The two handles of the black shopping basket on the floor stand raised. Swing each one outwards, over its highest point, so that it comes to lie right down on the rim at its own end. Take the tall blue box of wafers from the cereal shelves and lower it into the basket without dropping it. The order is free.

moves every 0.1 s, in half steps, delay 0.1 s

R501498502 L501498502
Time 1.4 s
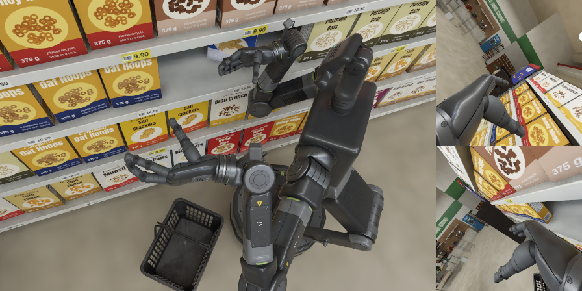C561 R525681418454512412413512547096t515488623i521606624m504606625r487607622l472604602e557750444 L474632329424486564564505577096t515512623i521394624m504394625r487393622l472396602e539700270

R499500503
R495510503501500497500
R485526502500500493500
R473548502503500489500e529536513
R463570501504500484500e543550521
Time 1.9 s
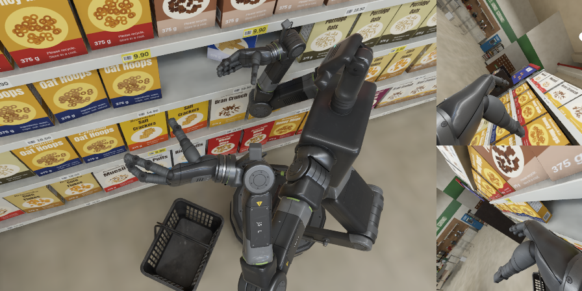C561 R523683418454513412413513547096t515488623i521606624m504606625r487607622l472604602e558751444 L474633329424486564564505577096t515512623i521394624m504394625r487393622l472396602e539701270

R458594499506500478500e556560525
R456620496505500474500e572568523 L502496503
R460646491506498471500e589574524 L502498503
R470670488506496466500e602574523
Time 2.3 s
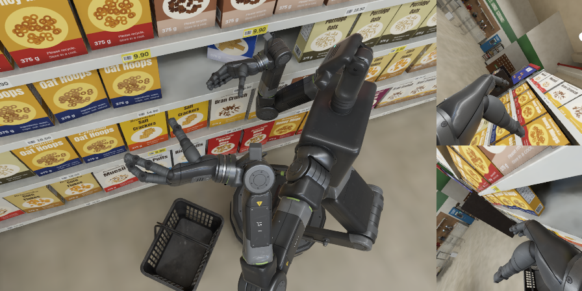C561 R515701417457523413416524548096t515488623i521606624m504606625r487607622l472604602e569763449 L474632329424486564564505577096t515512623i521394624m504394625r487393622l472396602e539700270

R483690487506496464500e617568521
R501704483505498462500e628560520
R525712479503496461500e634550518
R548718474503494461500e638540518
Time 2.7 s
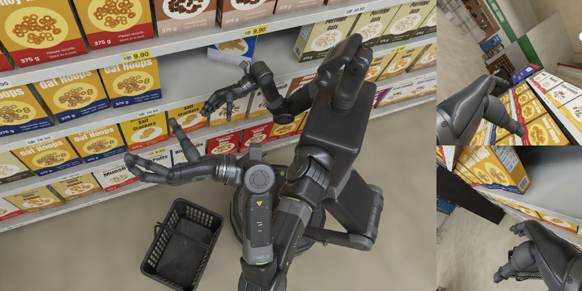C561 R511739414466535413422542547096t515488623i521606624m504606625r487607622l472604602e591777453 L474632329424486564564505577096t515512623i521394624m504394625r487393622l472396602e539700270

R569710471504494463500e635526516
R590698468505492465500e629514514
R603676467503492466500e618504511
R607652469501492469500e604496511
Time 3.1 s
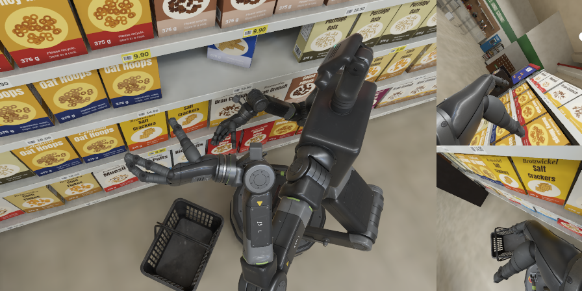C561 R524781408481544412434560545096t515488623i521606624m504606625r487607622l472604602e619783456 L474632329424486564564505577096t515512623i521394624m504394625r487393622l472396602e539700270

R600624473500494477500e588490508
R589598478500494481500e571488507
R570566484501496486500e550490505
R543538491501498490500
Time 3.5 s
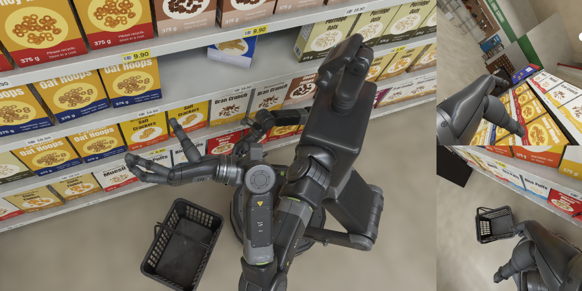C561 R545808402493546412443571542096t515488623i521606624m504606625r487607622l472604602e638781458 L474632329424486564564505577096t515512623i521394624m504394625r487393622l472396602e539701270

R520518498
hold
hold
hold
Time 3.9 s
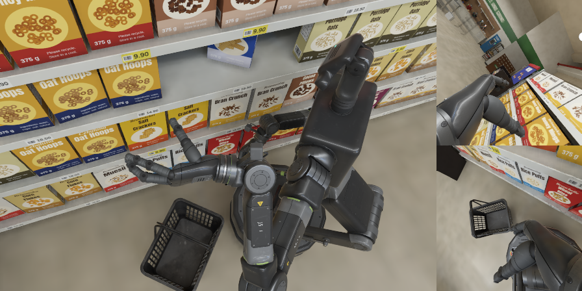C561 R551813400495547412446573542096t515488623i521606624m504606625r487607622l472604602e642780458 L474632329424486564564505577096t515512623i521394624m504394625r487393622l472396602e539701270

hold
hold
R499498503
hold
R499498503
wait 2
R503496517499502498500 L492512507501502497500
R505490536501508497500 L483532510501504495500
R509482567502516496500 L465564516504506491500
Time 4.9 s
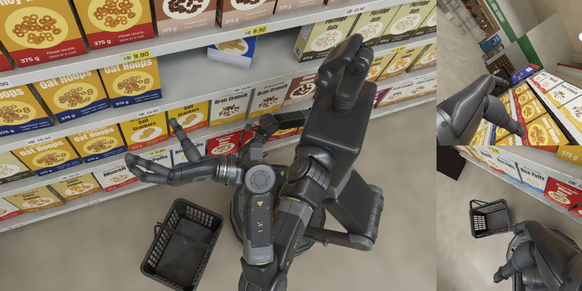C561 R551813401495547412446573542096t515488623i521606624m504606625r487607622l472604602e642780459 L474633329424486564564504577096t515512623i521394624m504394625r487393622l472396602e539701270

R514476591507524496500 L454588520506506487500
R516472606510526497500 L447608524507508484500
R519472603510524497500 L450612525506506483500e485596530
R515478580506518499500 L453618523505506481500e497592530
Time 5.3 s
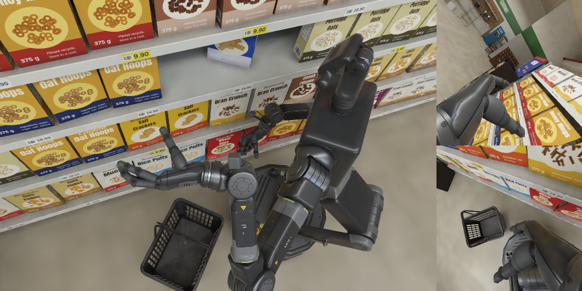C561 R553809418484551415455572552096t515488623i521606624m504606625r487607622l472604602e649777464 L466649333426490567567496574096t515512623i521394624m504394625r487393622l472396602e533716275

R510484552504512500500 L458620520503504482500e509584527
R505492525 L463624520502502480500e517584525
L469624518500500481500e525574522
R499500503 L475626517499500479500e531570521
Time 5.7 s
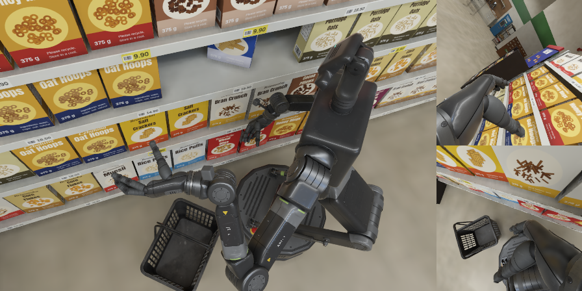C561 R555805430477554419460571559096t515488623i521606624m504606625r487607622l472604602e654774469 L458674337428497569568486571096t515512623i521394624m504394625r487393622l472396602e534734281

L481626516498500480500e539566519
L487626513495500480500e544560516
L494624510496500481500e550554514
L501628509496500481500e555552514
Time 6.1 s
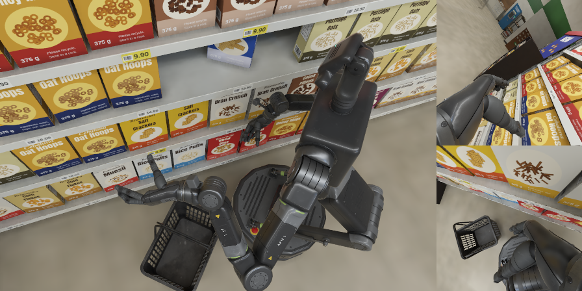C561 R555805430477554419460571559096t515488623i521606624m504606625r487607622l472604602e654773469 L454700339428508569566478572096t515512623i521394624m504394625r487393622l472396602e542747284

L507628508496500481500e559548514
L512626505495500480500e561542513
L515622503493500481500e563534512
L522624501494500482500e569530510
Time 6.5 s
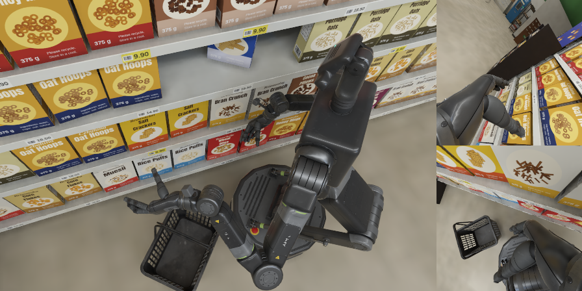C561 R555805430477554419460571559096t515488623i521606624m504606625r487607622l472604602e654774469 L455726340430519569563471572096t515512623i521394624m504394625r487393622l472396602e554757287

L528624500494500482500e572526511
L535624496494500482500e576524511
L539620495494500482500e572518511
L544622495494500482500e573512510
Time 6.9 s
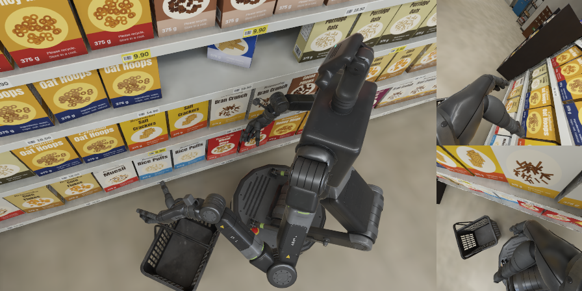C561 R555805430477554419460571559096t515488623i521606624m504606625r487607622l472604602e654773469 L460752340433530568559467573096t515512623i521394624m504394625r487393622l472396602e568763289

L547618493494500482500e571508509
L555618491494500482500e573504510
L559614490494500482500e572500511
L561612489494500482500e569496510
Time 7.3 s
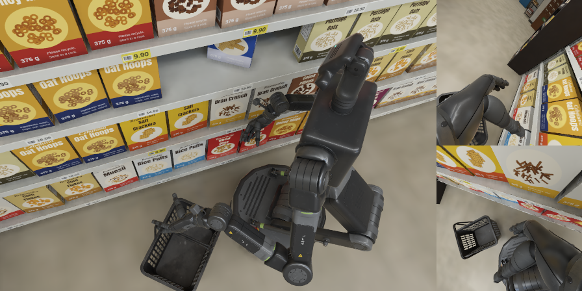C561 R555806430477554419460571559096t515488623i521606624m504606625r487607622l472604602e654774469 L470777338437540566555463575096t515512623i521394624m504394625r487393622l472396602e583765291

L566610489495500484500e565494512
L571608486495500484500e565492512
L573604487495502484500e563488512
L575598486494502485500e558486512
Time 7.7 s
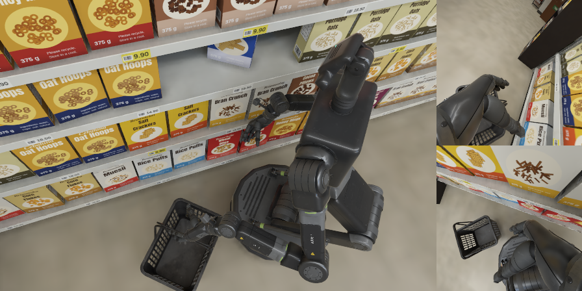C561 R555806430477554419460571559096t515488623i521606624m504606625r487607622l472604602e654774469 L484799335442549565551460576096t515512623i521394624m504394625r487393622l472396602e597764293

L581598484494502485500e557484513
L586596484494502485500e555484514
L589592485496502486500e550484514
L593590485495502484500e549482515
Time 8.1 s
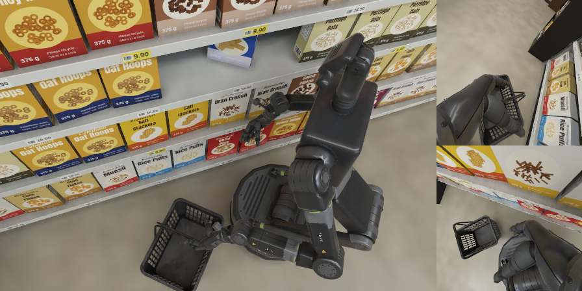C561 R555805430477554419460571559096t515488623i521606624m504606625r487607622l472604602e654773469 L500819331448557564548458577096t515512623i521394624m504394625r487393622l472396602e608761296

L595584483494502485500e546482515
L593578485495504487500e541482515
L587572486496504489500e536486514
L567552488497504490500
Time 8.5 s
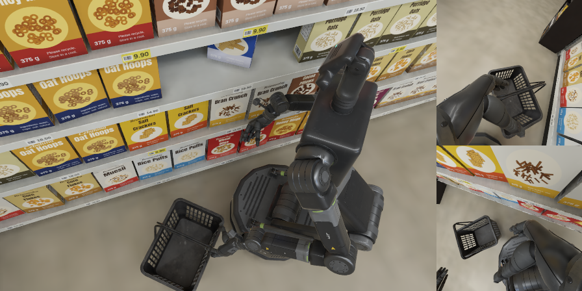C561 R555806430477554419460571559096t515488623i521606624m504606625r487607622l472604602e654774469 L519837328455564562545456577096t515512623i521394624m504394625r487393622l472396602e617758299

L546536491
L520516498
L507506500499500498500
hold
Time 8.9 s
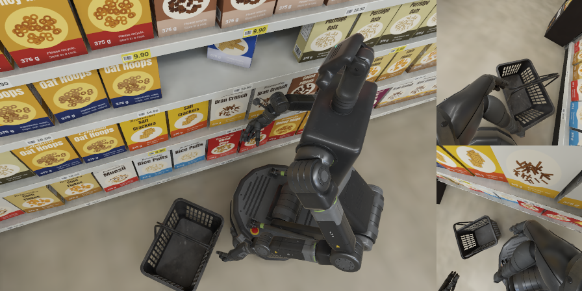C561 R555805430477554419460571559096t515488623i521606624m504606625r487607622l472604602e654774469 L530846326459567562545455577096t515512623i521394624m504394625r487393622l472396602e621756301

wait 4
L498498501
R500502500
hold
L498498501
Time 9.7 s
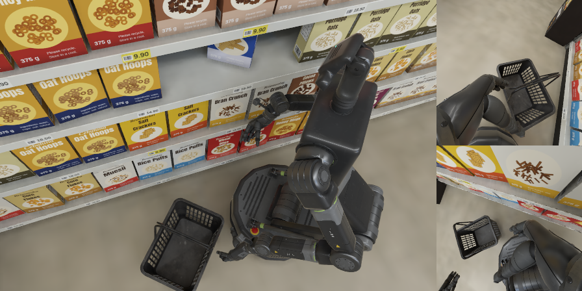C561 R555806430477554419460571559096t515488623i521606624m504606625r487607622l472604602e654774469 L530846326460567562545455577096t515512623i521394624m504394625r487393622l472396602e621756301

R498498501
hold
R498502501 L500502500
R500516500e503516489 L500514500499500498500e508516518
R500532500e504534479 L502530499e512534532
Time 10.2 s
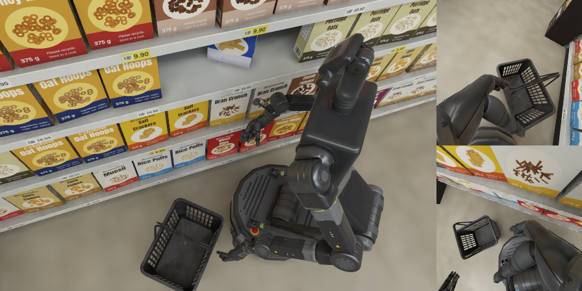C561 R555806430477554419460571559096t515488623i521606624m504606625r487607622l472604602e654774469 L530846326460567562545455577096t515512623i521394624m504394625r487393622l472396602e621756301

R500548500501500497500e504550472 L503546501e512548540
R498556501e504550472 L500554500500500500500e505550536
R500558500e505548476 L500556500e501550530
R500550500e506546483 L502548499e501544521
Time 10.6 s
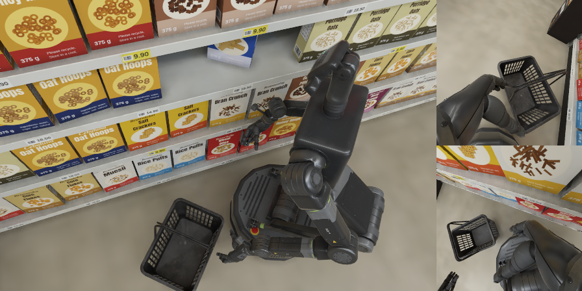C561 R556817430477554419461571559096t515488623i521606624m504606625r487607622l472604602e654782464 L530856326460568562544455578096t515512623i521394624m504394625r487393622l472396602e623764307

R500544500e503546485 L500546500499500498500e500542519
R500542500e503546485 L500544500e499540517
R498546501e503546485 L498544501e497540515
R498544501e501546483 L500542500e499538514
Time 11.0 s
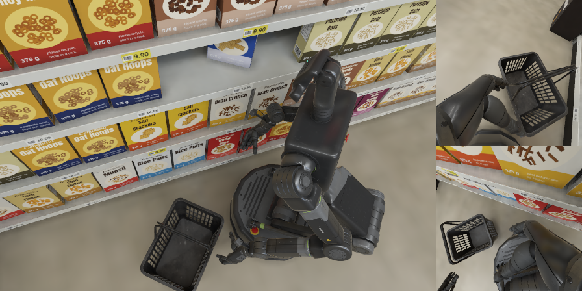C561 R556826430477554419461571559096t515488623i521606624m504606625r487607622l472604602e655791461 L530865325461568562544455578096t515512623i521394624m504394625r487393622l472396602e622773311

R498542501e501546483 L498540501e497538515
R498540501e502546480 L497540502501500502500e499540517
R497530502e499546479 L495532503e500536516
R497516502499500503500e498540478 L495518503e502526515
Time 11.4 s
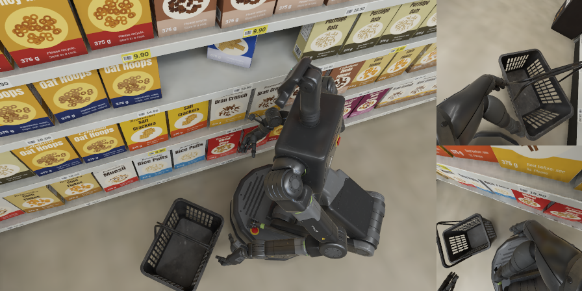C561 R556835430477554419461571559096t515488623i521606624m504606625r487607622l472604602e655801457 L530874326461568562544455578096t515512623i521394624m504394625r487393622l472396602e622781314

R498502501e500520481 L495504503501500502500e504512511
Le503502505
hold
L502502499
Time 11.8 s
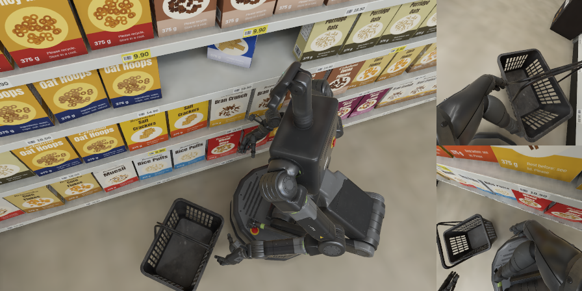C561 R555835430476554419460570559096t515488623i521606624m504606625r487607622l472604602e655806454 L529875326460567562545455577096t515512623i521394624m504394625r487393622l472396602e622785317

R498502501
hold
L506506503500506504500
L516512507501514509500
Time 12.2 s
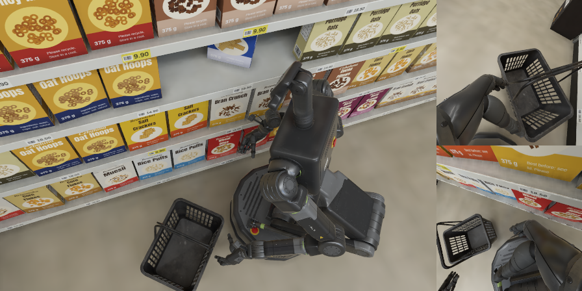C561 R555835430477554419460570559096t515488623i521606624m504606625r487607622l472604602e655805454 L529875326460567562545455577096t515512623i521394624m504394625r487393622l472396602e622785317

L528520512503522512500
L532526516503528517500
L525534515503528517500
L506536518504522514500
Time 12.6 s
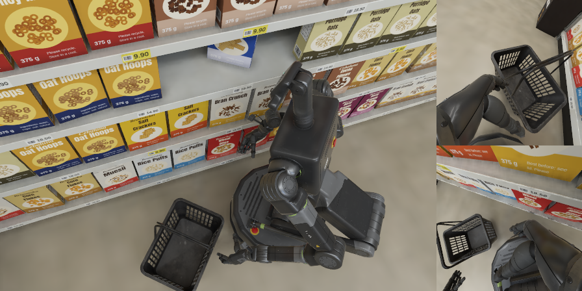C561 R555835430477554419460570559096t515488623i521606624m504606625r487607622l472604602e655806454 L535879329464562569561460568096t515512623i521394624m504394625r487393622l472396602e618781306

L479540519
L459542522501504502500
L449544523
L449544521
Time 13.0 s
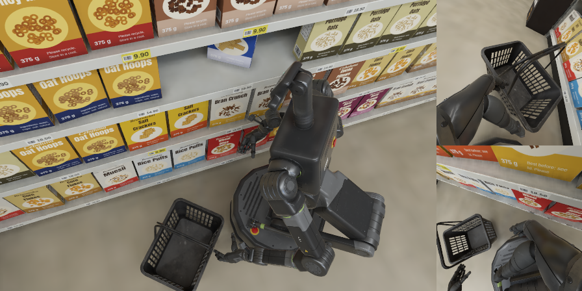C561 R555835430477554419460570559096t515488623i521606624m504606625r487607622l472604602e655806454 L530888333466559573568461563096t515512623i521394624m504394625r487393622l472396602e608786301

L454536504
L459526485
L464514463
L468504447
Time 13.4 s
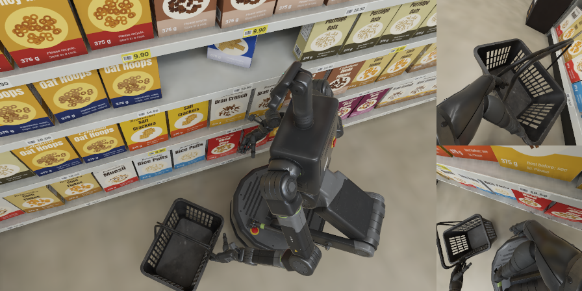C561 R555835430477554419460570559096t515488623i521606624m504606625r487607622l472604602e655805454 L522894332466559573568461563096t515512623i521394624m504394625r487393622l472396602e599794302

L470498437
L472498433
L474498436
L476498444
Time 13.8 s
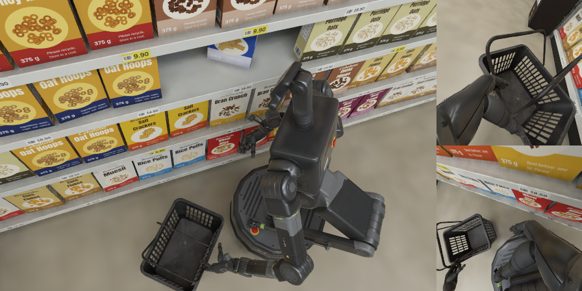C561 R555835430477554419460570559096t515488623i521606624m504606625r487607622l472604602e655805454 L516895320466559573568461563096t515512623i521394624m504394625r488395622l472396602e589792293

L494496485
L515494533
L533492576
L540490595
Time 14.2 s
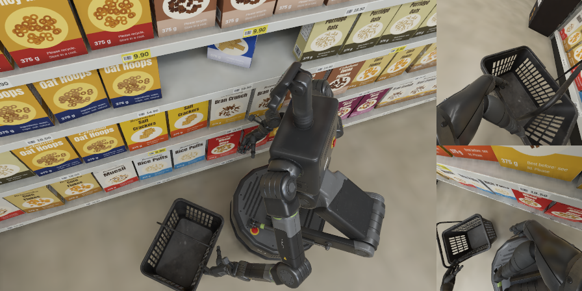C561 R555835430477554419460570559096t515488623i521606624m504606625r487607622l472604602e655805454 L515894320466559573568461563096t515512623i521394624m504394625r487393622l472396602e586791291

L543492605
L542492607
L540494604
L540498595
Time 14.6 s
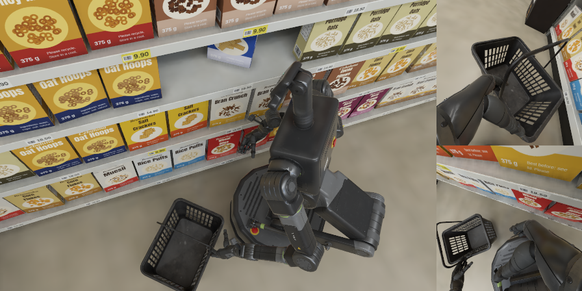C561 R555835430477554419460570559096t515488623i521606624m504606625r487607622l472604602e655805454 L524892340466560573568461563096t515512623i521394624m504394625r487393621l472396602e602795305

L535506586
L530508575r500504501
L525490550501502502500r500501500
L521464525
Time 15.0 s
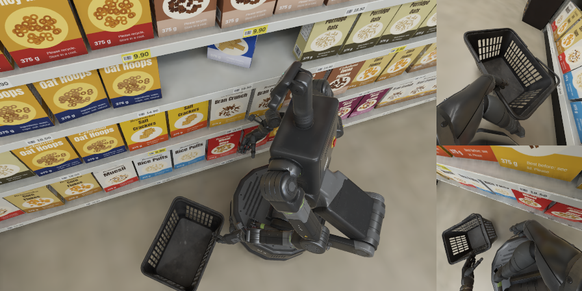C561 R555835430477554419460571559096t515488623i521606624m504606625r487607622l472604602e655805454 L531893356466560573568462563096t515512623i521394624m504394625r488394622l472396602e612797321

L518430494502502503500
L513408474505500504500
L508412467505502504500
L506434475
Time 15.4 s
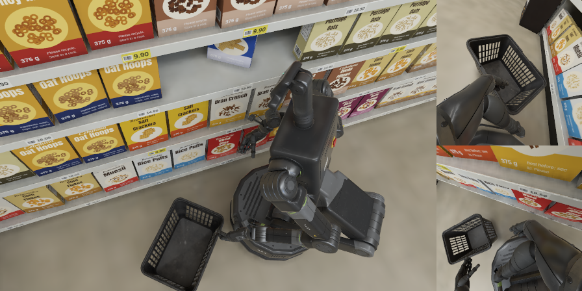C561 R555835430477554419460570559096t515488623i521606624m504606625r487607622l472604602e655805454 L534879354465558574569462562096t515512623i521394624m504394625r488393621l472396602e620789320

L502462487
L500484496501500502500
hold
hold
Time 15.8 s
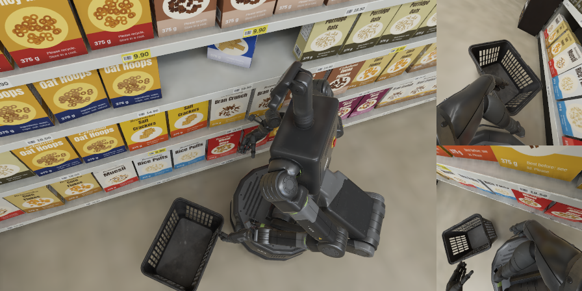C561 R555835430477554419460571559096t515488623i521606624m504606625r487607622l472604602e655805454 L535872352465557575570463561096t515512623i521394624m504394625r488393621l472396602e623783315

hold
hold
L495496512501504495500
L490494527504512491500
L479484554506524483500
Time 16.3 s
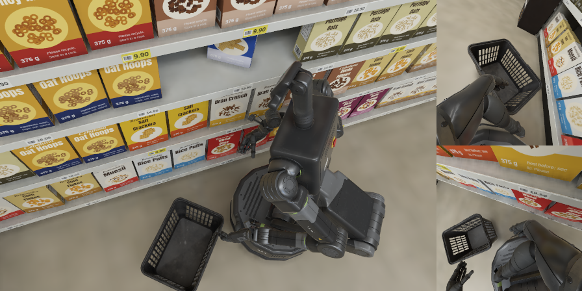C561 R555835430477554419460570559096t515488623i521606624m504606625r487607622l472604602e655806454 L535872354468557576570461559096t515512623i521394624m504394625r488393621l472396602e622783315

L471476577508536479500e445524451
L463460599509544483500e425534444
L464450607508548490500
L465434614510550501500
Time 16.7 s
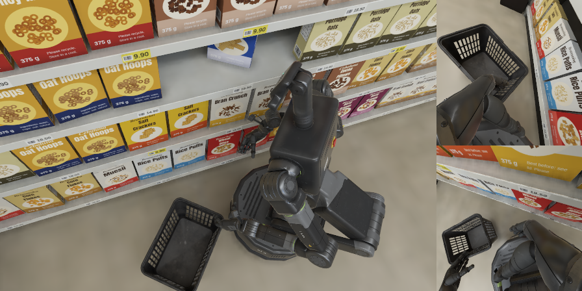C561 R555835430477554419460571559096t515488623i521606624m504606625r487607622l472604602e655806454 L530866370494555584577450538096t515512623i521394624m504394625r488393621l472396602e613788307

L468424614512550512500
L471414612515548521500
L475410608516546528500
L479406603518544531500
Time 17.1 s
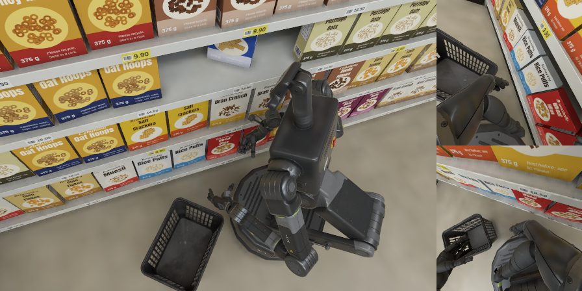C561 R555835430477554419460570559096t515488623i521606624m504606625r487607622l472604602e655806454 L525851393518548586589456506096t515512623i521394624m504394625r488393621l472396602e595796301

L482400599520542534500
L486394594521540536500
L492388593522540538500
L500388586524540537500
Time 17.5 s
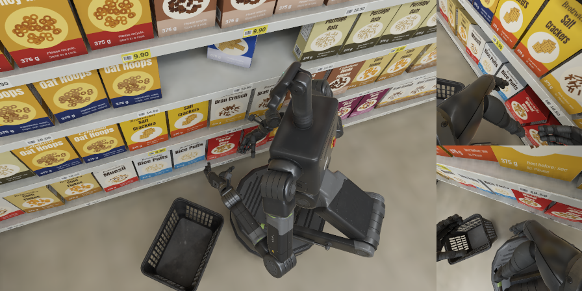C561 R555835430477554419460571559096t515488623i521606624m504606625r487607622l472604602e655806454 L523831412532543584594479475096t515512623i521394624m504394625r488393621l472396602e576802300

L504382581525540539500
L509380574526538540500
L516374567528538539500
L526370559528538539500
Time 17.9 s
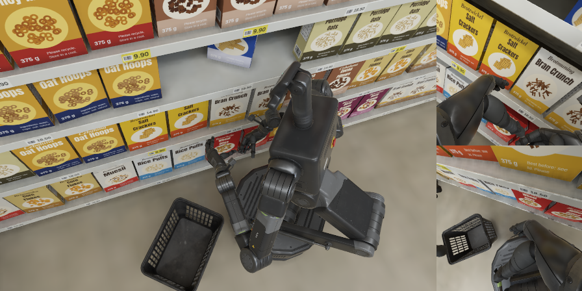C561 R555836430477554419460571559096t515488623i521606624m504606625r487607622l472604602e655806454 L525808428544540581585510449096t515512623i521394624m504394625r488393621l472396602e555805304

L531366552529538541500
L536370541530536543500
L539370535529534545500
L540374532528530548500
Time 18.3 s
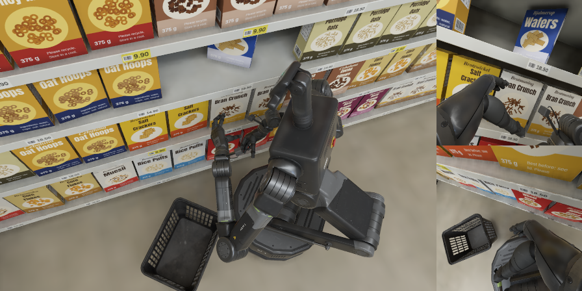C561 R555836430477554419460571559096t515488623i521606624m504606625r487607622l472604602e655806454 L531782437553539576562543435096t515512623i521394624m504394625r488393621l472396602e532803311

L539378535529526550500
L535390540529522553500
L530398547525520555500
L524408553522516557500
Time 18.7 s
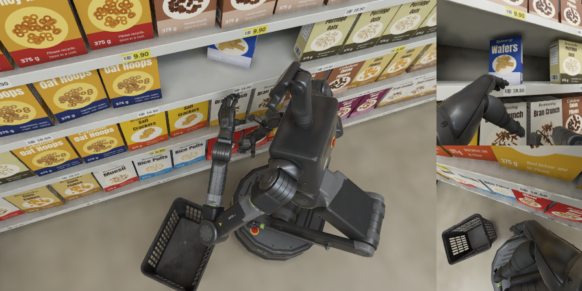C561 R555836430477554419460571559096t515488623i521606624m504606625r487607622l472604602e655806454 L539760444551543574530572437096t515512623i521394624m504394625r488393621l472396602e514798325

L524420556518512559500
L524432556514508559500
L525442555511506561500
L527450554509506562500
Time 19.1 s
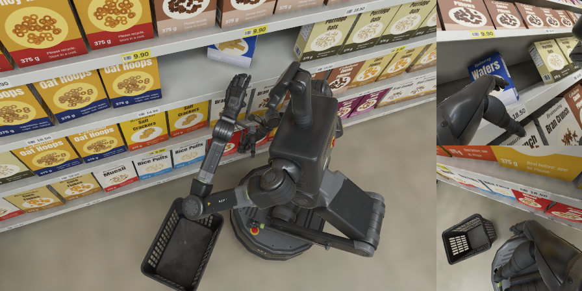C561 R555836430477554419460571559096t515488623i521606624m504606625r487607622l472604602e655806454 L543745456538553576493583445096t515512623i521394624m504394625r488393621l472396602e498787346

L526458552507504563500
L527466549506502561500
L526472548504500558500
L520482537503500545500
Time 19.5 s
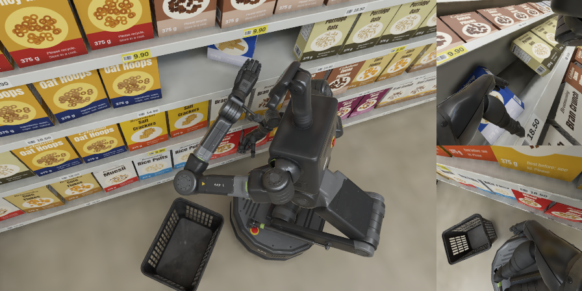C561 R555836430477554419460571559096t515488623i521606624m504606625r487607622l472604602e655806454 L547738467515561578456575450096t515512623i521394624m504394625r488393621l472396602e490770363

L512488523501500530500
L505494509501500513500
hold
hold
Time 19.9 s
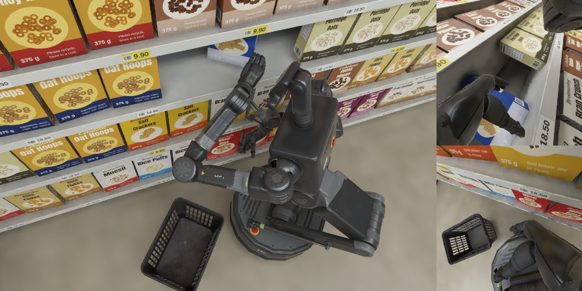C561 R555836430477554419460571558096t515488623i521606624m504606625r487607622l472604602e655806454 L549736471503562578443566450096t515512623i521394624m504394625r488393621l472396602e488760371

hold
hold
L503498498
L504498495
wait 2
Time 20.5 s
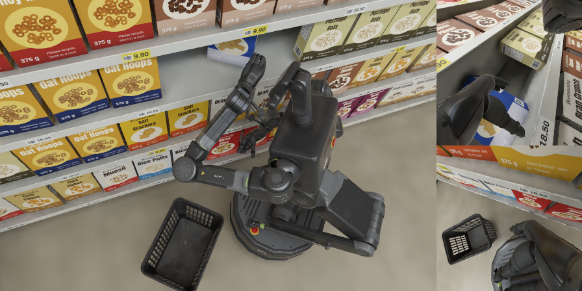C561 R555836430477554419460571558096t515488623i521606624m504606625r487607622l472604602e655806454 L549736471503562578443566450096t515512623i521394624m504394625r488393621l472396602e488760371

hold
L503500510498498508500
L507502524495496519500
L514506543492494533500
L516510558488492542500
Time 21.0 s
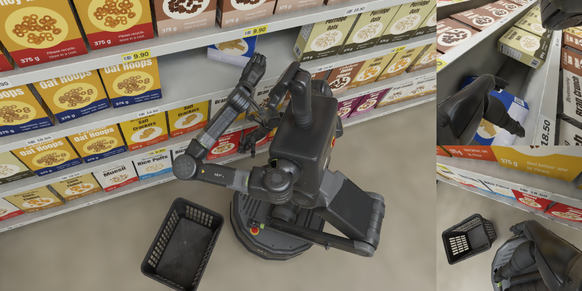C561 R555836430477554419460571559096t515488623i521606624m504606625r487607622l472604602e655806454 L549736473499563577440562449096t515512623i521394624m504394625r488393621l472396602e488757374

L516510567487488549500
L514510566489486553500e527400573
L511508566492482553500e533380564
L506506561497480553500e542370556
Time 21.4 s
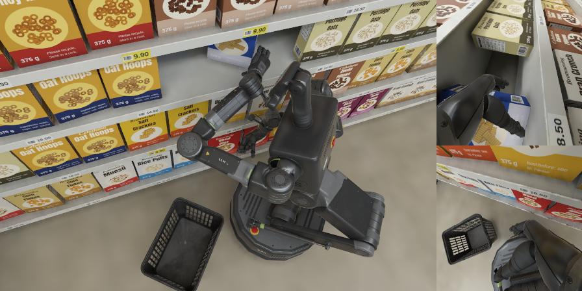C561 R555836430477554419460571558096t515488623i521606624m504606625r487607622l472604602e655806454 L551739486472565571429536440096t515512623i521394624m504394625r488393621l472396602e492741389

L504504558498478552500e555374554
L500504556499478549500e568382553
L492500546502482538500e559412537
L482502536503488528500e542448524
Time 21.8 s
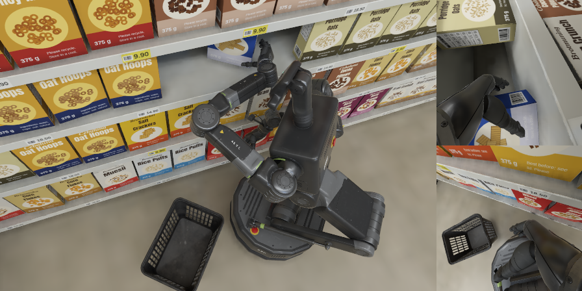C561 R555836430477554419460571558096t515488623i521606624m504606625r487607622l472604602e655805454 L551740498441551563430509429096t515512623i521394624m504394625r488393621l472396602e503716400

L469502523502494515500
L465502516
L471502510
L481500507t500498501i500503501m500503500r500504500l500502501
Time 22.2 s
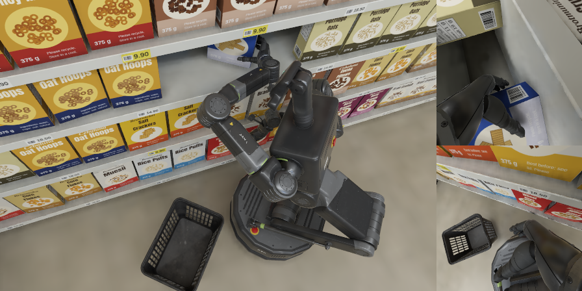C561 R555836430477554419460571558096t515488623i521606624m504606625r487607622l472604602e655805454 L545741504432542560434500425096t515512623i521394624m504394625r488393621l472396602e507710402

Lt500496501i500505501m500505500r500506500l500501501
Lt500495501i500504501m500505500r500506500
Lt500493501i500506500m500505500r500506500l499501501
Li500505500m500505500r500506500
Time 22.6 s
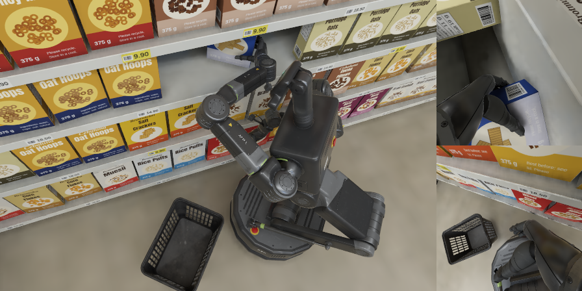C561 R555836430477554419460571558096t515488623i521606624m504606625r487607622l472604602e655805454 L543741505432541561433500425096t515509624i521399625m504398625r488399621l473394601e507711402

Lt500500501i500505500m500505500r500506500
Li500505500m500505500r500506500
Li500505500m500505500r500506500
Li500501500m500505500r500506500
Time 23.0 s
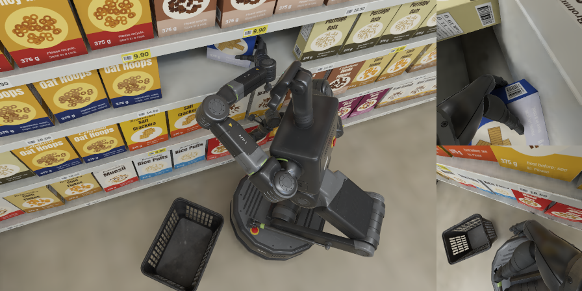C561 R555836430477554419460571558096t515488623i521606624m504606625r487607622l472604602e655805454 L543741505432541560434500425088t515508624i521405625m504404625r488406621l472393601e507711402

Li500499500m500505500r500506500
Lm500505500r500506500
Lm500505500r500505500
Lm500505500r500505500
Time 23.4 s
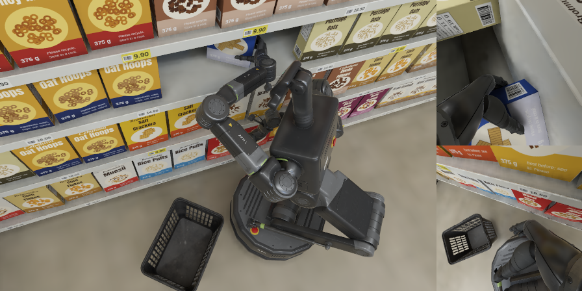C561 R555836430477554419460571558096t515488623i521606624m504606625r487607622l472604602e655805454 L543741505432541561433500425085t515508624i521406625m504411625r488414621l472393601e507711402

Lm500505500r500505500
Lm500505500r500505500
Lm500505500r500499500
Lm500505500
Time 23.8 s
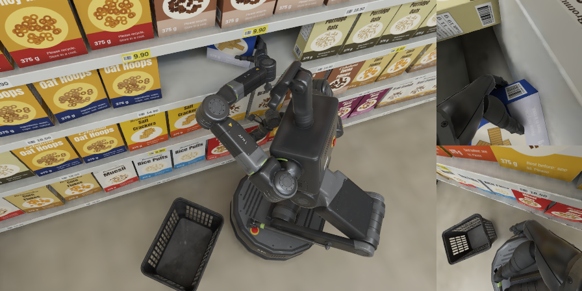C561 R555836430477554419460571558096t515488623i521606624m504606625r487607622l472604602e655805454 L543741505432541561433500425082t515509624i521406625m504417625r488419621l472394601e507711402

L494498497t500482503i500509501m500504499
Lt501463502i500518500m500508498r500502500l500503502
Lt502449498i499525499m500513497r500505500l500504503
Lr500505500
Lt502450495m500515497r500507500
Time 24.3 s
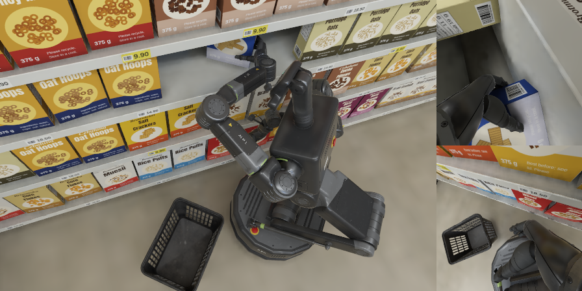C561 R555836430477554419460571558096t515488623i521606624m504606625r487607622l472604602e655805454 L543741505431541560434500425074t515504625i521412625m504418625r488419621l472394601e507711401

Li500520499
Lr500503500l499502501
Lr500501500
hold
L497498495501504497500r500503500l499501501
L494498490501508497500r500505499
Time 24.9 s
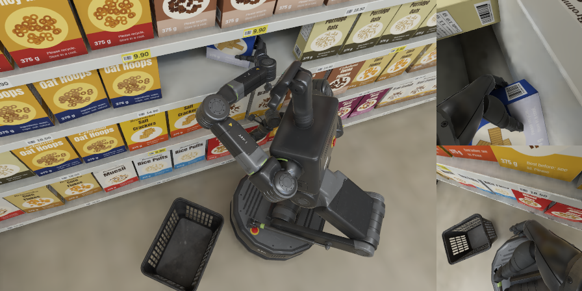C561 R555836430477554419460571558096t515488623i521606624m504606625r487607622l472604602e655805454 L543741505431541559434499424073t515504625i521413625m504419625r488420622l472397603e507711402

L491498480501516497500
L486498469501524497500r500503500
L481498460501532497500m501514497r500501500
L479500457501536497500
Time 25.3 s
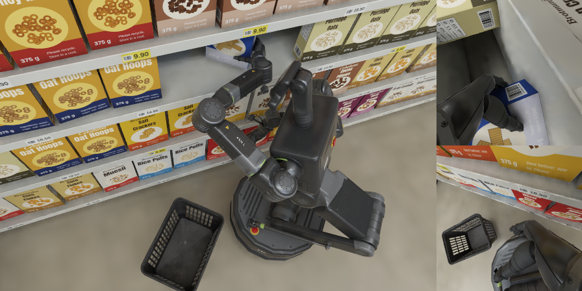C561 R555836430477554419460571558096t515488623i521606624m504606625r487607622l472604602e655805454 L542741502437541565428499431072t515504625i521413625m504419625r487420621l472395602e502711397

L477500458499538498500r500503500
L477500460498536497500
L475500461498536497500
L474502464500536496500
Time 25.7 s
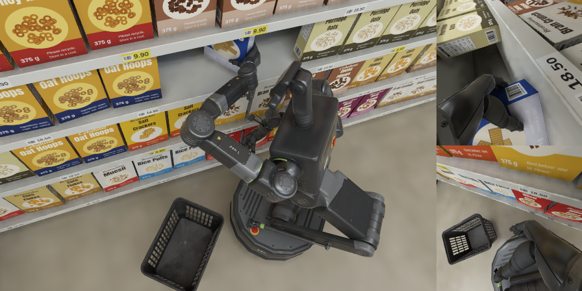C561 R555836430477554419460571558096t515488623i521606624m504606625r487607622l472604602e655805454 L538741495453542578414499449072t516503625i521413625m504419625r487420622l472395602e494710383

L476502468501534497500
L474502471501532497500t501451495r501502500l500502501
L469500472500532496500e582366482
L464498470500534496500e575396493
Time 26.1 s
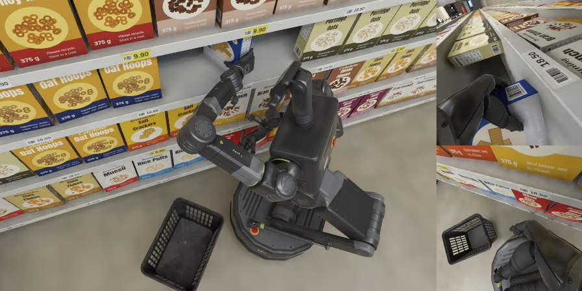C561 R555836430477554419460571558096t515488623i521606624m504606625r487607622l472604602e655805454 L534741490471541586405499469072t515503625i520413625m504419626r487420622l472395602e496697373

L464498470498536497500e542448501
L463498473499536498500e510488501
L461498477498536497500e491512505
L460500479498536497500t500452495l499503502e480528509
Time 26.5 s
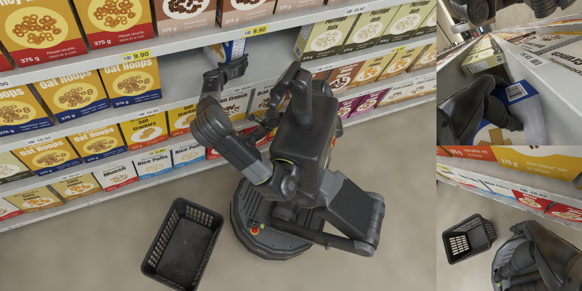C561 R555835430477554419460571558096t515488623i521606624m504606625r487607622l472604602e655805454 L527741485491541591400499490071t516503625i521414625m504420626r488420622l473396602e505684371

L459498482496536498500e475536513
L460498484496536498500e472544516
L465500488496532498500l499501501e476544519
L476500491499522498500e480536514
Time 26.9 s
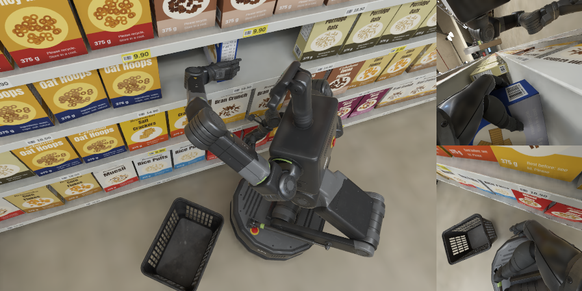C561 R555836430477554419460571558096t515488623i521606624m504606625r487607622l472604602e655806454 L519741481512541590401499514071t516503625i521414625m504420626r488420622l473396602e501690372

L487500494499514498500t500475501i500509500m500507499r500501500
Lt501500500i500501500m500501500r501500500l500501500
Lt500501500i500499500m500499500r500499500l500499500
Lt500501500i500498500m500498500r500498500
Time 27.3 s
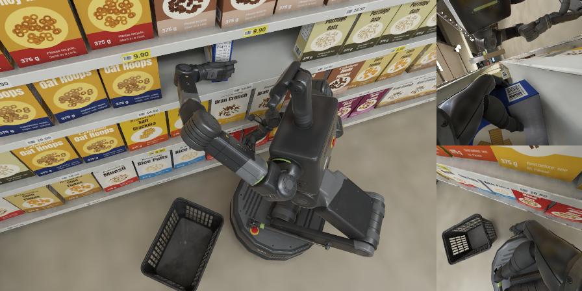C561 R555836430477554419460571559096t515488623i521606624m504606625r487607622l472604602e655805454 L516741480522541588403499524073t515505625i521414625m504419626r488420622l473396602e498695374

Li500498500m500497499r500497500
Lt501500500i500498500m500497500r500496500
Lt500504499i500488500m500488500r500487500
Lt500506498i500486500m500483500r499484500
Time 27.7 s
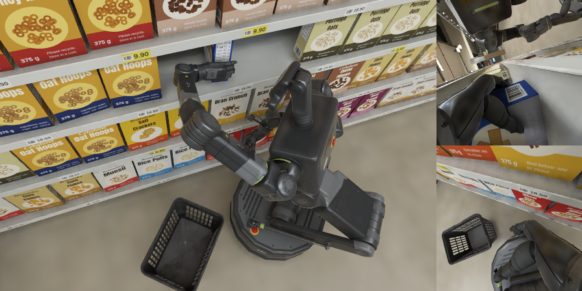C561 R555836430477554419460571558096t515488623i521606624m504606625r487607622l472604602e655805454 L516741480522542588403500524079t515507624i521410625m504416625r488417622l473395602e498695374

Lt500505499r499486499
Li500498500r500492499
Li500502501
Lt500498501r500498500
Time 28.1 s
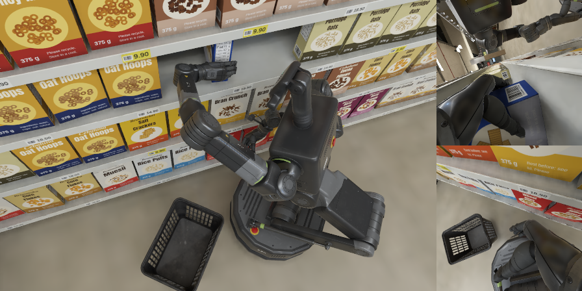C561 R555836430477554419460571558096t515488623i521606624m504606625r487607622l472604602e655805454 L516741480522542588403500525096t515513623i521397625m504400625r487400622l472395602e498695374

Lt500497501
Lt500496501
Lt500496501
hold
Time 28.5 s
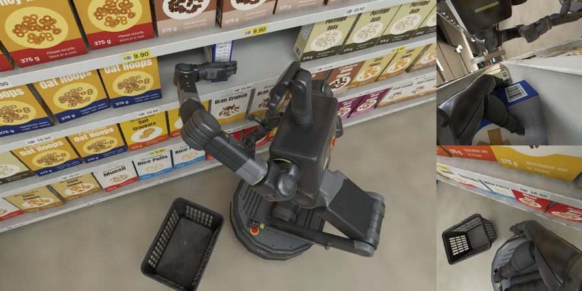C561 R555836430477554419460571558096t515488623i521606624m504606625r487607622l472604602e655805454 L516741480522542588403500525095t515509624i521399626m504399625r488398621l472395602e498695374

L502496492t500504499i500496499m500494500r500495500
L503494482e493500481
L505488465e486502460
L505484446e478506439
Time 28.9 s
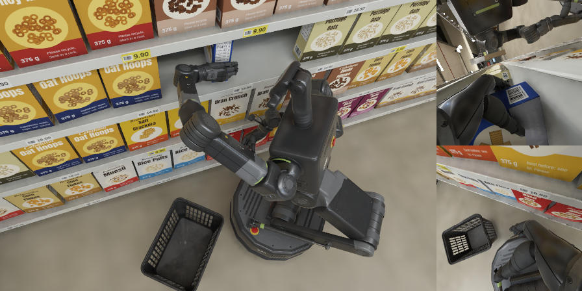C561 R555836430477554419460571558096t515488623i521606624m504606625r487607622l472604602e655805454 L516741478522542588403500525096t515512623i521396625m504394625r487393621l472395602e498695373

L507476438503498498500i500498499e478506427
L509470441510496497500
L510462454518490492500
L510450473531482486500
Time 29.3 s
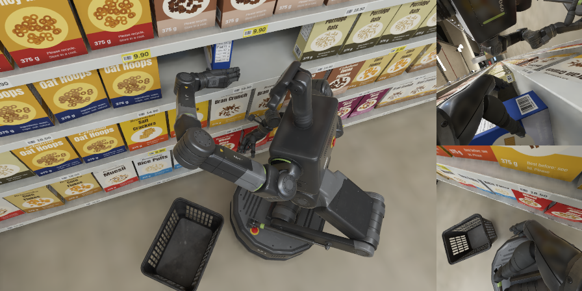C561 R555836430477554419460571558096t515488623i521606624m504606625r487607622l472604602e655805454 L518736467521538590403501522096t515512623i521398625m504394625r487393621l472395602e494696359

L509444488541476483500
L510442494547474481500
L510442494545474485500
L510444489539474491500
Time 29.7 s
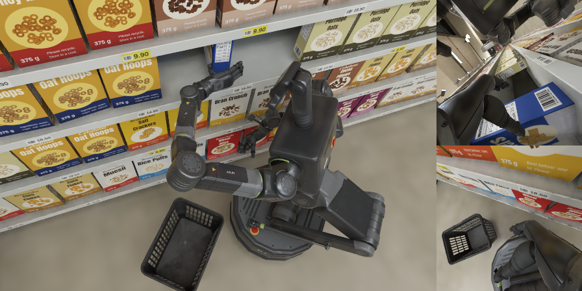C561 R555836430477554419460571559096t515488623i521606624m504606625r487607622l472604602e655805454 L519724465508509599401508507096t515512623i521399626m504394625r487393621l472395602e488705345

L510444485533474501500
L510446478527474510500
L509448476523474515500
L508452474520474514500
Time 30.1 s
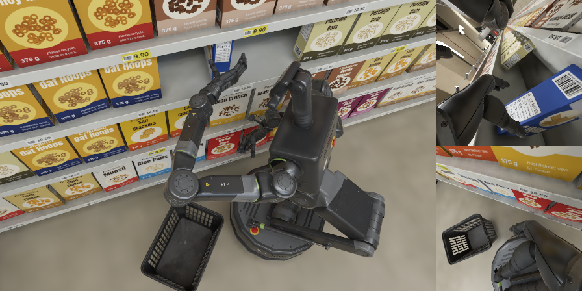C561 R555836430477554419460571559096t515488623i521606624m504606625r487607622l472604602e655805454 L520712462489488599401507490096t515512623i521399626m504394625r487393621l472395602e485718337

L507460480517478513500
L504470484512484509500
L506480490509492507500
hold
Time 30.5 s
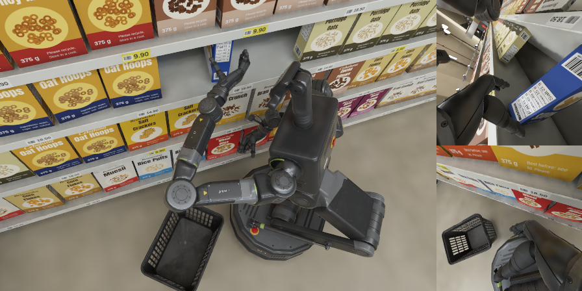C561 R555836430477554419460571559096t515488623i521606624m504606625r487607622l472604602e655805454 L520705458477477595403501477096t515512623i521399626m504394625r487393621l472395602e484726334

hold
L503498501500500500500
hold
L502498499
L500498500
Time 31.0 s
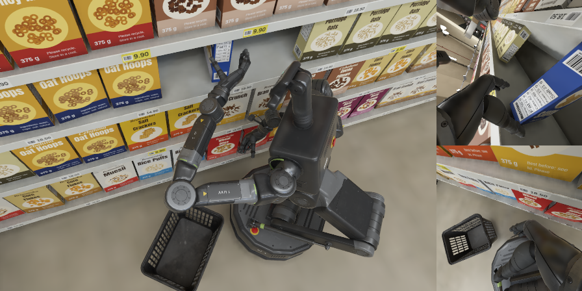C561 R555836430477554419460571559096t515488623i521606624m504606625r487607622l472604602e655805454 L520704458477475594403500476096t515512623i521399626m504394625r487393621l472395602e484727334

L498498508
L494498522
L490496538
L488492551
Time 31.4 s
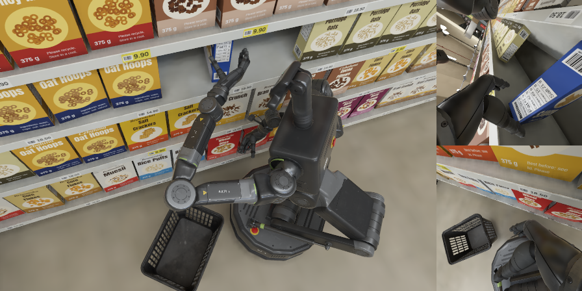C561 R555836430477554419460571559096t515488623i521606624m504606625r487607622l472604602e655805454 L520704459477475594403500476096t515512623i521399626m504394625r487393621l472395602e483727336

L488490558
L490488557
L489486553
L491486547
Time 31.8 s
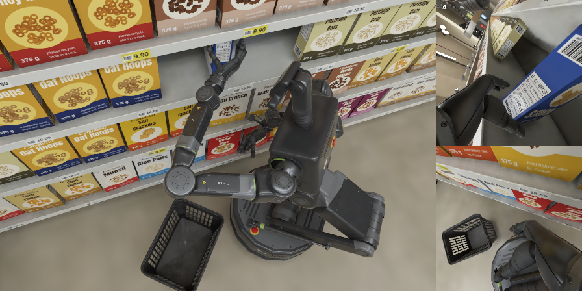C561 R555836430477554419460571559096t515488623i521606624m504606625r487607622l472604602e655805454 L517703470477476594403500476096t515512623i521399626m504394625r487393621l472395602e483724346

L493490535
L495492524
hold
hold
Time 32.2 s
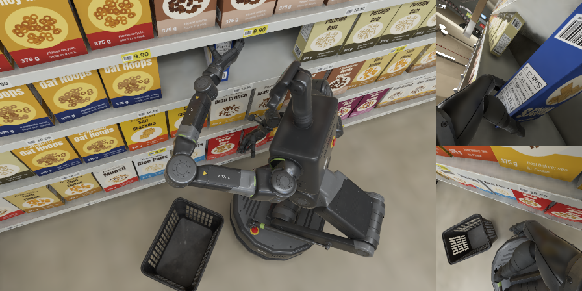C561 R555836430477554419460571559096t515488623i521606624m504606625r487607622l472604602e655805454 L515701478477475594403500476096t515512623i521399626m504394625r487393621l472395602e483722353

L499498498i500495498
Lt500495501i500497499m500505500r500505500l500504502
hold
Lt499496501m500505500r500505500
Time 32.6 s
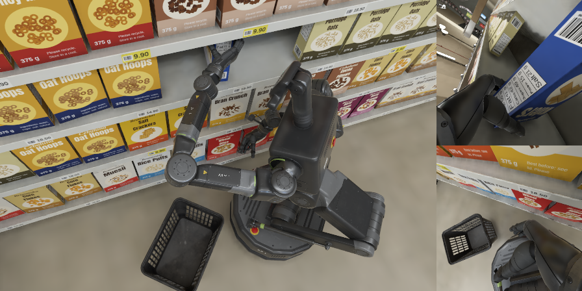C561 R555836430477554419460571559096t515488623i521606624m504606625r487607622l472604602e655805454 L515701479477475594403500476096t516509624i521398625m504396625r488396622l473397603e483722353

Lt499493500m500505500r500505500
Lm500505500r500505500l500503502
Lt500495500m500505500r500505500l500507504
Lt500495500m500505500r500505500l500501501
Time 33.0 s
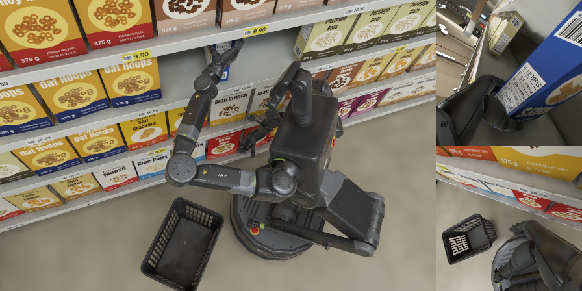C561 R555836430477554419460571559096t515488623i521606624m504606625r487607622l472604602e655805454 L515701479477475594403500476087t515502624i521397625m504403625r488402621l472400605e483722353

Lt500494500m500505500r500505500l500501500
Lt500494500m500505500r500505500l500503501
Lt500494500m500505500r500505500l500502501
Lt500495500m500505500r500505500l500502501
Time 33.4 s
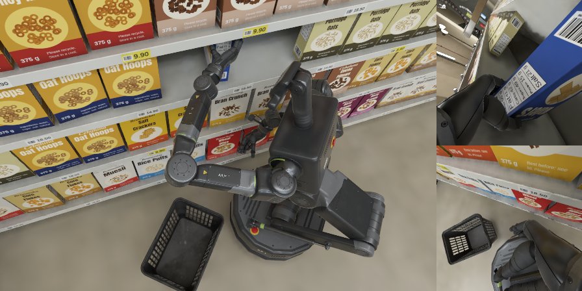C561 R555836430477554419460571559096t515488623i521606624m504606625r487607622l472604602e655805454 L515701479477475594403500476078t515496624i521397625m504409625r488409621l473404606e483722353

Lt500495500m500505500r500505500l500506502
Lt500499500i500499500m500501500r500498500l500503501
Lt501482499i500508502m500504499r500497500
Lt502465495i500518504m500509499
Lt504454488i500524503m500514498r500501500
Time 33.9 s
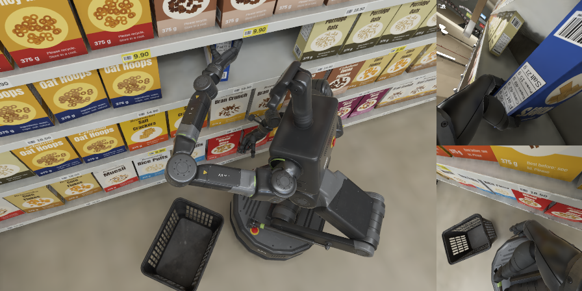C561 R555836430477554419460571559096t515488623i521606624m504606625r487607622l472604602e655805454 L514701479477475594403500476070t515491624i521401626m504410625r488409621l473408608e483722353

L504494500499500503500m500516498r500504500
L504486500498502508500t504455486i499519501m501518497r500507500l500502501
L504482500497502511500t504455486i500512501r500507500
hold
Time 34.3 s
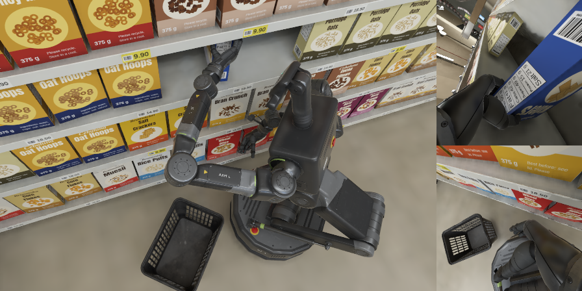C561 R555836430477554419460571558096t515488623i521606624m504606625r487607622l472604602e655805454 L514700479477476594403497476063t517488625i521409627m504411625r488411621l473408608e484720353

hold
Lt499456486i499514501r500504500
L502492496
L501492495
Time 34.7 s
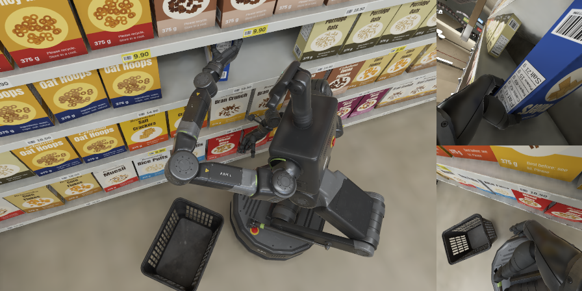C561 R555836430477554419460571558096t515488623i521606624m504606625r487607622l472604602e655805454 L515699479478476594403495476063t519488625i521409627m505411625r488411621l473409609e484716352

L502492487
L504490479502504499500t497456486i499513501r500505500e503486482
L503488466502506499500e504484467
L501486455500506500500
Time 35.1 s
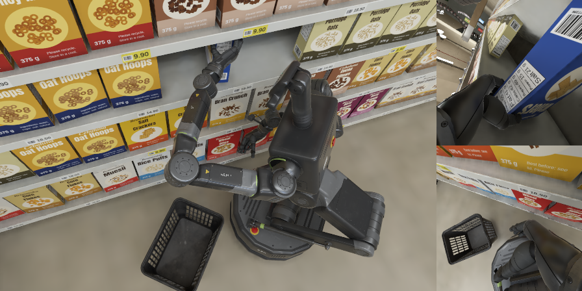C561 R555836430477554419460571558096t515488623i521606624m504606625r487607622l472604602e655805454 L515699477479476595403495477063t519488625i521408627m505411625r488411621l473409609e485715351

L500488449500506500500
L499490452500506500500
L499494454501506502500t495456486i500513501r501505500
L498492453501506502500
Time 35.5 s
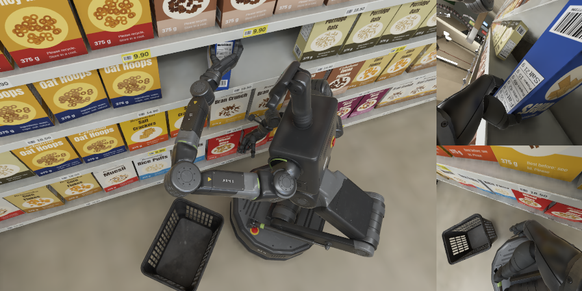C561 R555836430477554419460571558096t515488623i521606624m504606625r487607622l472604602e655805454 L515698467482477596402495481063t519488625i521408627m505411625r488411621l473409609e486712341

L500492444500508500500t500457486i500518501m499516497r500506500
L500490421497510499500
L494488404493512500500
L490490401487512498500
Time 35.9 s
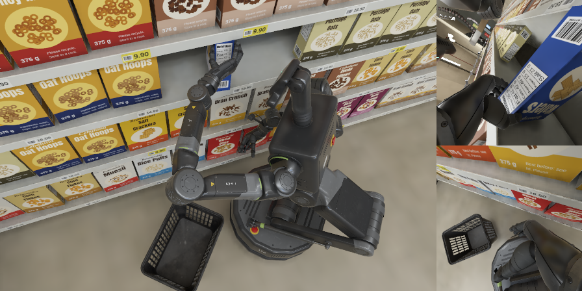C561 R555836431477554419460571558096t515488623i521606624m504606625r487607622l472604602e655806454 L514697460486478597401495485063t521485624i521406627m504409625r488413622l473409609e488710333

L488492409480512498500t500462484i499523498m500519497r500506500l500502500
L487498431475512496500t501481493i500523492m500521498r500506500l500507500e548452444
R501500506 L487494438473510497500t496525513i501505498m500497503r499502500l500503500e546458452
R502498503 L491496461480506498500t495525515i501504500m500495503r499505500l500505500
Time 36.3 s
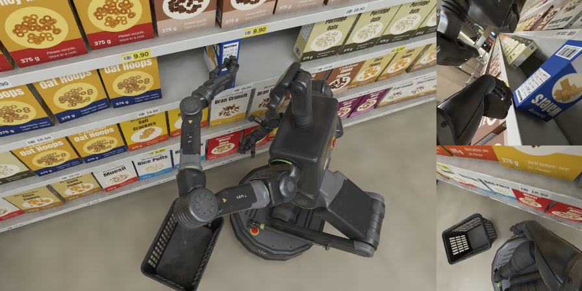C561 R555836430477554419460571559096t515488623i521606624m504606625r487607622l472604602e655805454 L512695441494490599400495494000t520440610i521435624m504438622r488421622l473415609e497701317

Lt496522512i500502501m500498503r500505500l500506500
L500502500i500504500m500504500r500505500
Lt500499501i500505500m500505500r500505500l499505500
Lt500497500i500505500m500505500r500505500l499506500
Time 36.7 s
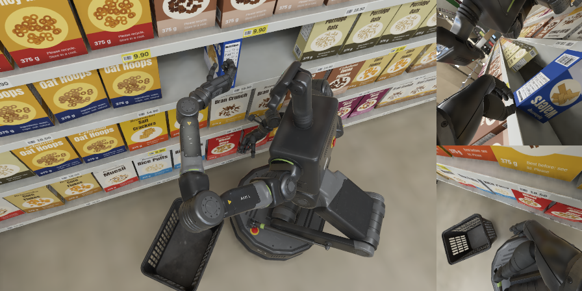C561 R555836430477554419460571559096t515488623i521606624m504606625r487607622l472604602e655805454 L511695438496496600400495496014t515464624i521438625m504434625r487426622l473421609e500698314

Lt500496500i500505500r500505500l500506500
Lt500496500i500505500m500505500r500505500l500506500
Lt500496500i500505500m500505500r500505500l500506500
Lt500498500r500508500l500508500
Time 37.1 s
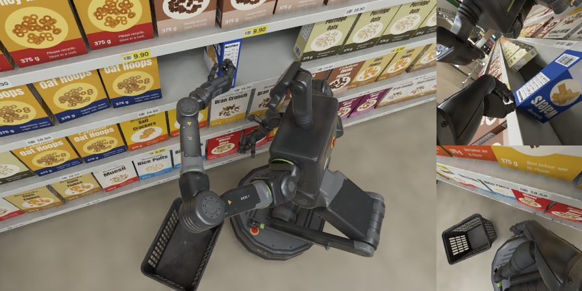C561 R555836430477554419460571559096t515488623i521606624m504606625r487607622l472604602e655805454 L511695438496496600400495495003t515460625i521444625m504439625r487432622l472428609e501698314

L505498501500498500500t500510500i500492500m500497500r500503500l500505500
L510500506503496501500t500516500i500485500m500490500r500495500l500497500
L521504516505490501500t500520500i500482500m500485500r500489500l500489500
L529508525509484499500t500520500i500481500m500484500r500485500l500487500
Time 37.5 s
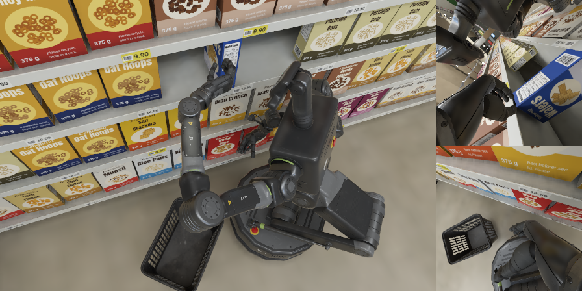C561 R555835430477554419460571559096t515488623i521606624m504606625r487607622l472604602e655805454 L512695439494495600400495493020t515470625i521436626m504435625r487433622l472431609e501698314

L537510531512480500500t500519500i500482500m500482500r500484500l500483500
L541514534512478500500t500518500i500482500m500482500r500482500l500485499
L542516536512478500500t500518500i500482500m500482500r500482500l500486497
L542516536512478500500t500518499i500482499m500482499r500482500l500488496
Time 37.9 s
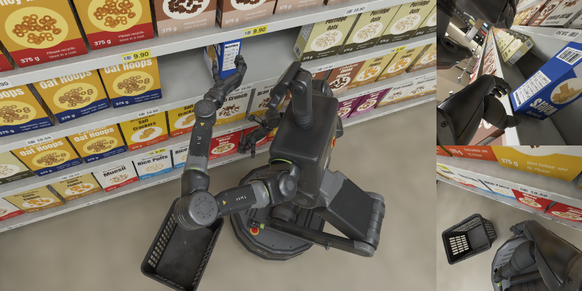C561 R555835430477554419460571559096t515488623i521606624m504606625r487607622l472604602e655805454 L518698445480488597402497479066t515494625i521412626m504412626r487412622l472410609e497703316

L539516535512478500500t500516498m500484500r500485500l500488495
L537514531510478501500i500492499r500490499l500491496
L529508525509482499500i500496499
L521502516507488500500
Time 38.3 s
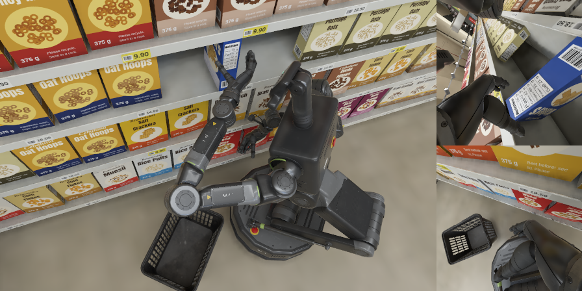C561 R555836430477554419460571559096t515488623i521606624m504606625r487607622l472604602e655805454 L525701452465482592407498464096t515512623i521396625m504394626r487394622l472397603e486720329

L512500509504494500500r500499500e488536535
Le494520517
hold
hold
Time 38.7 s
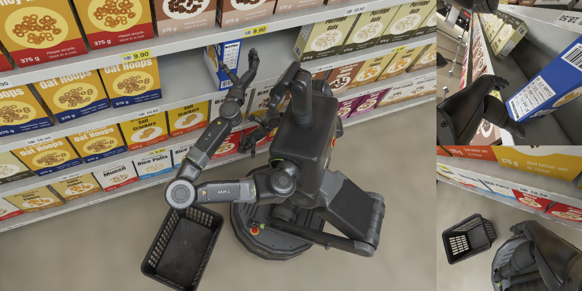C561 R555836430477554419460571559096t515488623i521606624m504606625r487607622l472604602e655805454 L527701454461480590408500461096t515512623i521395624m504394626r487393621l472396602e483728337

L503498498
hold
L500498504
L496496514
L492496526
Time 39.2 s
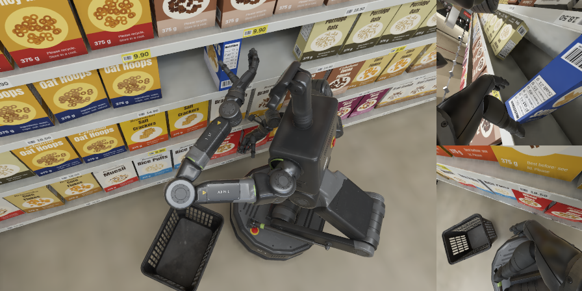C561 R555835430477554419460571559096t515488623i521606624m504606625r487607622l472604602e655806454 L527701454462480590408500461096t515512623i521395624m504394626r487393621l472396602e483728337

L487494533
L485492541
L484490544
L484492544
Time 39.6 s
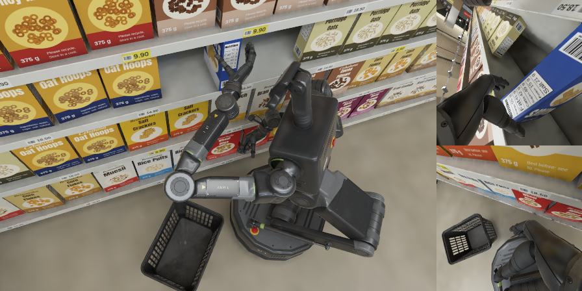C561 R555836430477554419460571559096t515488623i521606624m504606625r487607622l472604602e655806454 L524700461462480590408500461096t515512623i521395624m504394626r487393621l472396602e483727342

L487492538
L490494527
L496496516
hold
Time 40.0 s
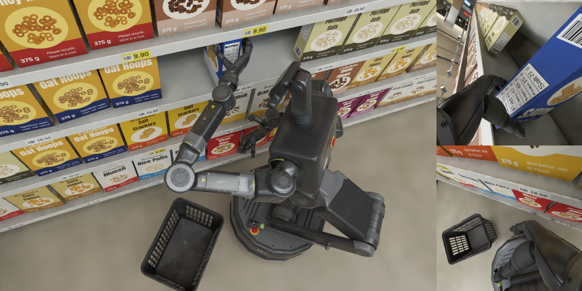C561 R555835430477554419460571559096t515488623i521606624m504606625r487607622l472604602e655806454 L521699468462480590408500461096t515512623i521395624m504394626r487393621l472396602e483725348

hold
Lt500499500i500501500m500501499r500501500
Lt500495501i500509501m500505499r500506500l500503502
Lt500494501
Lt500491501i500508501m500506500r500505500
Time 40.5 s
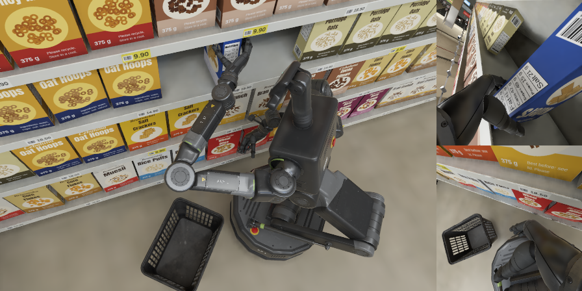C561 R555835430477554419460571559096t515488623i521606624m504606625r487607622l472604602e655806454 L521699469462480590408500461096t515509624i521401625m504397625r487397621l472397603e483725349

Lt500493500i500506500m500506500r500506500l500503502
Lt500494500i500506500m500506500r500506500l500504502
Lt500494500i500505500m500506500r500506500
Lt500493500i500506500m500506500r500506500l500502501
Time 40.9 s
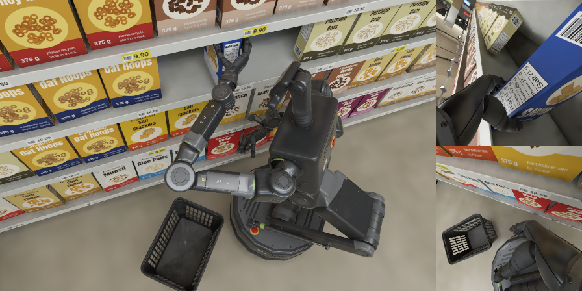C561 R555835430477554419460571559096t515488623i521606624m504606625r487607622l472604602e655806454 L521699469462480590408500461079t515500624i521409625m504404625r487404621l472402605e483725349

Lt500494500i500506500m500506500r500506500l500502501
Lt500494500i500506500m500506500r500506500l500502501
Lt500499500i499500500m500505500r500505500l500503501
Lm500505500r500506500l500504502
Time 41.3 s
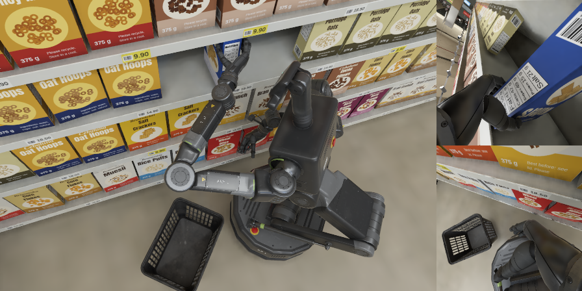C561 R555835430477554419460571559096t515488623i521606624m504606625r487607622l472604602e655806454 L521699469462480590408500461068t515495624i521413625m504412625r487411621l472404607e483725349

Lm500501500r500505500
Lt501480499i500511500m500504500r500502500l500507502
Lt502462494i500520498m500508499r500504500l500509501
Lt503451488i500525497m500512498r500506500
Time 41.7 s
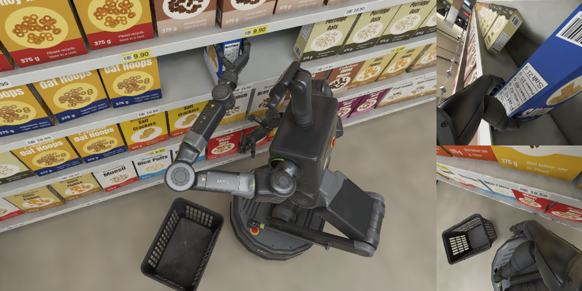C561 R555835430477554419460571559096t515488623i521606624m504606625r487607622l472604602e655806454 L521699469462480590408500461065t515494624i521414625m504413625r487414621l473411609e483725349

Li500525497
L502496499499500503500t503453487i500527496m500515498r501507500l500504501
L502492499498500508500l500505501
L502492499498500508500
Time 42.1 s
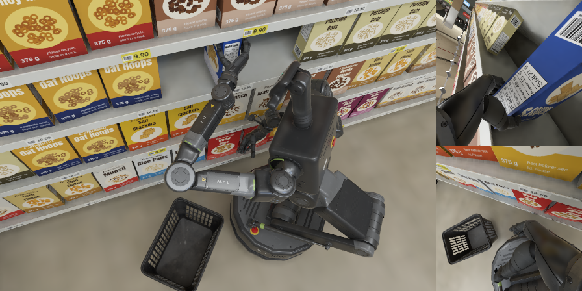C561 R555835430477554419460571559096t515488623i521606624m504606625r487607622l472604602e655806454 L521699469462480590408498461063t516492624i521414625m504414625r487414622l472415609e483724349

Li500528496l500502500
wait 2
L502494496t499453487m501514498r500507499l501503500
L504494491
L508494482
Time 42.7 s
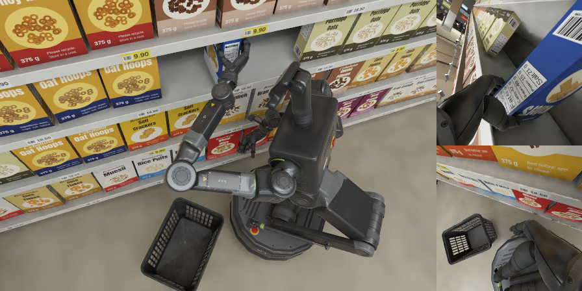C561 R555835430477554419460571559096t515488623i521606624m504606625r487607622l472604602e655806454 L521699469462479590408495461063t518491624i521414625m504414625r488415622l473416609e483721348

L508494470500504500500
R502498499 L508494458500506500500t497453487l500503501
L504492451498508501500
L502492445497510499500
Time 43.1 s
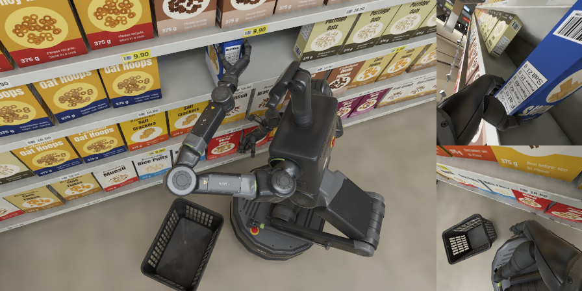C561 R555835430477554419460571558096t515488623i521606624m504606625r487607622l472604602e655806454 L522699464464480591407495462063t519492624i521414625m504414625r488415621l473417609e484720343

L499490440495512499500
L499488436492512498500t496453487l501501500
L495486433489512497500
L494486431485514495500
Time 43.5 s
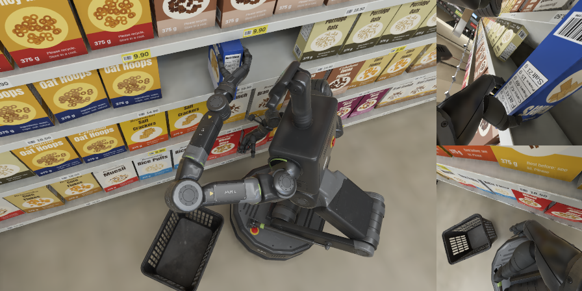C561 R555835430477554419460571558096t515488623i521606624m504606625r487607622l472604602e655805454 L522698453471483594405495470063t519492624i521414625m504414625r488415621l474417609e489711327

L492484431483514494500
L491482433480514493500t495453487e571442435
L489482434477512493500e555470444
L489484439478510494500e541488455
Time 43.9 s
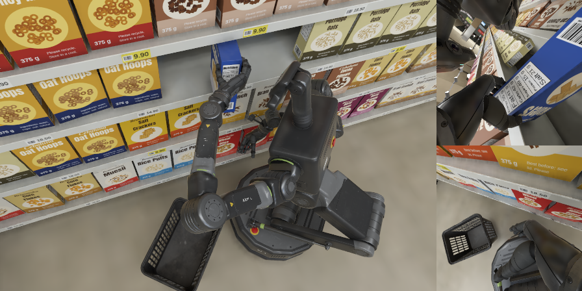C561 R555835430477554419460571558096t515488623i521606624m504606625r487607622l472604602e655805454 L520696440481494598402496480063t518492624i521414625m504414625r488415621l474416609e503697311

L493486441481510495500e532496460
L497486448485508497500e523504468
L499488452487504498500t494453487r501507500l499503501e518510471
R502500499 L501488458486502499500e515510475
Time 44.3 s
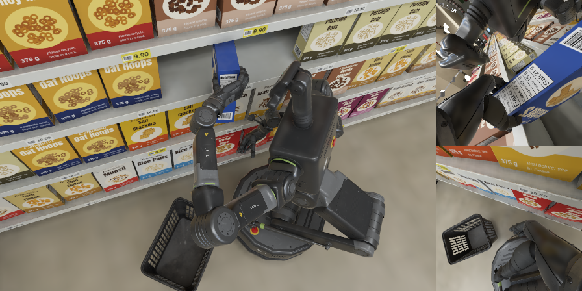C561 R555835430477554419460571559096t515488623i521606624m504606625r487607622l472604602e655805454 L518695428487507599401498487063t518492624i521414625m504414625r488415621l474416609e510697302

L502488460480502498500e516506479
L499488454467504496500l499502500e514496489
L493488448458506495500e511490498
L488486444450506495500e505482509
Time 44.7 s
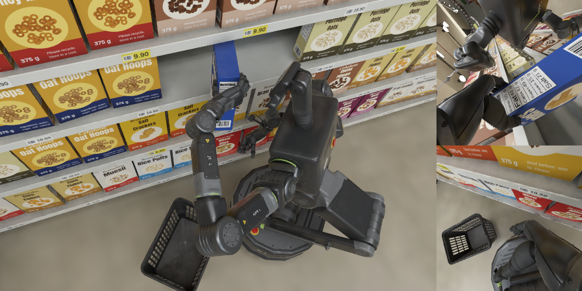C561 R555836430477554419460571559096t515488623i521606624m504606625r487607622l472604602e655805454 L518694419490520598401498490063t516492624i521415626m504414625r488415621l474415609e512699298

L481492439448506494500i498527496r500507500l500504501e495488512
L462514443460502496500e482514506
L440544450475498496500e471550494
L419574453489494497500e467584480
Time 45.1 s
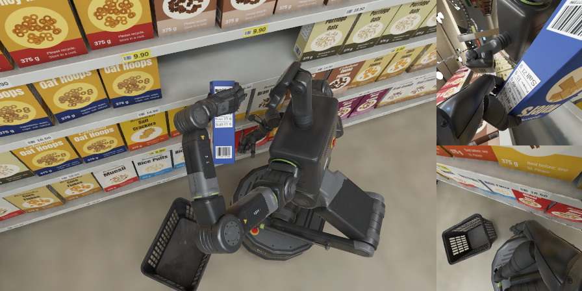C561 R555835430477554419460570559096t515488623i521606624m504606625r487607622l472604602e655805454 L514696407495551586400499495063t516492624i522414625m504414626r488415622l473416609e511698299

L410586453497492499500m501514497l501502500e475592473
L409594449500490500500
L414594449500486500500
L418594448500482500500l499504501
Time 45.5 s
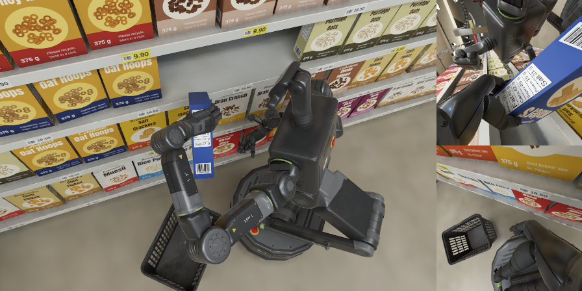C561 R555836430477554419460571559096t515488623i521606624m504606625r487607622l472604602e655805454 L495714397491554583401500489063t516492624i521415626m505415625r488415622l474415609e507714295

L419594450498478501500
L416598452498472501500
L417600454501468502500
L417600458501464502500
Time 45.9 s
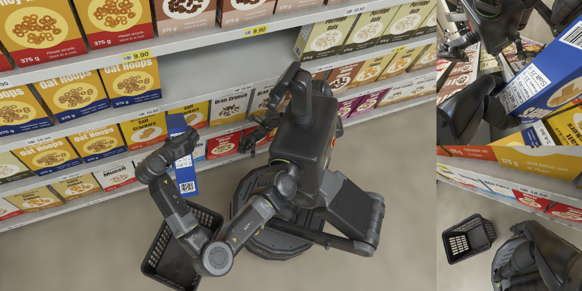C561 R555836430477554419460571559096t515488623i521606624m504606625r487607622l472604602e655805454 L477735387479554581403500475063t516492624i521415626m505415625r488415622l473415609e510725288

L419598464498460501500
L418598472498454501500
L421598477500450500500
L427592483501448502500
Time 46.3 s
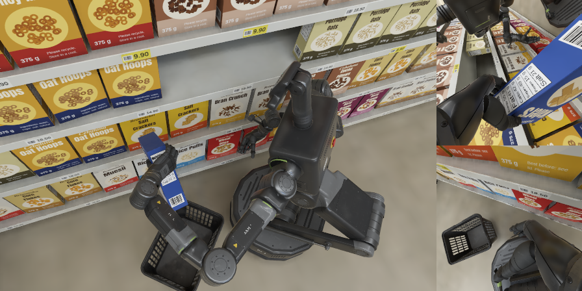C561 R555836430477554419460571559096t515488623i521606624m504606625r487607622l472604602e655805454 L459757380457554572414500449063t516492624i521415626m505415625r488415622l473415609e514732284

L430586488501446502500e502510496
L438580493499446503500e497506502
L447568497499450503500e489506509
L461550500501460502500e487506510
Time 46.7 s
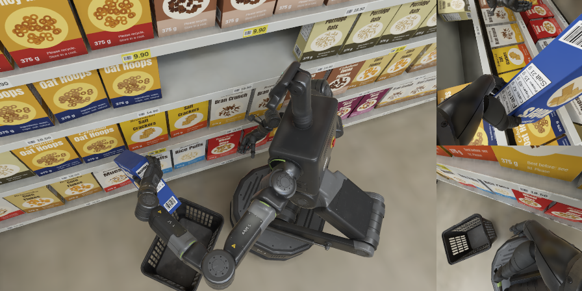C561 R555836430477554419460571559096t515488623i521606624m504606625r487607622l472604602e655805454 L443777376434554552438500422063t516492624i521415626m505415625r488415622l473415609e515734283

L476528503501474502500e489502509
L492506502501488502500e492502507
L502494503e497500502
Le500500500
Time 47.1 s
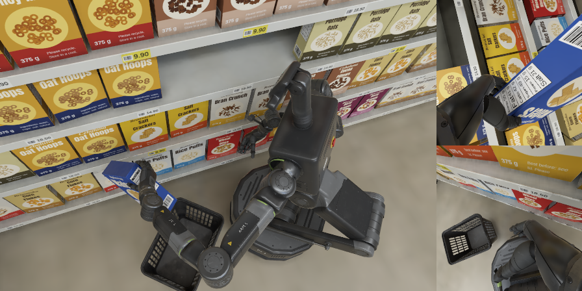C561 R555836430477554419460571559096t515488623i521606624m504606625r487607622l472604602e655805454 L436786375424553538455499411063t516492624i521415626m505415625r488415622l473415609e513735284

hold
hold
hold
hold
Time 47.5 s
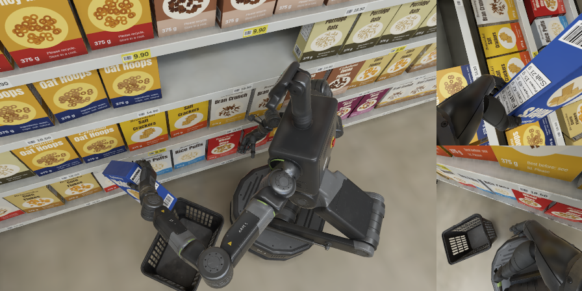C561 R555836430477554419460571559096t515488623i521606624m504606625r487607622l472604602e655805454 L436786375424553538455499411063t516492624i521415626m505415625r488415622l473415609e513735284

L504490502502500499500
L505488504
L505488504
hold
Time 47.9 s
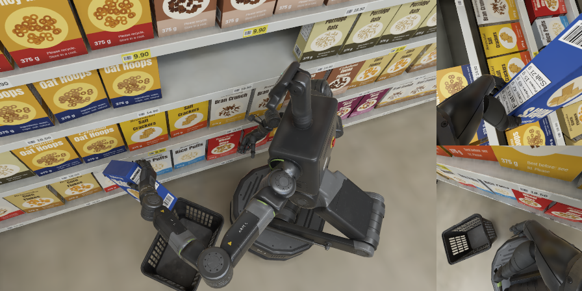C561 R555836430477554419460571559096t515488623i521606624m504606625r487607622l472604602e655805454 L436786375424553538455500411063t516492624i521415626m505415625r488415622l473415609e513736285

hold
L503510510500496500500
L505532520500490500500
L508564530501482502500
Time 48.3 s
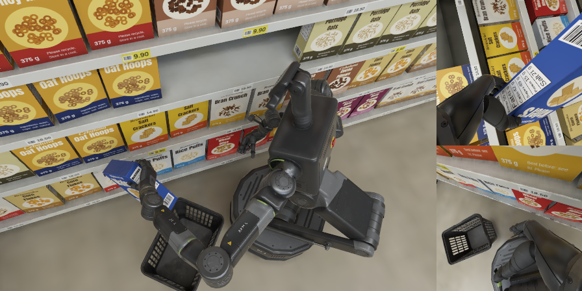C561 R555836430477554419460571559096t515488623i521606624m504606625r487607622l472604602e655805454 L436786376424553537456500410063t516492624i521415626m505415625r488415622l473415609e512736285

L510582533501472502500
L517592525499464503500t498452487l501503500
L520584514499458503500e481550523
L527578495499454503500e490552518
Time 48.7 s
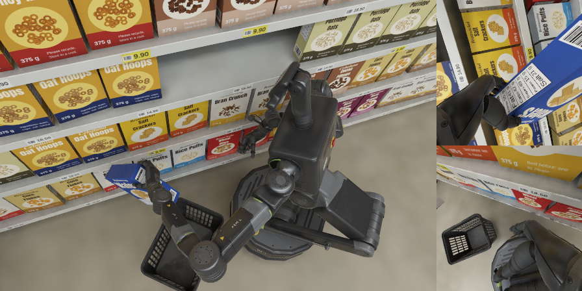C561 R555836430477554419460571559096t515488623i521606624m504606625r487607622l472604602e655805454 L437803382418553523472500404063t516492624i521415626m505415625r488415622l474415609e507741290

L535574484499450503500e489548521
L546568473500450504500l500504501e491544519
L552562462499448503500e494544517
L558552449499446503500e497542515
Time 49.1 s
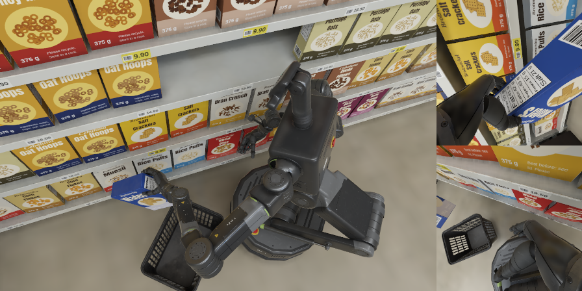C561 R555836430477554419460571559096t515488623i521606624m504606625r487607622l472604602e655805454 L442820378414551495506500400063t516492624i521415626m505415625r488415622l474415609e505751294

L563542442499444503500e500542516
L568530434498442504500e502542515
L571522428498440504500l500502500e504542514
L577514422498436504500e504540514
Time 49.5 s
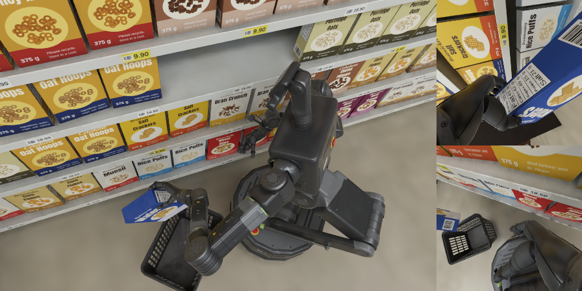C561 R555836430477554419460571559096t515488623i521606624m504606625r487607622l472604602e655805454 L454830365422550463543500410063t517492624i521415626m505415625r488415622l474416609e505759297

L578506417499434503500e508538514
L579502418498434501500l500504501e510536513
L575508423497438502500e510536513
L563534437497450502500e510544517
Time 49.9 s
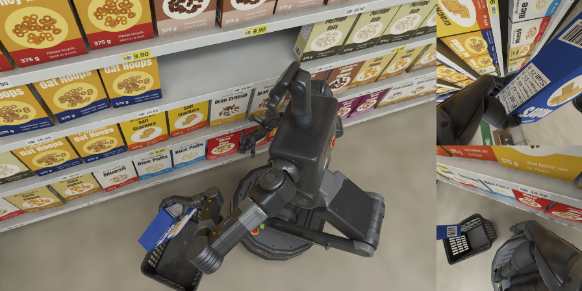C561 R555835430477554419460571559096t515488623i521606624m504606625r487607622l472604602e655805454 L470834348445549433577500437063t517492624i521415626m505415625r488415622l474416609e506767299

L544564456497466502500l500503500e510548524
L524594474498480501500e510556533
L512612486e513560541
L504618491500496500500e515562542
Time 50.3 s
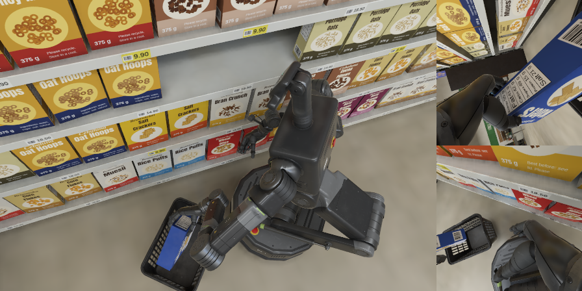C561 R555836430477554419460571559096t515488623i521606624m504606625r487607622l472604602e655805454 L480847337465548420591499459063t516492624i521415626m505415625r488415622l473416609e508776303

L501616490l501504501e519560544
L499610487e521556543
L498602485t503452487m500513498r499506500l499503501e521552543
L496596486e524552544
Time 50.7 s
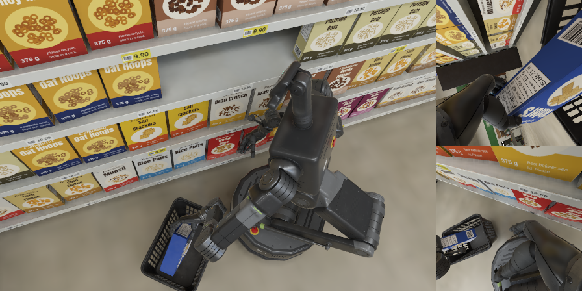C561 R555836430477554419460571559096t515488623i521606624m504606625r487607622l472604602e655805454 L480872334467548419592499462063t517492624i521415626m505415625r488415622l474416609e512788312

L496588489t501452487l499501500e527550546
L497574490e526544545
L500556493t496452487r500506499e523536540
L502538499t498453487l500502500e518528531
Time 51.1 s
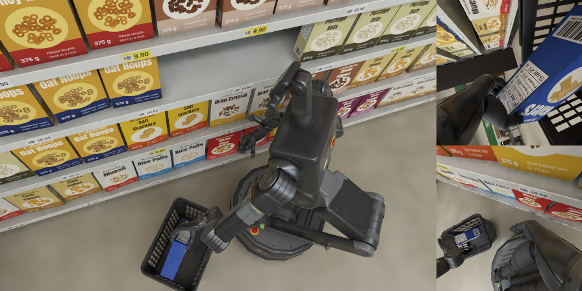C561 R555836430477554419460571559096t515488623i521606624m504606625r487607622l472604602e655805454 L479891332467548419592499461062t522492625i521414626m504415625r488416622l473417609e518799322

L503526510e515522529
L510516524504500500500e510518524
L517510541506500499500e507514524
L525508555511500496500e505512520
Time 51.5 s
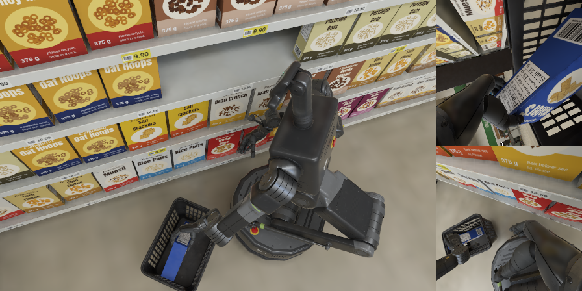C561 R555836430477554419460571559096t515488623i521606624m504606625r487607622l472604602e655805454 L479899333466548419592499461062t521492625i521414626m504415625r487417621l473418609e521803328

L530510563515500494500e504510519
L531514565520500491500e504508514
L531516565524500490500t502452487i501527496e503508512
L531520561526500489500e503506510
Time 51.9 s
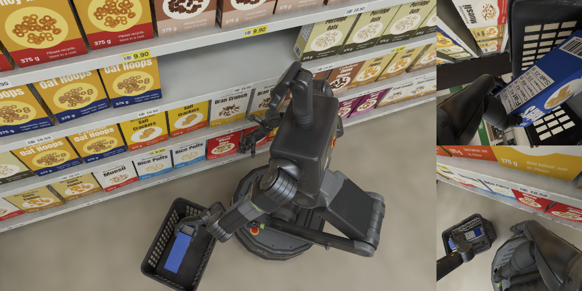C561 R555836430477554419460571559096t515488623i521606624m504606625r487607622l472604602e655805454 L484900345468555423592500461062t518492625i519414626m504415625r487416621l473417609e522805332

L530524559525500487500e504508511
L527528554525500487500t504453487m500513498l499503500e506508510
L527530549525500487500e507508512
L524530541523500488500e509508511
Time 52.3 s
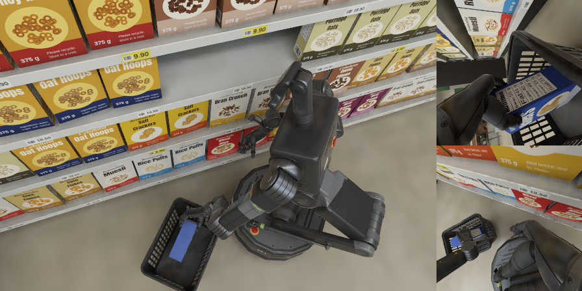C561 R555836430477554419460571558096t515488623i521606624m504606625r487607622l472604602e655805454 L489904358471568433592501461062t519492625i520414626m504415625r487416621l473417609e523806335

L520530534522498490500e509508511
L518528527519498489500l499501500
L516526523517498490500
L514520515514498492500
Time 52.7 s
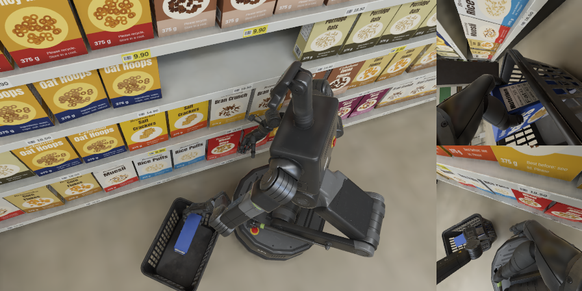C561 R555836430477554419460571558096t515488623i521606624m504606625r487607622l472604602e655805454 L493910367475578443592501461062t521491625i520414626m504415625r487416621l472418609e525808338

L512516512510498494500
L508510502508498493500
hold
hold
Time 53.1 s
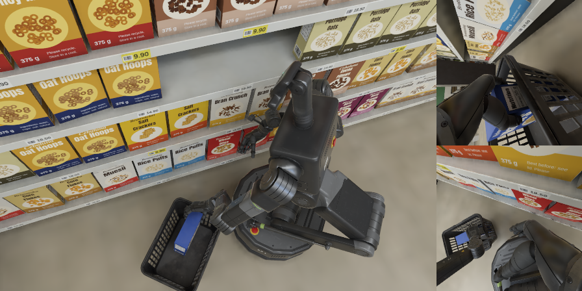C561 R555836430477554419460571559096t515488623i521606624m504606625r487607622l472604602e655805454 L494913371476581447592501460062t518491625i520414626m504414625r487414621l471416608e526809340

Lt505453487l500505501
hold
L501494502500500500500
Lt506453486r500507500
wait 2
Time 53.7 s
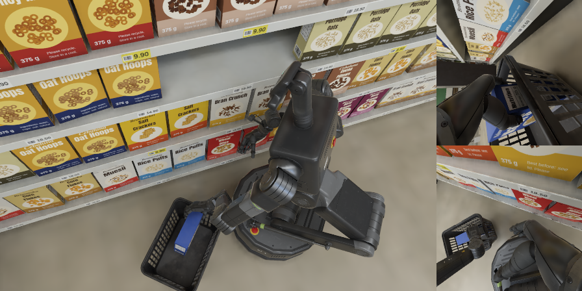C561 R555836430477554419460571559096t515488623i521606624m504606625r487607622l472604602e655805454 L494913370474580446591502459062t520491625i520414626m504414625r487415621l471417609e526809340

hold
hold
L501492502500500500500
hold
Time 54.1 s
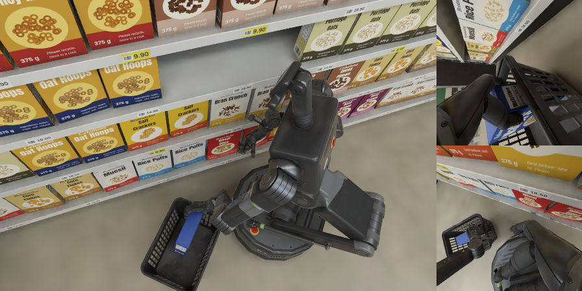C561 R555836430477554419460571559096t515488623i521606624m504606625r487607622l472604602e655805454 L494913370475581446591501459062t522491624i520413626m504414625r487415621l472417609e526809340

hold
Lt500454487r500507500l501502500
L501492502500500500500
hold
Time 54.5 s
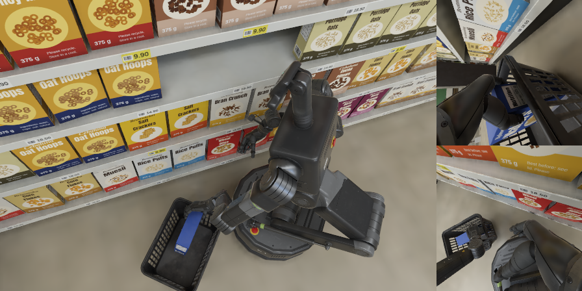C561 R555836430477554419460571559096t515488623i521606624m504606625r487607622l472604602e655805454 L494912370474580446591501459062t523491624i520413626m504414625r487416621l472418609e526809340

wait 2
Lt498454487
L500500500t498476497i500515499m500507499r500503500l500501500
Lt501500500i500500501m500501500r500501500l500501500
L502498499t500501500i500499500m500499500r500499500l500499500
Lt500501500i500499500m500499500r500498500l500498500
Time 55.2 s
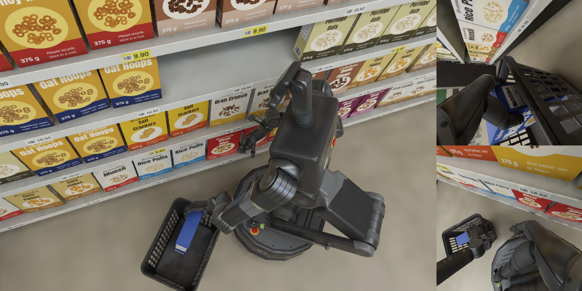C561 R555836430477554419460571559096t515488623i521606624m504606625r487607622l472604602e655805454 L494912371474580445591501458064t523492624i520412626m504414625r487415622l472417609e526809341

Lt500501500i500499500m500498500r500498500l500497500
Lt500501500i500498500m500498500r500498500l500497500
Lt496509500i500492500m500492500r500492500l501493499
Lt493515499i500488499m500487500r500488500l501490498
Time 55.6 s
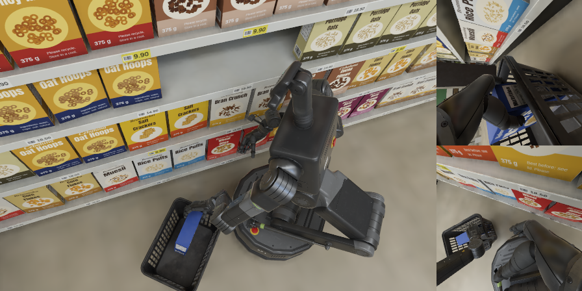C561 R555836430477554419460571559096t515488623i521606624m504606625r487607622l472604602e655805454 L494912371474580446591501458071t524495624i521408626m504410625r487412622l472413609e526809340

Lt491517498i500487498m500487500r500488500l500490497
Lt493509499i500489497m500494500r500494500
Lt497500500i500492496m500501500l499496498
Lt500494502i500501500m501500500r500501500l500498499
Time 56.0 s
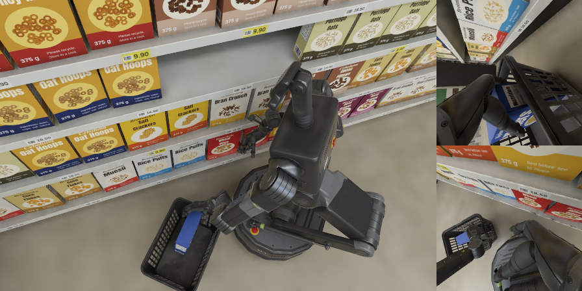C561 R555836430477554419460571559096t515488623i521606624m504606625r487607622l472604602e655805454 L494912371474580446591501459096t515512623i521391623m504397625r487399622l473403606e526809340

Lt502486503i500512504m500502500r500502500
Lt502478503i499518505m500504500
Lt502469503i499520505m500507501
Lt501478502i499515504m500504501
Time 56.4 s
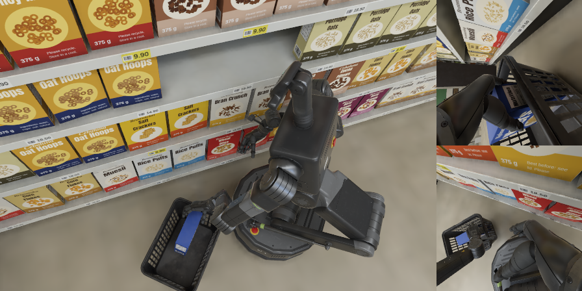C561 R555836430477554419460571559096t515488623i521606624m504606625r487607622l472604602e655805454 L494912371474580446591501458087t516500625i521397625m504401625r487401622l473402606e526809340

Lt500491501i499510502m500500501
Lt500499501i499507502m500497500
Lt500503500i499504501m500496499
Lt501504500i499501500m500496499
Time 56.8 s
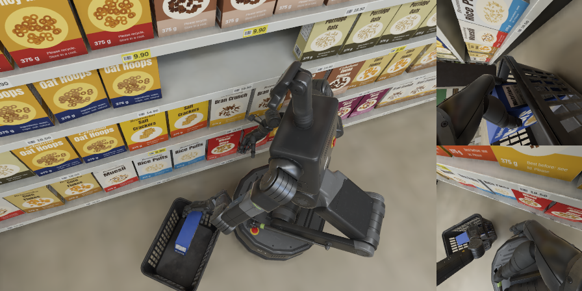C561 R555836430477554419460571559096t515488623i521606624m504606625r487607622l472604602e655805454 L494912371474580446591501458084t515498626i522398625m504402626r487401622l473402606e526809340

Lt501502500
Li499504501m500499500l500499500
L505504497i500501500m500501500
L507506496t500496501i500499500r500499500
L509498499t500497501i500498499m500499500r500498500l500499500
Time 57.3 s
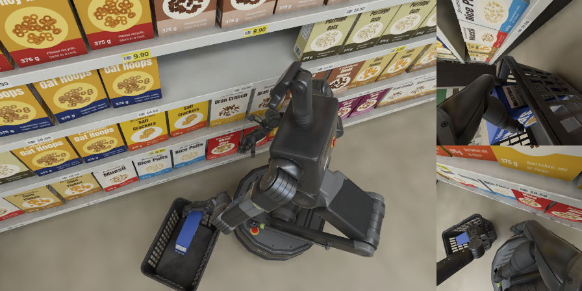C561 R555836430477554419460571559096t515488623i521606624m504606625r487607622l472604602e655805454 L494912371474580446591501458094t515506624i521396625m504399625r487401622l473402606e526809340

L509488507t500498501r500497500l500498499
L508476514t501499500m500497500r500497500l500498499
L507466519t501500500m500496500r500496500l500497498
L509458520
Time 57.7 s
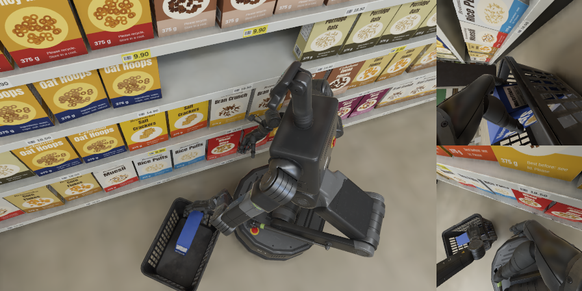C561 R555836430477554419460571559096t515488623i521606624m504606625r487607622l472604602e655805454 L496910372474580446591501458093t515505625i521396625m504398625r487398622l473401605e526809339

L513448525i500496499
L514434527t500501500i501495498e476484484
L511420526e471480482
L513406525e469476479
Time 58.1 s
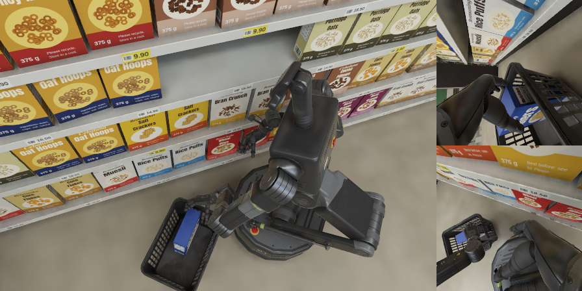C561 R555836430477554419460571559096t515488623i521606624m504606625r487607622l472604602e655805454 L498900376474580446591501459096t515507625i522392623m504395625r487396622l474402605e522806336

L510396524t500503499i499501500m500499500r500498500l499493497e470474476
L508392521t500504499i499502501l498494497e472474480
L507398519t500504499e475476485
L506422515t500503499e482484492
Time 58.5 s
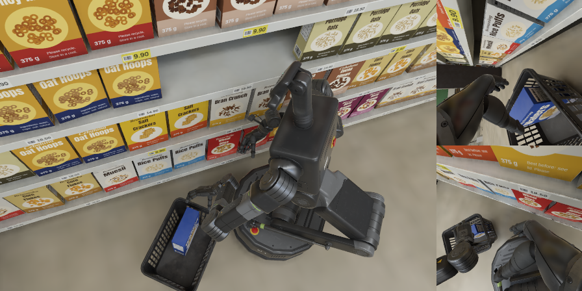C561 R555836430477554419460571559096t515488623i521606624m504606625r487607622l472604602e655805454 L500881381474580446591501458096t515509624i521393623m504394625r487394622l473397603e516801331

L503448510e487490498
L503474505
hold
hold
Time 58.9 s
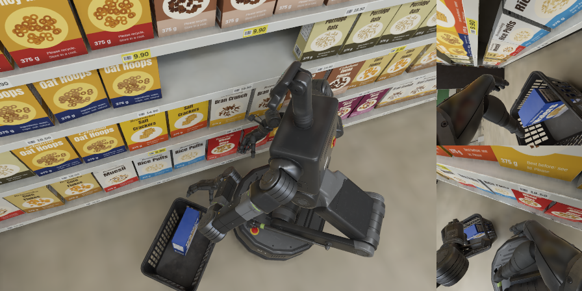C561 R555836430477554419460571559096t515488623i521606624m504606625r487607622l472604602e655805454 L501869383474580446591501458096t515512623i521394624m504394625r487394622l472396602e514799330

hold
hold
hold
L499502498
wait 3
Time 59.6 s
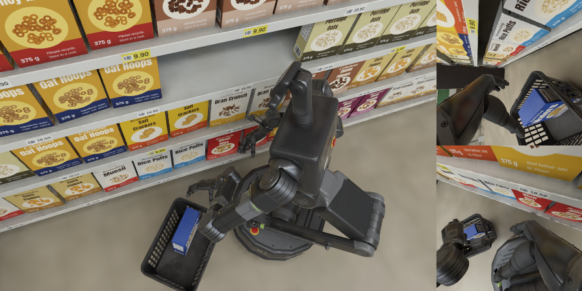C561 R555836430477554419460571559096t515488623i521606624m504606625r487607622l472604602e655805454 L501870383474580446591501459096t515512623i521394624m504394625r487394622l472396602e514799330

hold
hold
hold
hold
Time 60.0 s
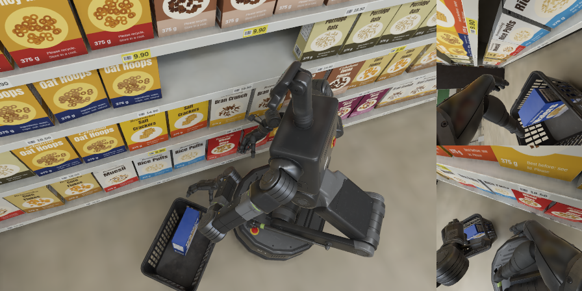C561 R555836430477554419460571559096t515488623i521606624m504606625r487607622l472604602e655805454 L501870383474580446591501459096t515512623i521394624m504394625r487394622l472396602e514799330

hold
hold
hold
hold
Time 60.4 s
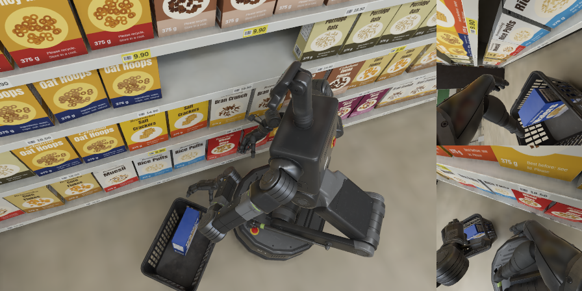C561 R555836430477554419460571559096t515488623i521606624m504606625r487607622l472604602e655805454 L501870383474580446591501459096t515512623i521394624m504394625r487394622l472396602e514799330

done
